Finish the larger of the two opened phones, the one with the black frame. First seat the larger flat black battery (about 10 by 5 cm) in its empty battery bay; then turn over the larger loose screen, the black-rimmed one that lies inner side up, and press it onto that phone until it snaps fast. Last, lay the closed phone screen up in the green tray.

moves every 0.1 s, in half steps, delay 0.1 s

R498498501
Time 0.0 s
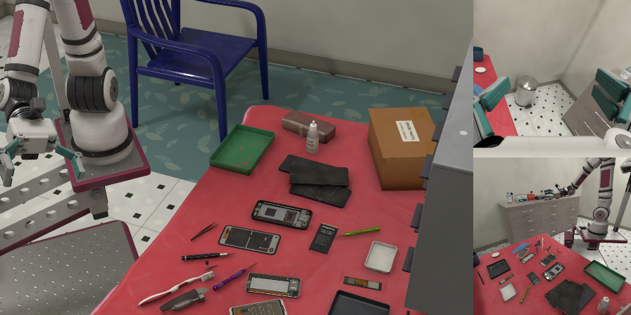C537 R406675474543516411419464454120e396607591

R505500503499496504500
R516506506496488509497
R530512510493478519500
R542518515489470526496
R554524520485460533500
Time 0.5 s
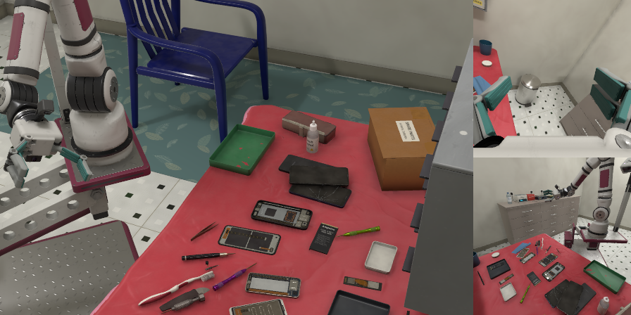C537 R412678476553519417432451445113e396607588

R565530525482454538497
R568532527480452539500
R568532527478448539497
R568530527477448538500
R568532527475448536497
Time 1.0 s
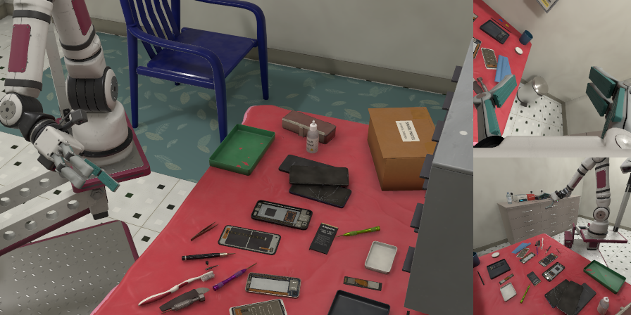C537 R431688483577530443484423439107e396609579

R568532527474448532500
R568532527473448530497
R568530527471446531500
R565530525469446530497
R563532526470448525500e510512468
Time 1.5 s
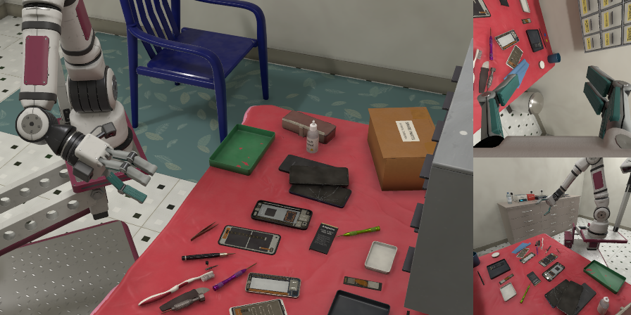C537 R451697490586545475536412468097e400611570

R564530528469448523497e512512470
R561530526469446523500e520512469
R566530527469444521497
R566530527468444519500
R564530528468444519497
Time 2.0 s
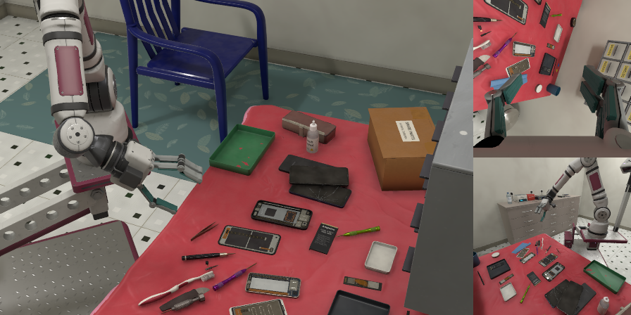C537 R469707497580560504558421520091e405615561

R563532526468444517500
R563530524469444515497
R563530526470444513500
R563530526470442513497
R563530526468442513500
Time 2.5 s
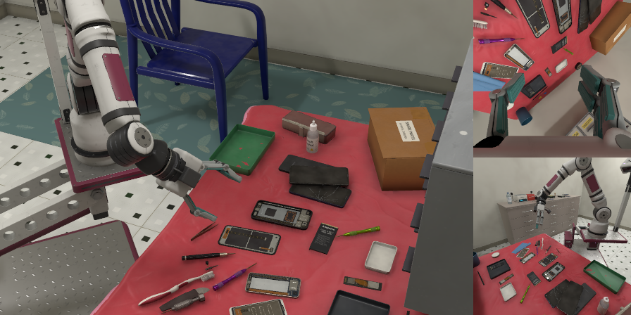C537 R487716504562575523543443570082e417621553

R563530526470442511497
R563530526470442511500
R563530524472442510497
R565530523471440508500
R563530524471440508496
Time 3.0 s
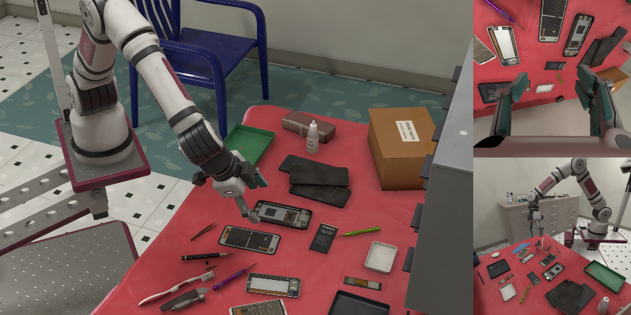C537 R506726510538588528499470595075e432628549

R563530526471440508500
R563530524473440508497
R565530523473440508500
R565530523473440508497
R565530523473438508500
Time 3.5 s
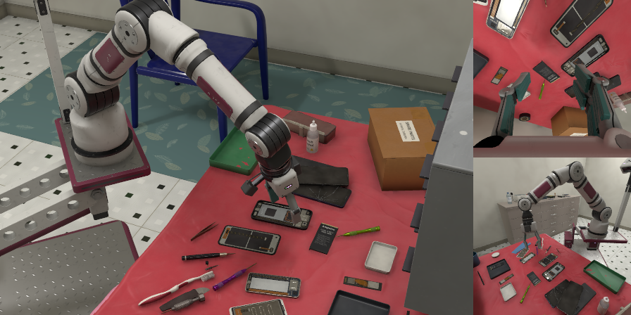C537 R524735516515597519445492583065e451639550

R565530523476440509497
R565536523476442509500
R560546522476444509500
R544548517483458505500
R524548510490476501500
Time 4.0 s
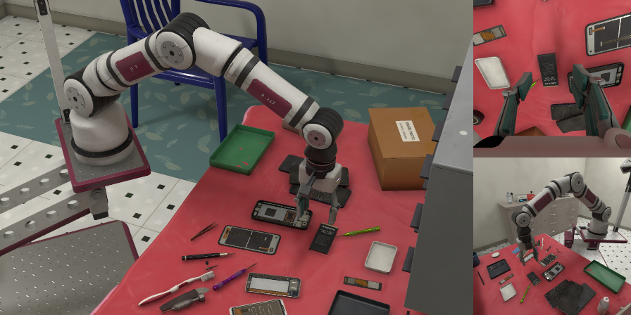C537 R541747522500600502411499545062e468652556

R507538502496492499500
R501524502
R500510500
R498502501
hold
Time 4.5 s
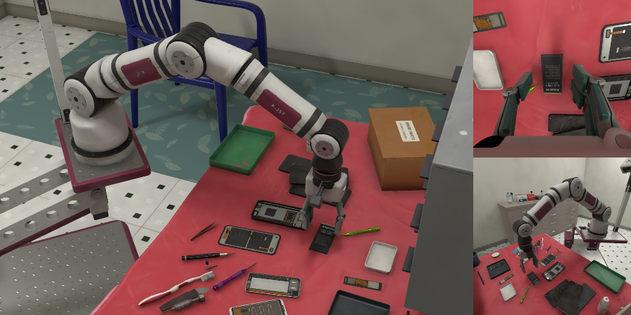C537 R543754522500600500409500542062e471656556

hold
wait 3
R496492501
hold
hold
hold
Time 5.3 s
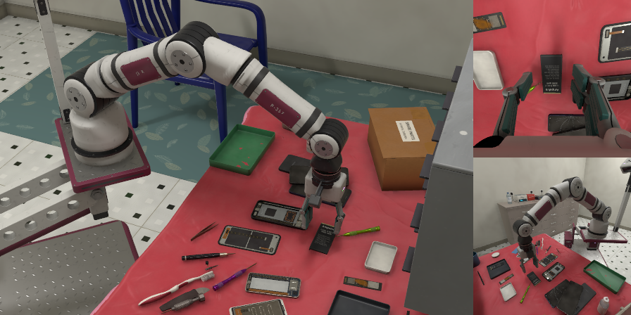C537 R542754522500600500409500542062e470655556

R505522511500498500500
R512548521500496500500
R512554520
R505542509
R501524504
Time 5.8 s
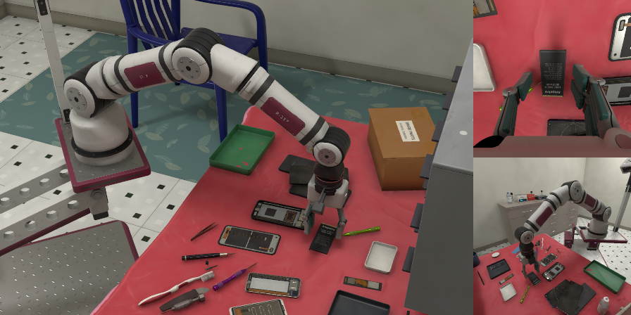C537 R545764525500600500409499541062e474662556

hold
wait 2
R498496501
R498498501
R498500501
R498502501
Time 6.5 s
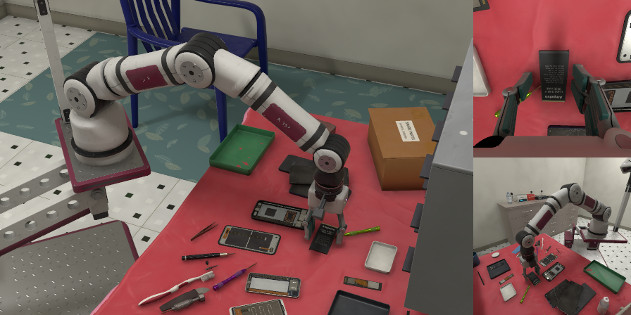C537 R545766526500600500409500541062e475662556

R498502501
R498502501
R498502501
R498502501
R498502501
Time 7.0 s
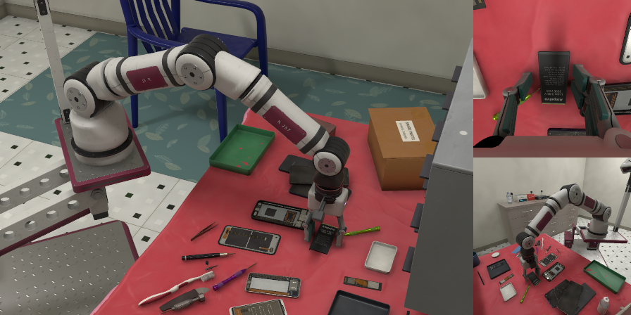C537 R545768526500600500409500541062e475663555

R498502501
R498502501
R498502501
R498496501
hold
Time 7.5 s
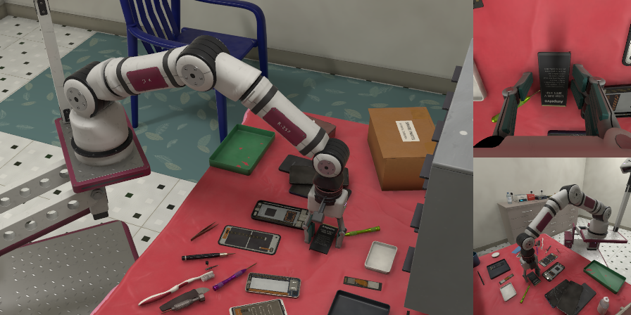C537 R545769526500600500409500541062e475664555

hold
hold
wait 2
R498494501500500500478
R498490501
hold
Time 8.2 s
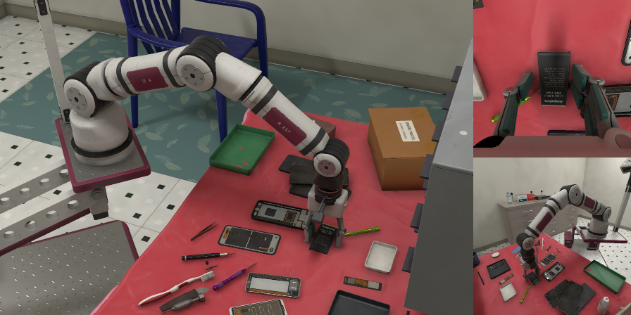C537 R545769526500600500409500541045e475663555

R499492502
R499484502
R498470501499500498493
R496454501499504496504
R493444506500512494500
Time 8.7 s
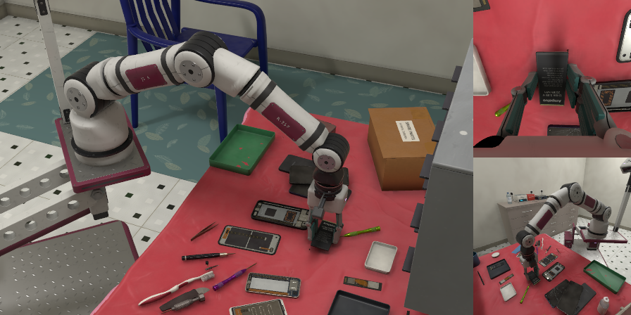C537 R545763526501600500409501542045e474659556

R483442515500526484500
R475450524499540475500
R472460527498546471500
R472472527498548471500
R470476527499548473500
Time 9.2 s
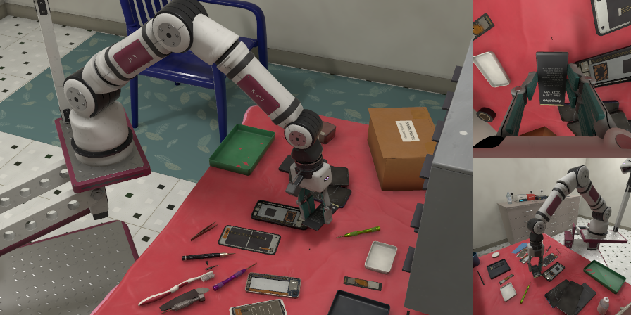C537 R539752532523597494432520571045e462639564

R468478528500550477500
R466482528502552485500
R465488531505554495500
R463492531509554504500
R462496534513552511500
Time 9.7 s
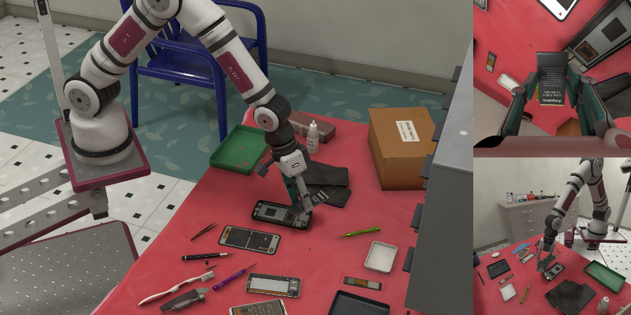C537 R530749540528595484478523595045e458630579

R463502531518548518500
R465504531521548521500
R466508528523548523500
R468514528521544523500
R477526521518536518500
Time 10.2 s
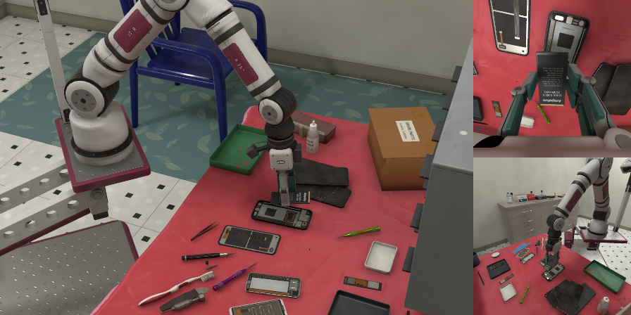C537 R521752548505600495521504598045e463632586

R485534513511528509500
R491528505505518505500
R496518501501508502500
R498508501500504500500
hold
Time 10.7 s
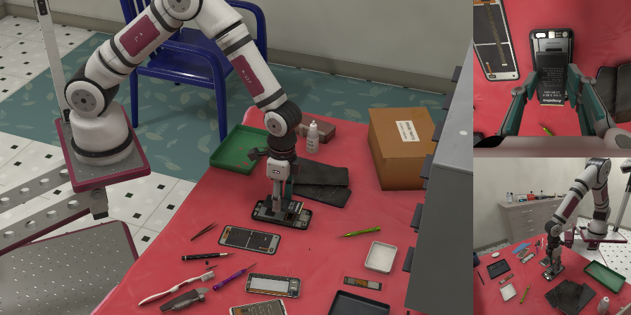C537 R519759550499600500536500593045e468637585

R498496501499500498500
hold
hold
R493502504500498500500
R488508508500496500500
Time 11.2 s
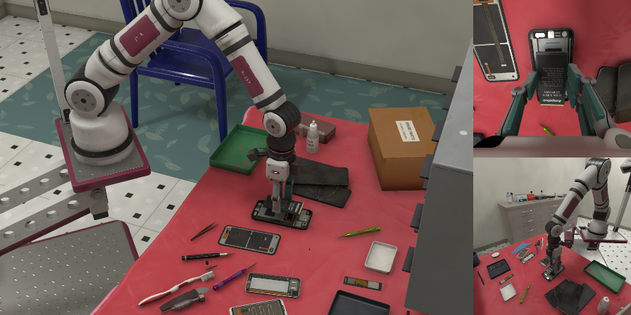C537 R518760551500600500535500594045e468636585

R488514508500494500500
R490516507500494500500
R491518507
R495514504
R498510501
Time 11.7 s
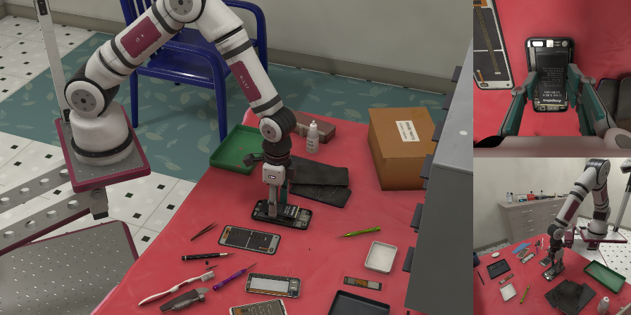C537 R516765552500600500532500595045e469638584

R499506498
R500502500
R498498501500500500510
R498496501500500500508
hold
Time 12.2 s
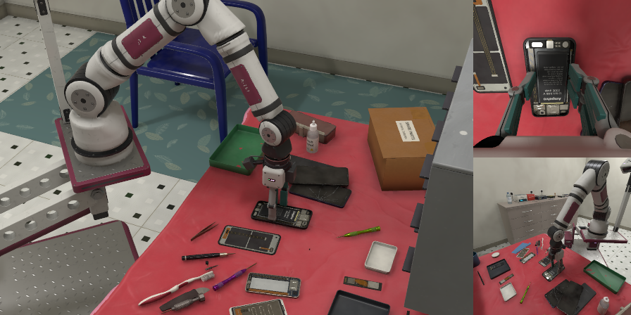C537 R516767552500600500532500595054e470639584

hold
hold
R498490501
R498484501500500500474
R498486501
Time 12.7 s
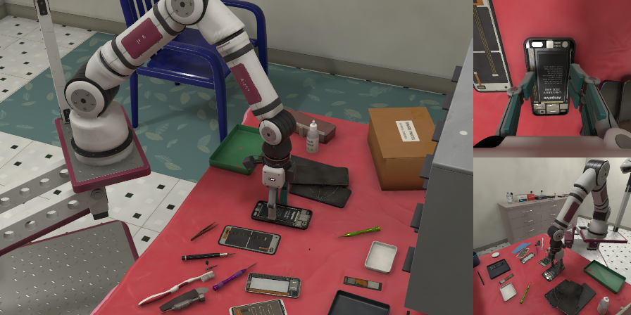C537 R516765552500600500532500595042e469638584

hold
hold
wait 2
R498502501
R498508501
R498510499
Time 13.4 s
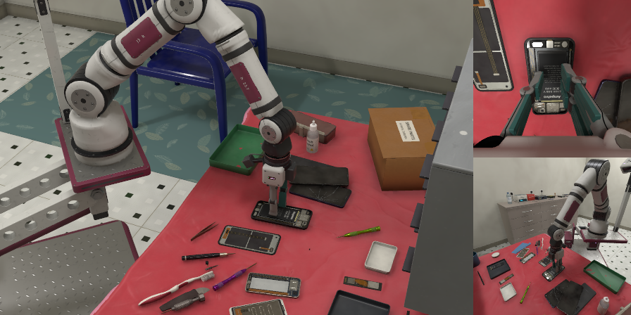C537 R516766552499600500532500595027e469639584

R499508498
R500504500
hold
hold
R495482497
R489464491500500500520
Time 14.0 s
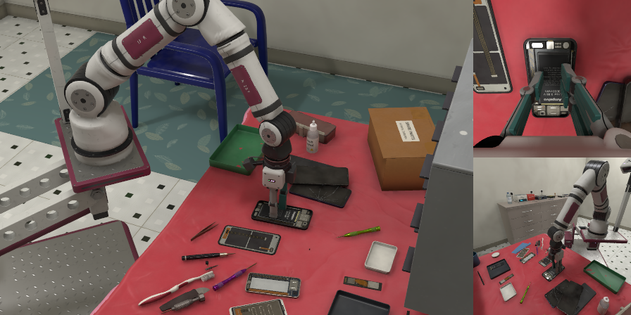C537 R516767552499600500532500595027e469639584

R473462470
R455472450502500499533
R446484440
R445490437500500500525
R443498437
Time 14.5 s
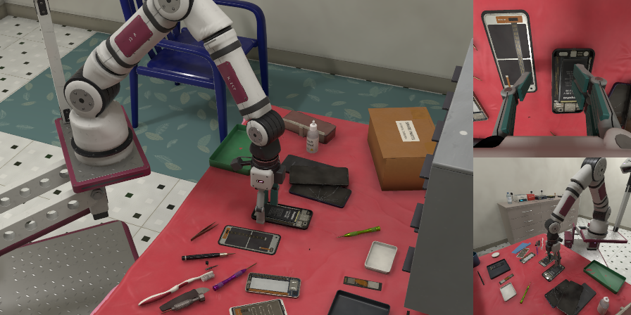C537 R506760541500600500532500595068e462633576

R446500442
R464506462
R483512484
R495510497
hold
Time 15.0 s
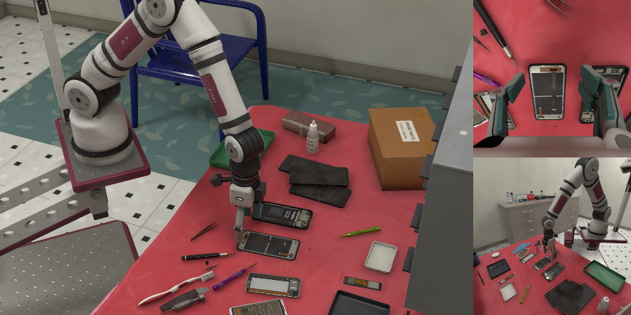C537 R497763530500600500532500595084e459634570

hold
hold
R513498494499498498500
R526500489
R539502483500498500500
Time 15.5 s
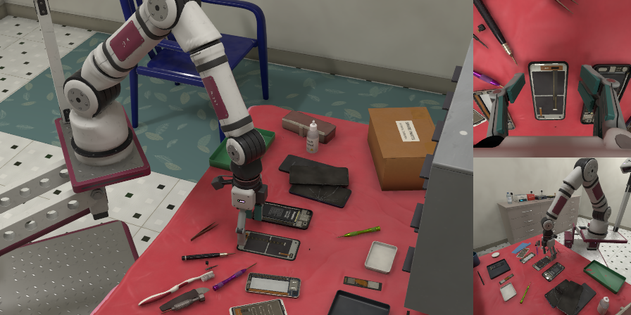C537 R499764529500600500531500595084e461635569

R548504478
R546512479
R536518481500498500500
R522518490
R507514496
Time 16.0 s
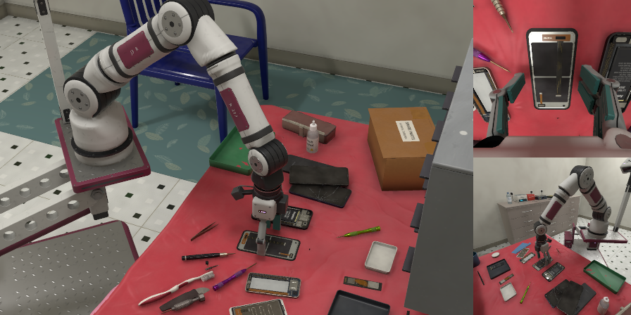C537 R510768524499600500530500595084e468644566

R500506500
hold
hold
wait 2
R498500501
R498502501
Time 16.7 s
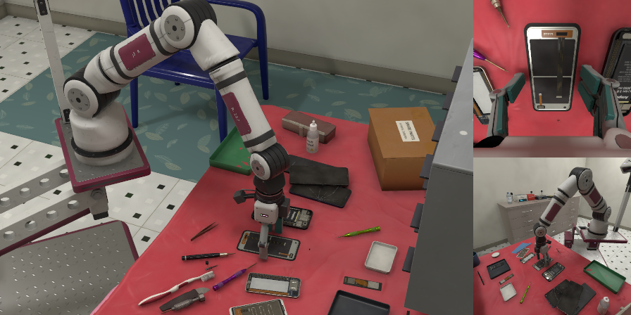C537 R510769524500600500530500595084e468645566

R498504501
R498504501
R500504500
R498496501
hold
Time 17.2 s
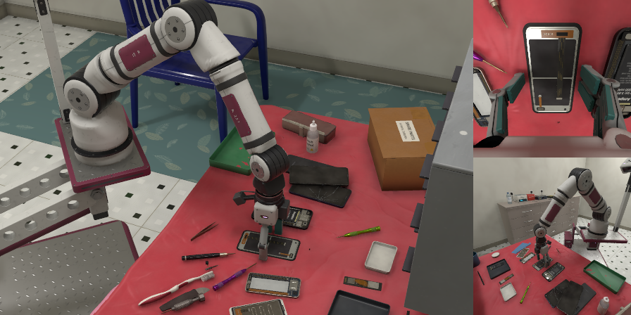C537 R510770524500600500530500595085e468645565

hold
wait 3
R500496500500500500490
R500494500500500500484
hold
R498496501
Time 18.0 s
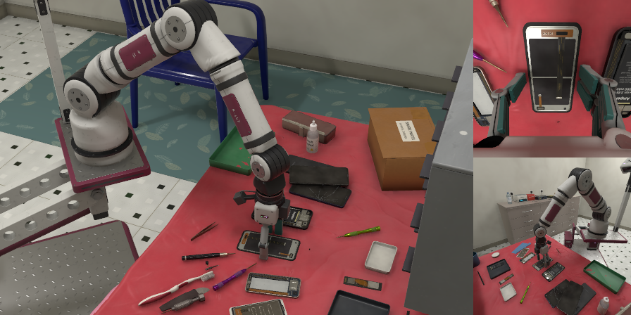C537 R511770524500600500530500595072e468645566

R498486501
R498472501
R497454503499502498495
R494442510499506498500
R489440536498522499500
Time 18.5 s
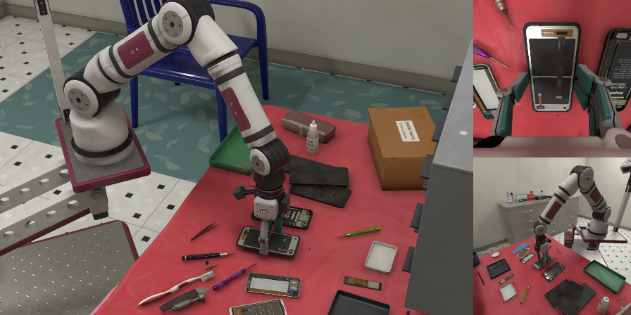C537 R510763524501600500531500595072e465639568

R482448563494538500500
R477466581491550498500
R474482591491556498500
R472490591491556498500
R471490596491558496500
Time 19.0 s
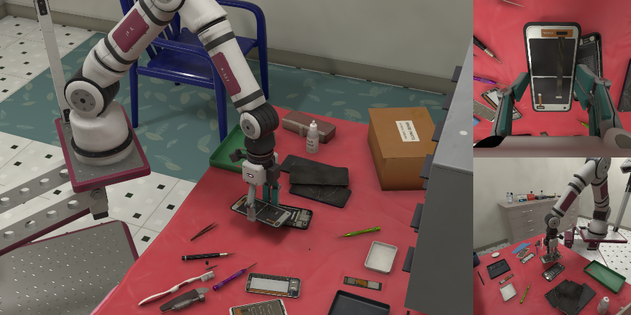C537 R505754544501600493567504574072e460629591

R471492596491558496500
R471492597491558496500
R471494596491556498500
R470494600491558496500
R471494602491558496500
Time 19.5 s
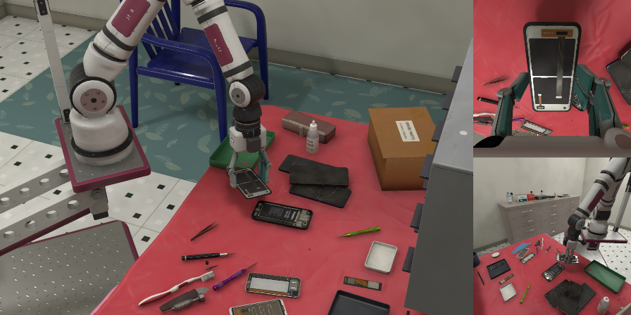C537 R498753571499599485596505527072e455625618

R471494602491556496500
R471496602491558496500
R469500598491556498500
R476508577493548498500
R486518552495538497500
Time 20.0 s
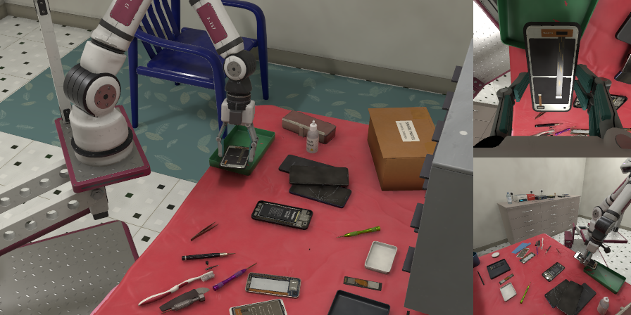C537 R490754598492597479596502474072e445630646

R491520527498528499500
R496516509499516498500
R498508501
hold
R499496498
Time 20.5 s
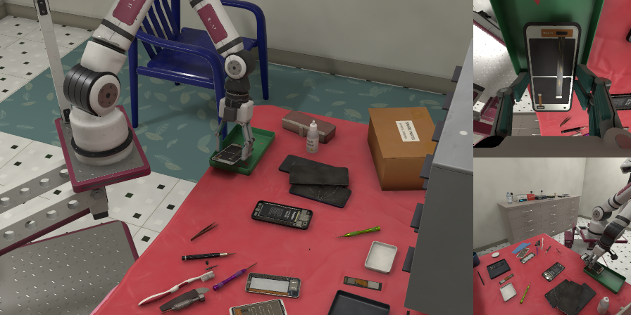C537 R489758604490597478590500456072e447634650

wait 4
R499498498
hold
hold
hold
R500498500
R498502501
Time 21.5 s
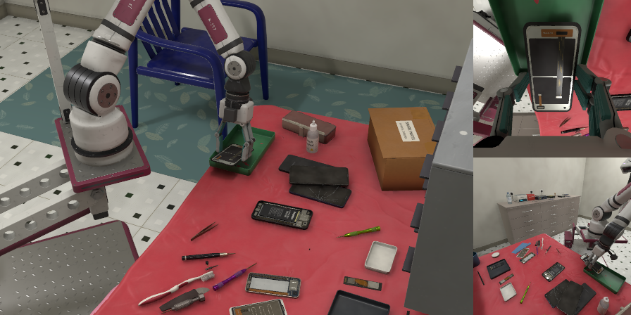C537 R489758603490597479590500457072e447634650

R496504499
R496504499
R496506501
R497506503
R496504501
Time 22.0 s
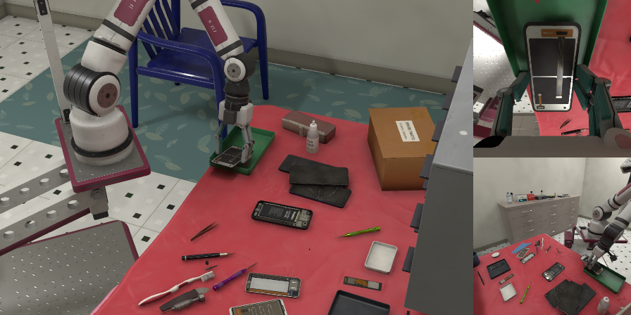C537 R488761604490597478590500457072e448635651

R498504499
R498506501
R496506501
R496504499
R498504499
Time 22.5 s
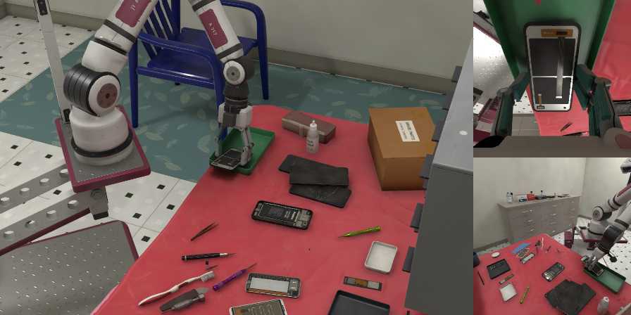C537 R488763604490597478590500457072e450636651

R498504501
R500504500
R499502498
R499502498
R498496501
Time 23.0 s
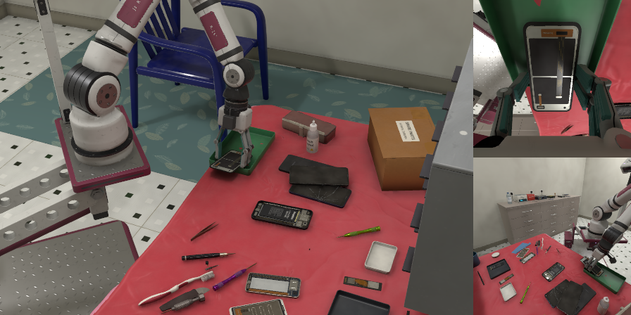C537 R488765604490597479590500457072e451637650

R498494501
hold
hold
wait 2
R499496498500500500511
hold
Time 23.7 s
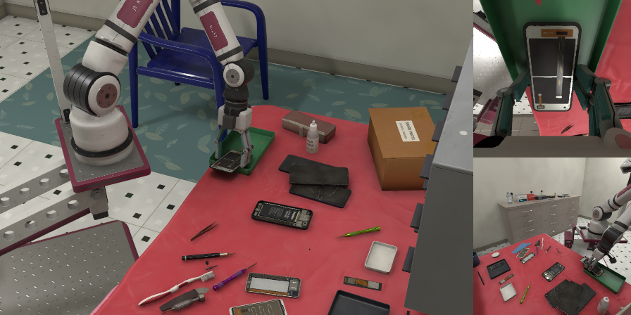C537 R488765604490597478590500457072e451637651

hold
hold
hold
hold
R499488502
R501476504
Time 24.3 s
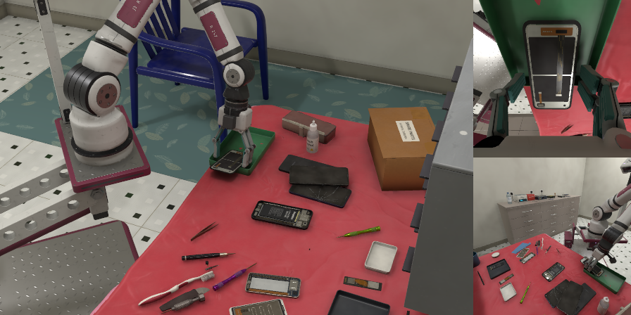C537 R488764604490597478590500457083e450637651

R501474504
hold
R500494500
hold
hold
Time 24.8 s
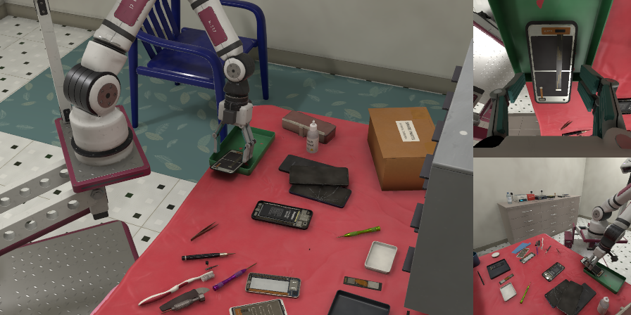C537 R488761605490597478590500457083e448635651

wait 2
R498494501
R501482502
R501466504502498499494
R500456500512488499500
R496456493524478497487
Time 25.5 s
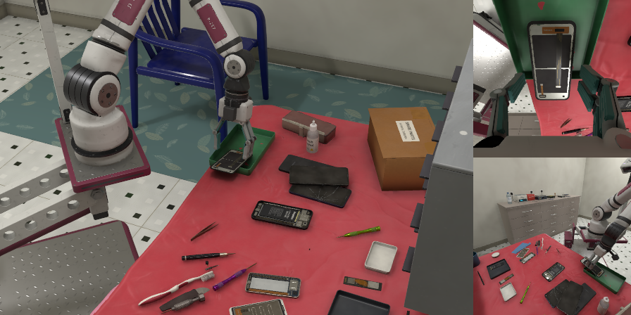C537 R488756606490597480591500459078e444630647

R489468484534470497500
R487482477541464497492
R486488473542462494500
R484488473542462492493
R484488473540462487500
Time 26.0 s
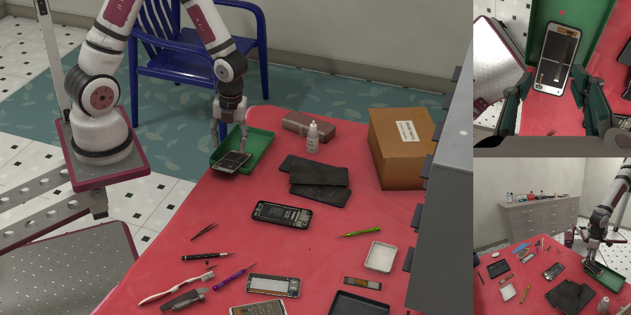C537 R486750600496599512599505490058e444618616

R486488473541462482492
R486490471538462479500
R486492473537462475493e521510434
R485494475535464469500e525516435
R487496475532466466493
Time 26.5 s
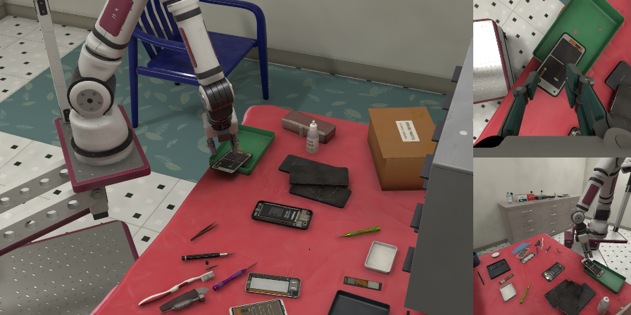C537 R482748593505589545595482525039e448620595

R487498477531468462500
R490502478530472458500
R491504482527476455500
R491508484524480452500
R492512488521484450500
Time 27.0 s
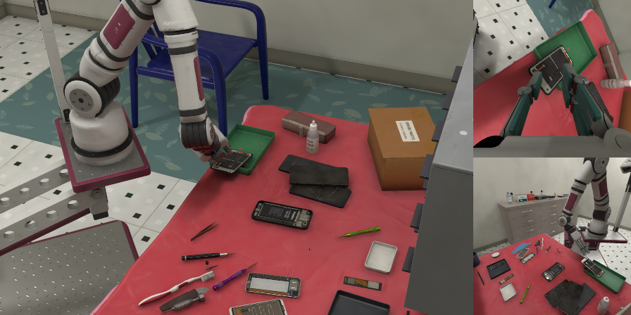C537 R479750587520569570571441538032e454628573

R495514489521486448500
R495514491522488446500
R493514490521490448500
R495516491516492454500
R496520495514494461500
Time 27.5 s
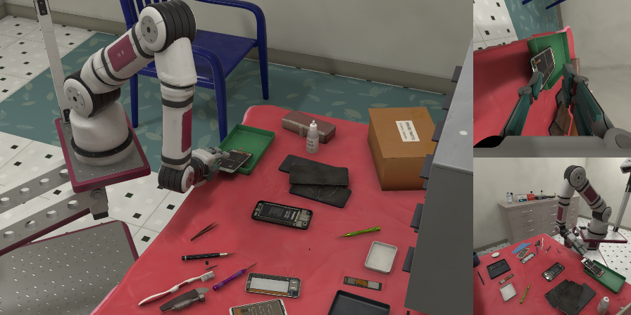C537 R478754584538540584530409530032e458647549

R497520497509496473500
R496514499504500486500
R498506501502500493500
hold
hold
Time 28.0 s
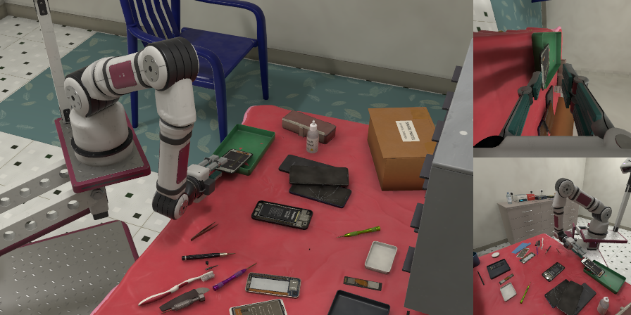C537 R478759583542527587511404525032e459656540

hold
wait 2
R497498503
hold
hold
R498496501
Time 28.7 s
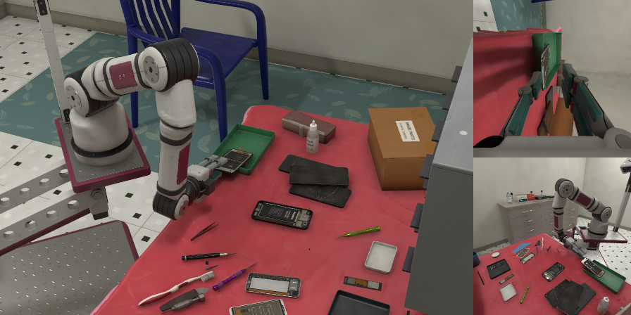C537 R478759584542527587512404525032e459656541

hold
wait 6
R499498504
R507504519
R514512535e525512516
R518514543
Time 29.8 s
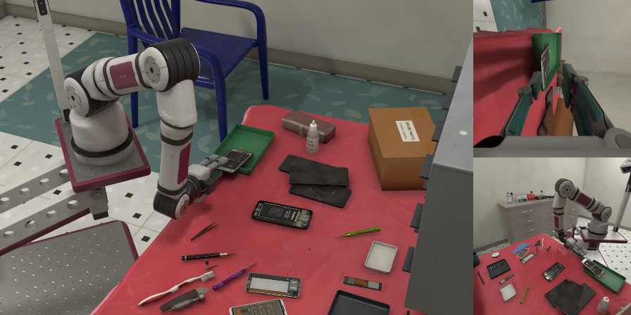C537 R479760586542527587512404525032e462658542

R518512541
R509506524
hold
hold
R499496498500500500468
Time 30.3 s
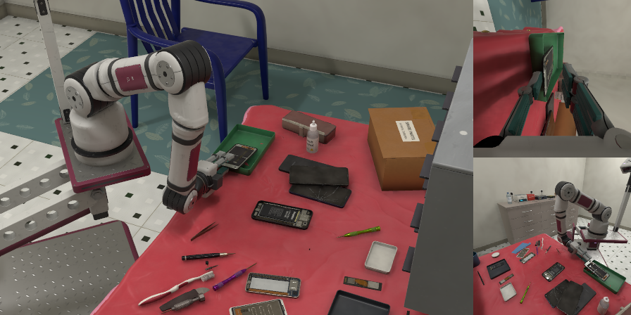C537 R482763593542527587512404525032e465660544

hold
hold
R498496501
hold
hold
hold
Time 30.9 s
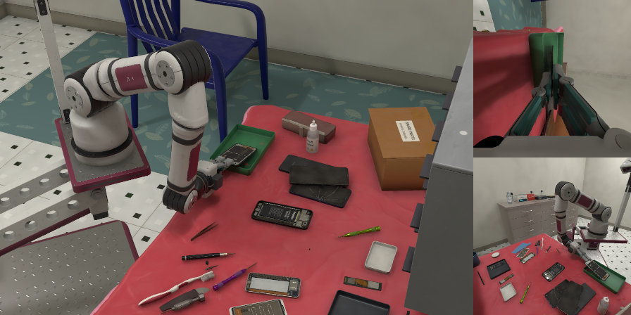C537 R482763593541527587512404525002e465660544

hold
R498488501503504510500
R498478501508506521500
R498466501516510533500
R499460498523514545500
R497464497529520560500
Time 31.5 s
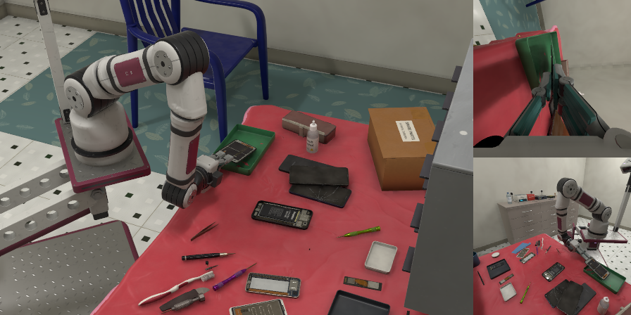C537 R482757593542528587537408512002e463653548

R497470497534522569500
R497474497535522573500
R497474497535522573500
R496476495535524573500
R496478495535524573500
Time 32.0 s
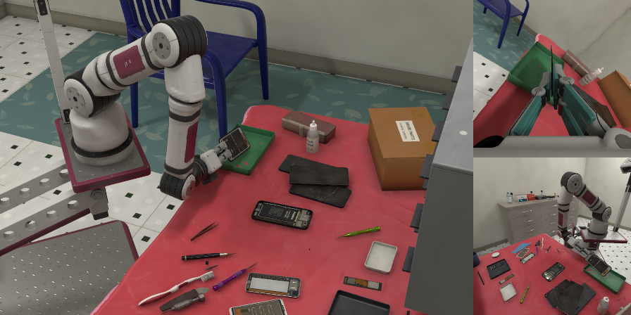C537 R482750592542528586585455473002e463648553

R497484497535522573500
R497490497535522573500
R497496497535522573500
R496504495535524573500
R496508495535524573500
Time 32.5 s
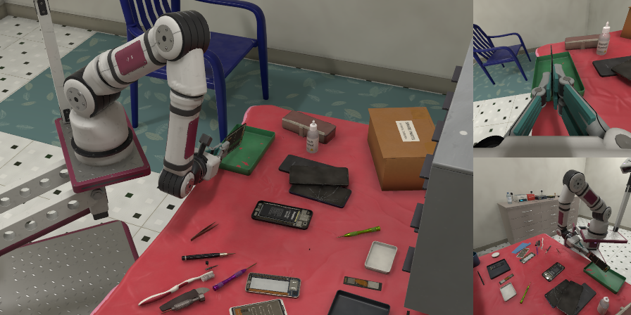C537 R481749590542527587582530451002e465648556

R496512495533522574500
R497514497533522574500
R495516497535524573500
R495520497535524573500
R497522497532522570500e527534507
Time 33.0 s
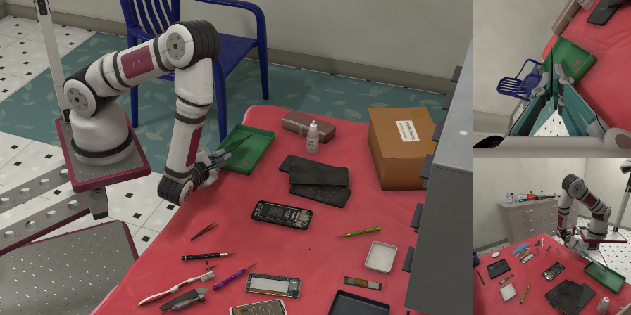C537 R481754589542527587528587459002e471655557

R498526499527518559500
R498526501518512543500
R498520501512508528500
R498512499507506517500
R498504499504504507500
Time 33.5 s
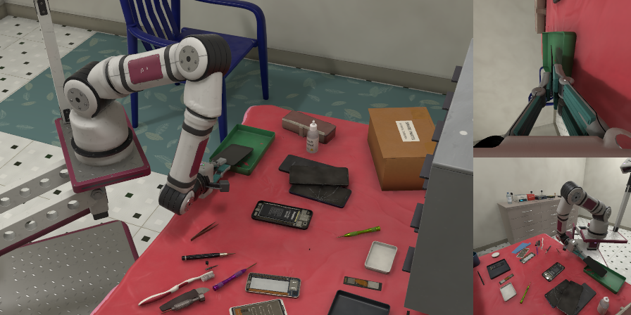C537 R480761589541528587489596474002e476662557

hold
hold
R500498500
R498500501
R498502501
R498504501
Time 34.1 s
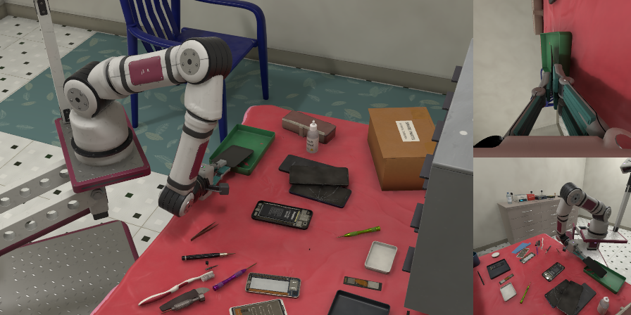C537 R480762589542528587488596475002e476663557

R498504501
R498504501
R498504501
R498502501
R498502501
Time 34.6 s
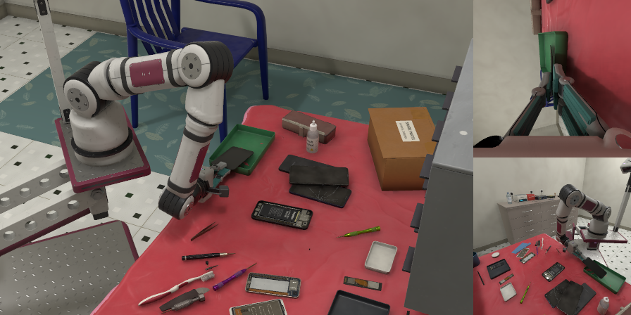C537 R480764589542527587488596475002e477665556

R498504501
R498504501
R498504501
R498496501500500500518
hold
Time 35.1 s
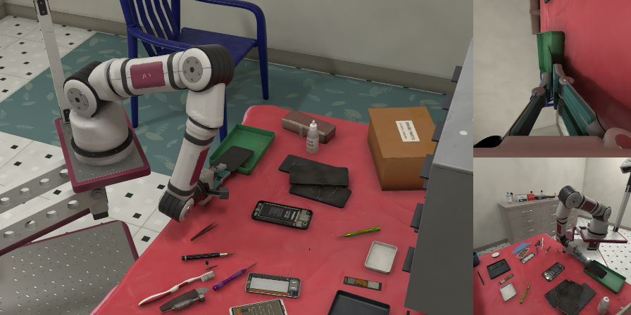C537 R480765589542527587488596476003e477667555

hold
hold
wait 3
R498496499
R492492488
R486488473
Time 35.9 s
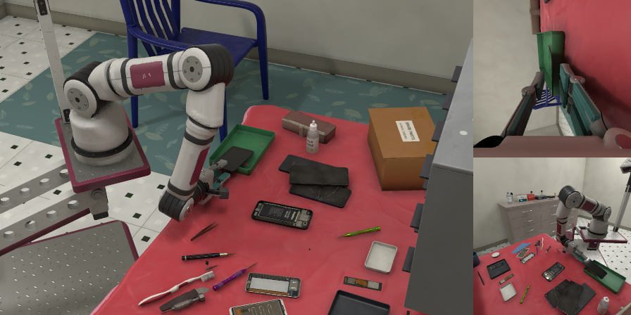C537 R480765588542527587488596476024e476666555

R481484462
R480484458
R489488474
R495494491
hold
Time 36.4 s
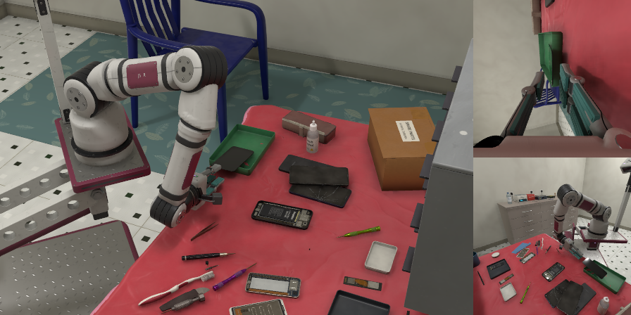C537 R476762580542527587488596475024e473665551

hold
R498482501494494500500
R499468502487488497500
R500460506480480495500
R501458510476474494506
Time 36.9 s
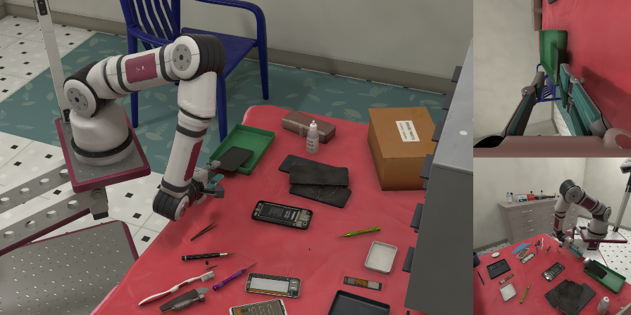C537 R476757581535535587492594466024e472656557

R505462519469468494500
R510470526465462493510
R510476528463462494500
R511478530462462492515
R511480530462460492500
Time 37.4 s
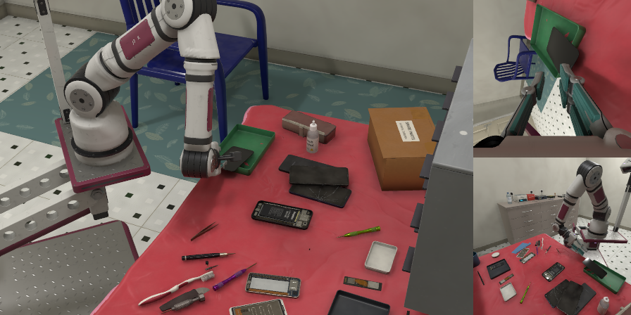C537 R479750588509561579514577438035e466636581

R510484528465462493508
R513488530465462493500
R513490530462462492507
R513494530462462492500
R512500528465464493508
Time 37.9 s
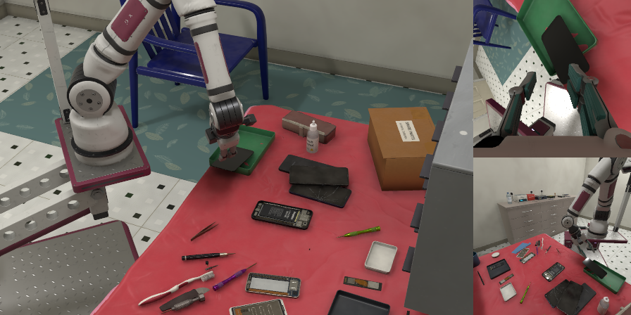C537 R483747596490585552544551426050e456625603

R513504530463462494500
R513506530462462492509
R513512530462462492500
R512516528462462492509
R514518529462462492500
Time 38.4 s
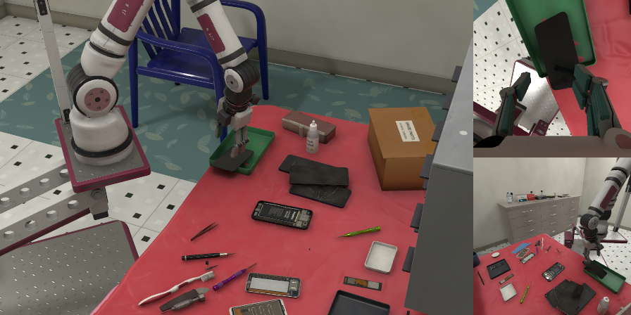C537 R487751604483598514572522434076e449623621

R514516529465462493506
R513516525469466494500
R510512520473474493503
R507508517480480495500
R505504509487486497500
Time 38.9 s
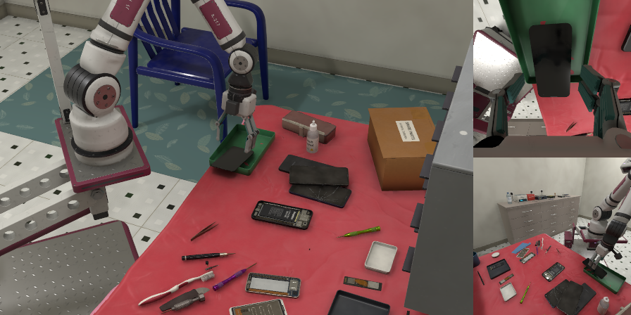C537 R491755610489598483589502454085e446627640

R503500503493494498500
hold
R498498499
hold
hold
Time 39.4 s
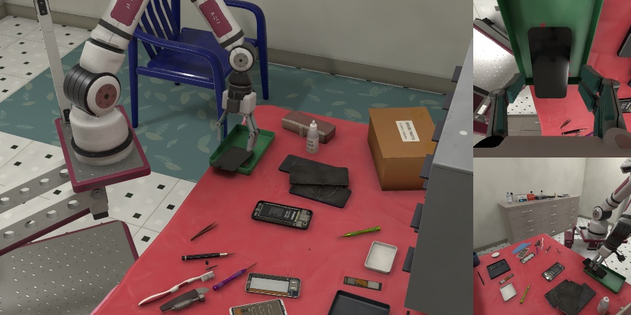C537 R491756611490597480590500456085e445628642

hold
hold
R499496496
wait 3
R499506504
R501518512502498499500
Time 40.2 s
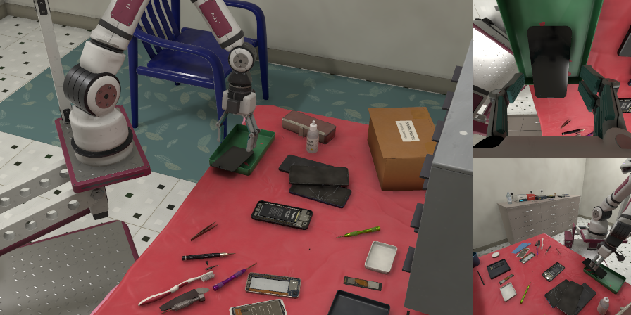C537 R491756611490597480590500456085e446629642

R503528518504498499500
R504532520
R502532514502500499500
R500528508502500499497
R501518502501500498497
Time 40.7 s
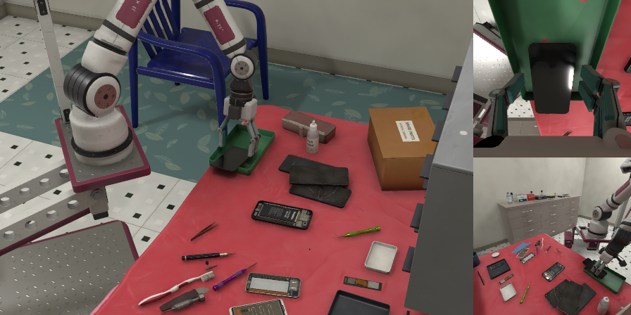C537 R492765615491598481590500457085e452634645

R499512498
R498504499502500499500
R498498499
hold
hold
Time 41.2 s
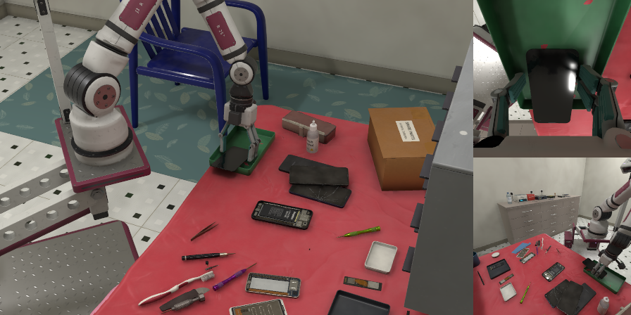C537 R492768615491598482590500457082e453635644

R498496499500500500486
hold
R500498500
R500498500
hold
R498498499500500500494
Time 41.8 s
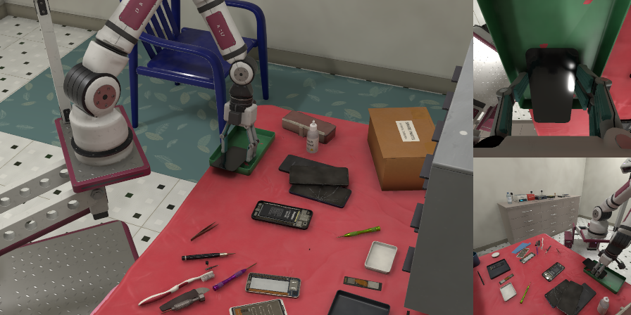C537 R492768615491598482590500457073e453635644

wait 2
R500488500
R499478498
R500468494500496500500
R506460486500490500500
R518464460502474501500
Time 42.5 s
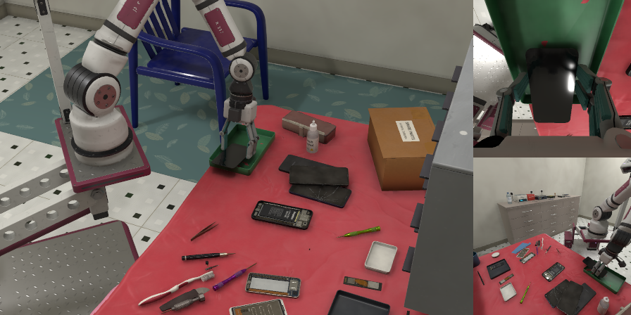C537 R492763614492598482591500459073e449631642

R529474434507456502500
R534486422507448504500
R533490420507448504500
R534492422507448502500
R534492422507448502500
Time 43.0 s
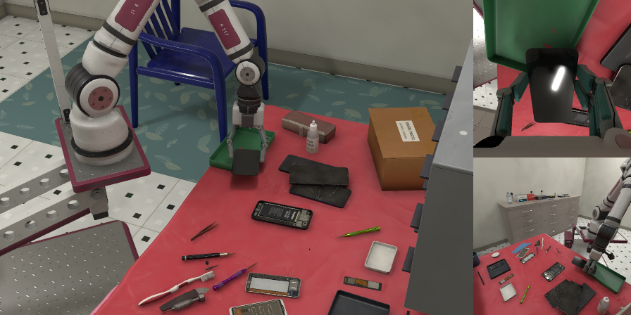C537 R501758595496599485600504501073e456627623

R535492419507446502500
R533494420509446502500
R533494420509446502500
R534492422507448502500
R533492420506446500500
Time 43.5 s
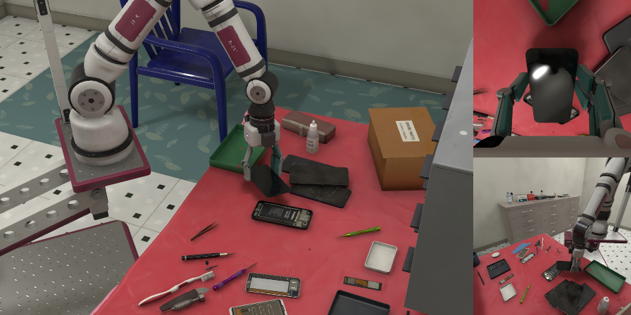C537 R510757573500600491586505551073e461629599

R532494422506446500500
R530494423507446502500
R529498432507448502500
R521504450506454500500
R513510471506462500500
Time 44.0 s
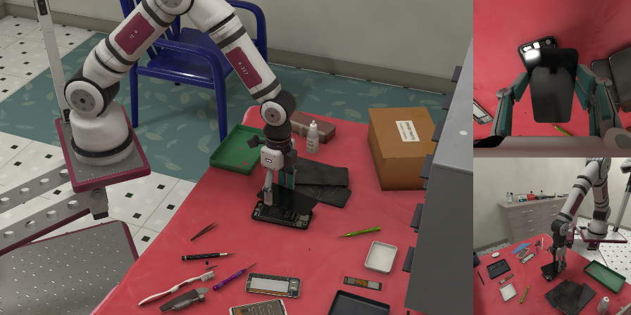C537 R519757553500600497550502587073e464634579

R505510488504472501500
R499508496502482499500
hold
R498498501500498500500
hold
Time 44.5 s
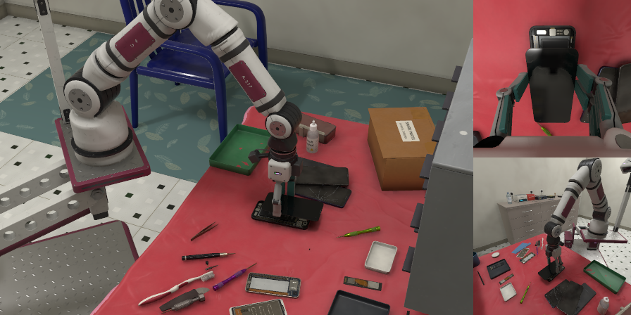C537 R520760550500600500533500595073e464636575

hold
hold
hold
R499496504
hold
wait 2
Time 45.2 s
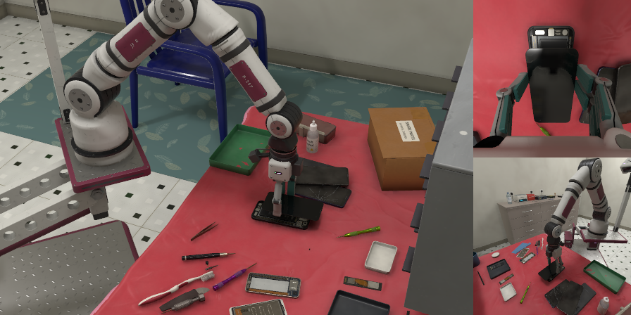C537 R520760550500600500532500595073e465636576

R479506506496498499500
R462518513492498500500
R466524512494500500500
R479524506
R490514503498500501500
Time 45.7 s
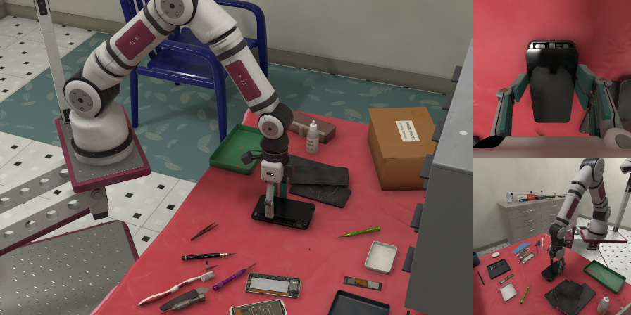C537 R514765552500600496532504595073e465636578

R496502501
hold
hold
hold
R498498501
R498502501
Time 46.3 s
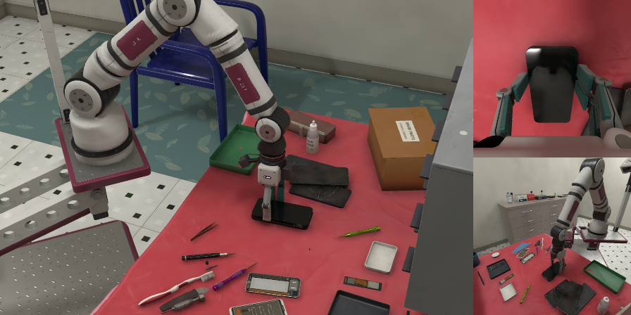C537 R514766553500600495532505595073e466636578

R498504501
R498502501
R498502501
R498502499
R498496501
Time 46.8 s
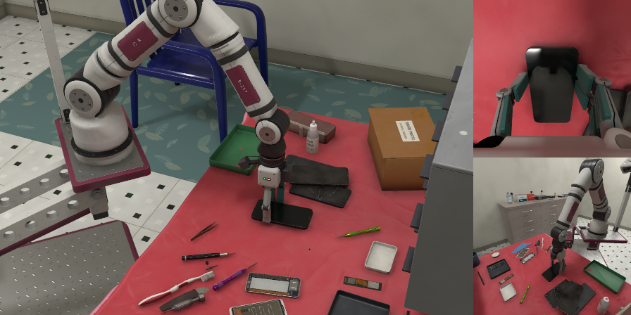C537 R514768553500600496532504595073e466637578

hold
hold
hold
hold
hold
R499494498
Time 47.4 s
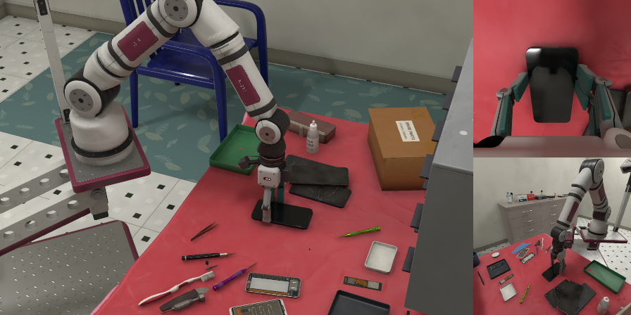C537 R514768553500600495532504595073e466637578

R499494498500500500510
R498496501500500500508
hold
R498496501
hold
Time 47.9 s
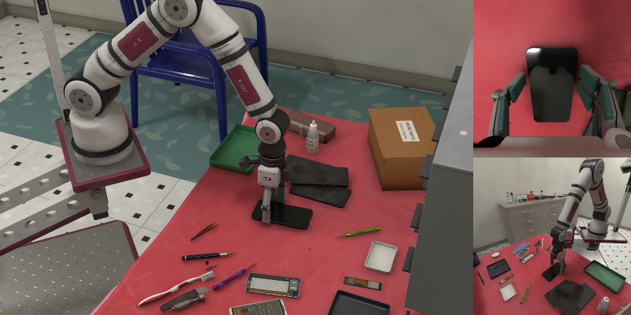C537 R514768553499600495532505595081e466637578

R500488500
R502482499500500500479
R512484497
R523492493500500500460
R529496492
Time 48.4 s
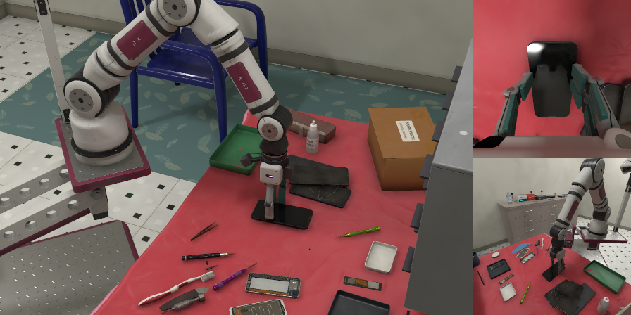C537 R516765552499600495532505595049e466637578

R526496490
R515496494
R506496498
hold
R498496501
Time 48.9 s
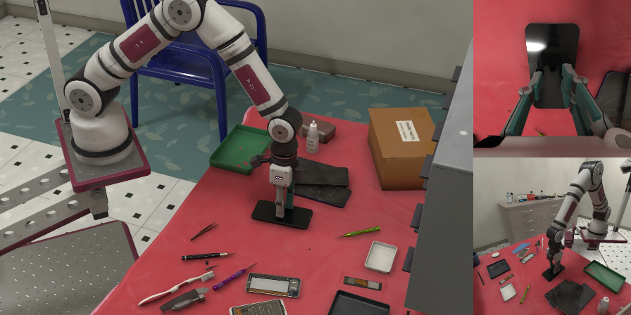C537 R520765551499600495532505595030e468639578

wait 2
R498498501
R498502501
R498506501
R500506500
R500506500
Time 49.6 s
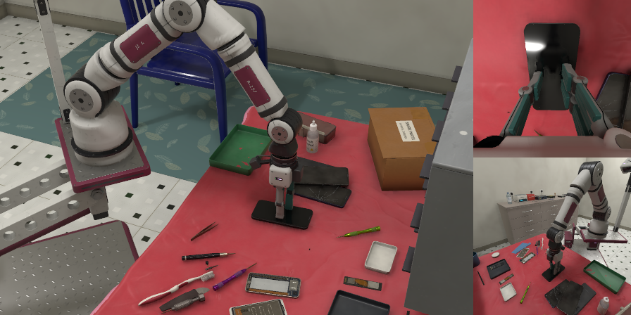C537 R521766551499600496532504595030e469640578

R498510501
R498514501
R498518501
R498520501
R498524501
R500498500
hold
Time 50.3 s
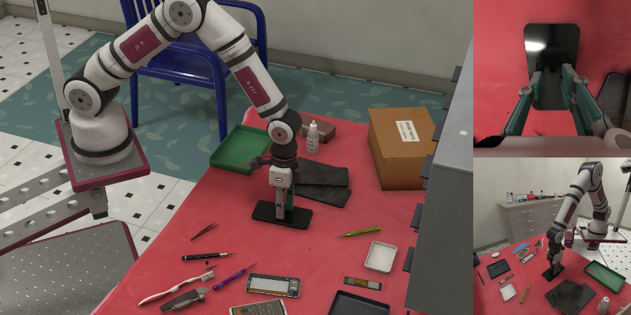C537 R521767551499600496532504595030e469640577

hold
R498498499
hold
hold
R496486499
R496476499500500500540
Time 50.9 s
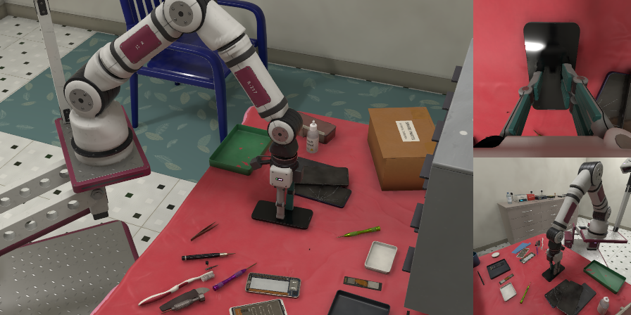C537 R520766551499600496532504595030e468639578

R500470500499500498540
R500474500500500500540
R498482501500500500530
hold
hold
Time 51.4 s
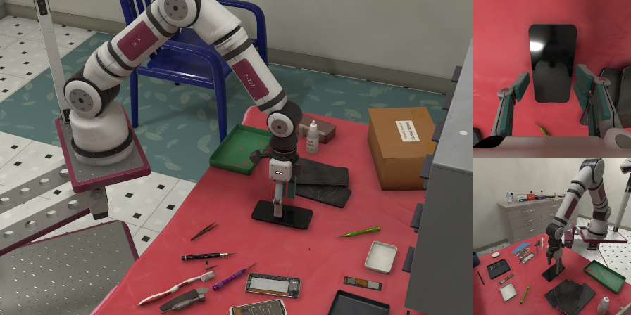C537 R520761551500600496532504595084e466637578

R498496501
hold
hold
R500500500497500490500
R502504499496500480500
R501506498496500470500
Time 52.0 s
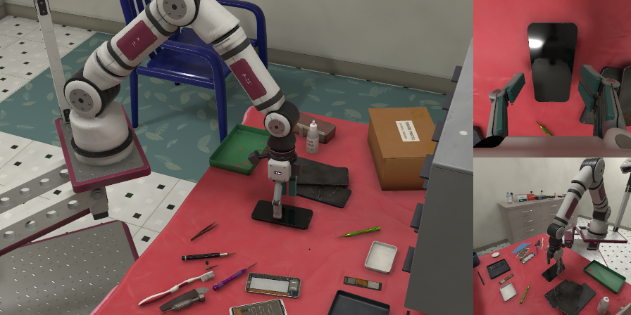C537 R521762551507600494532503595085e464635578

R503510497495500466500
R501516498494500471500
R499520498496500478500
R498516501499500488500
R498512501
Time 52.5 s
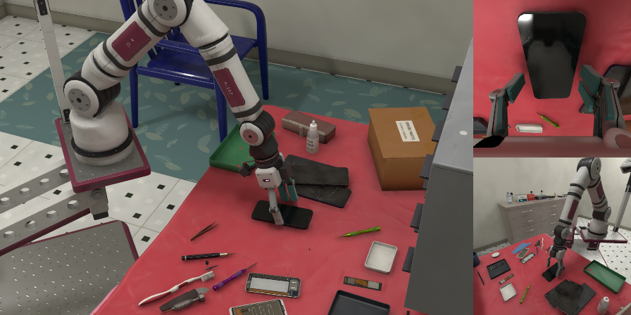C537 R521767550529595490533500595085e461634573

hold
R500498500500500500486
hold
R498496501
hold
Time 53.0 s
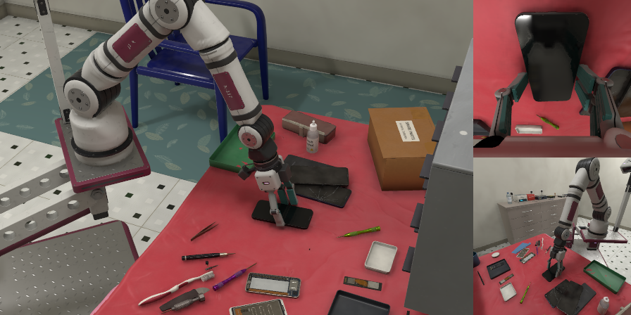C537 R522768550529595490533500595075e462635573

hold
R498496499500500500494
hold
hold
hold
hold
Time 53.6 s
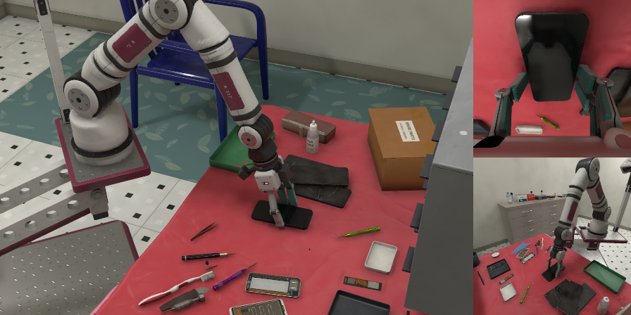C537 R521768550529595490533500595075e462635573

R500488500499498498500
R501476502499496498500
R499460502500494500500
R496450507500488500500
R490448530500476500500
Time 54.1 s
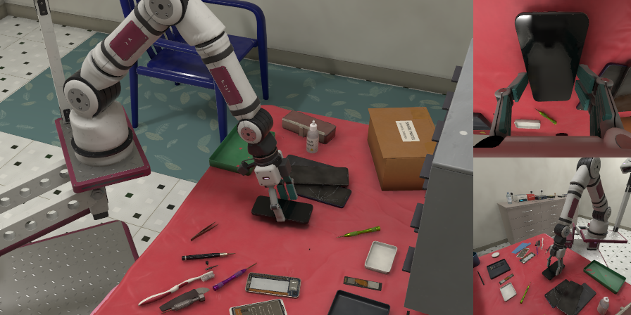C537 R521761551530595491527500596075e457631573

R480456555502466499500
R472472577502458499500
R469486590500452500500
R466494595500450500500
R465494595502452499500
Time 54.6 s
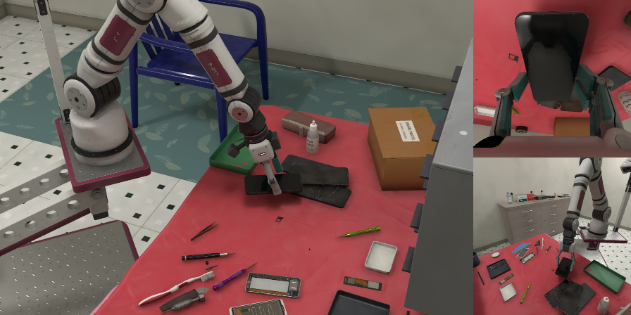C537 R515756572531595503487501599075e448624574

R466494595502452499500
R466494593502452499500
R465494595502450501500
R466492593502450501500
R466494595500450500500
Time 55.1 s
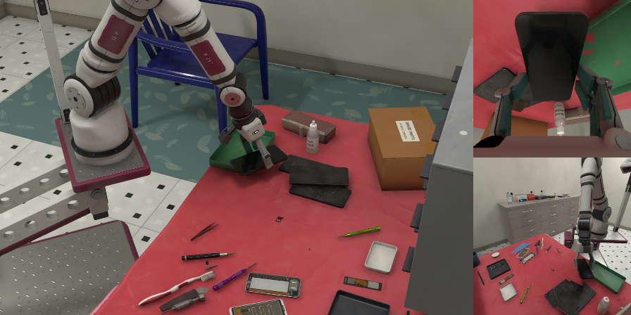C537 R506755598525595517443500582075e446623574

R465494595502452499500
R464496593502452499500
R467500588502452499500
R476512563500460500500
R485524535501472502500
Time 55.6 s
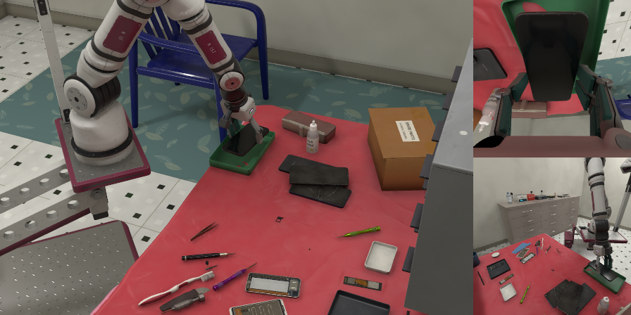C537 R498757621516595526413501550075e450624578

R492524515502482501500
R497514505502492499500
R500504500
hold
R498496499500500500500
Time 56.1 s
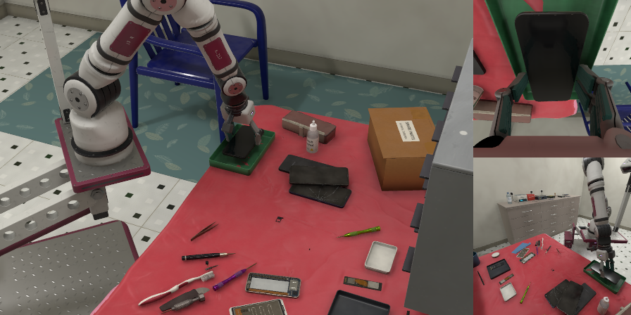C537 R497761623513595528410500543075e455628577

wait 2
R500494500
R500496500
R498502501
R498506499
R498506499
R498506499
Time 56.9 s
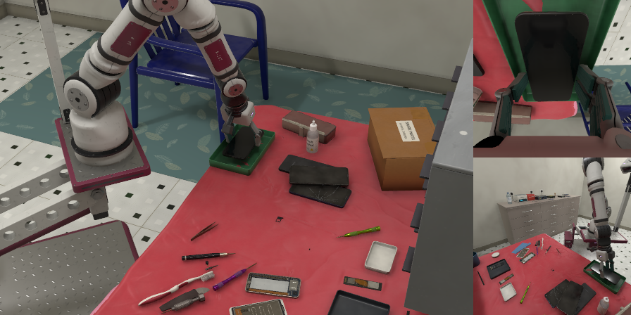C537 R497763623513595528410500543075e456629577

R498508499
R499508498
R500506500
R498504501
R498502501
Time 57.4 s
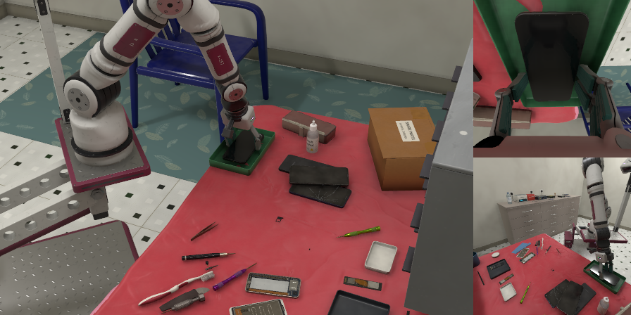C537 R497766623513595528410500543075e459630578

R498502499
R499502498
R498502501
R498502501
R498502501
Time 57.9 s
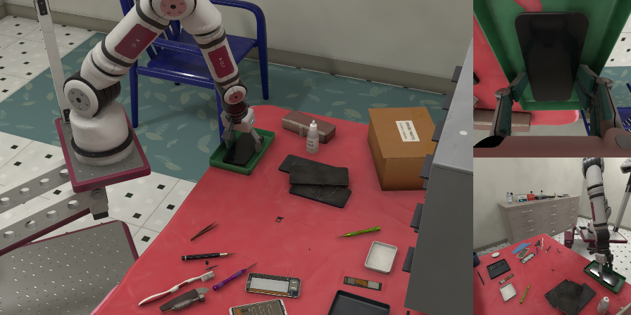C537 R497768623513595528410500543075e460631579

R498496501
hold
hold
R499496498
hold
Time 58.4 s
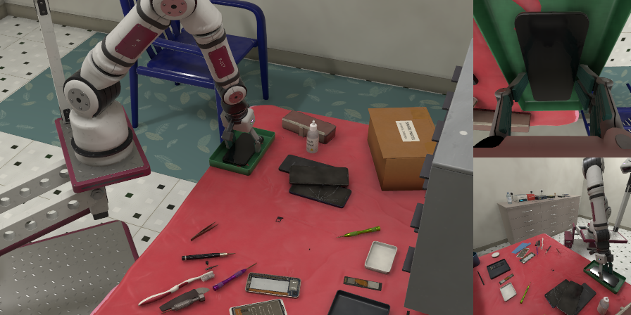C537 R497768623513595528410500543075e460631579

hold
R498496501499500498510
hold
hold
hold
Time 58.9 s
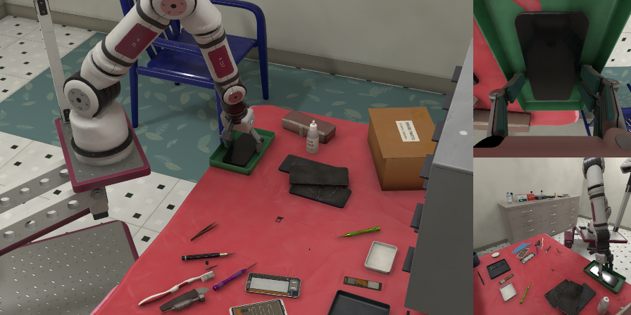C537 R497768623513595528410500543085e460631579

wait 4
R500476500
R500454500
R499434498
R500424500
R500416500
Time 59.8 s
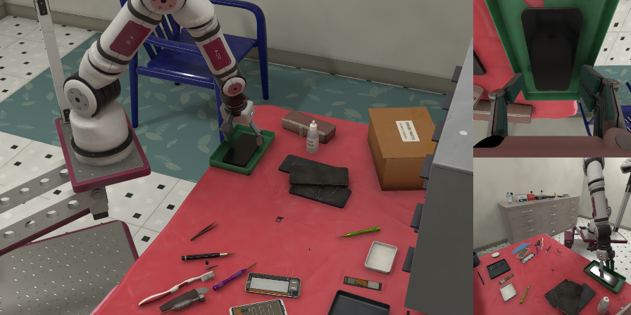C537 R497757623514595528410500543085e449624577

R498418501
R498432501
R500452500
R500474500
hold
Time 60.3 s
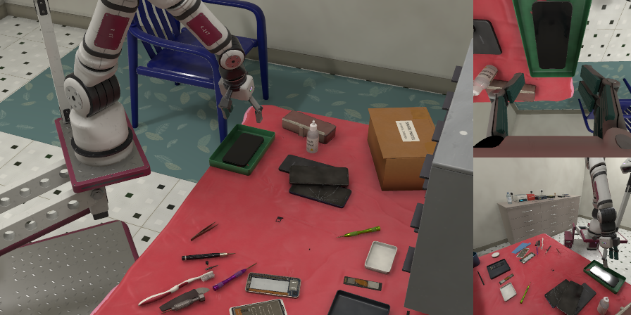C537 R497740623514595527410501543085e437618576

hold
hold
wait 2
R499496498
R499496496
hold
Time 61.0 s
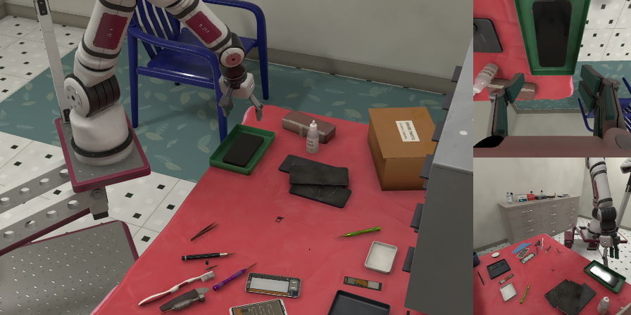C537 R497740623513595528410500543085e437618576

hold
hold
hold
hold
hold
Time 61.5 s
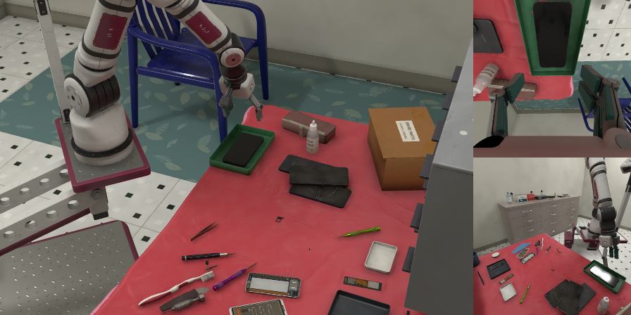C537 R497740623513595528410500543085e437618576

hold
hold
hold
hold
hold
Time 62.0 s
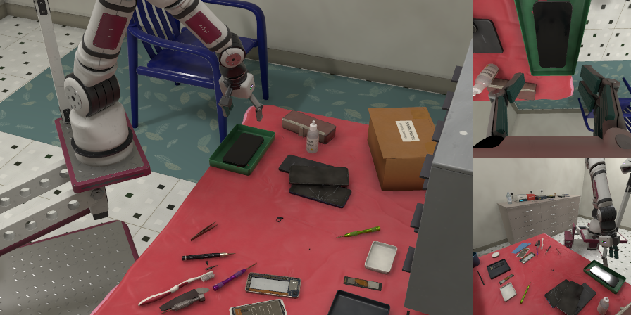C537 R497740623513595528410500543085e437618576

done
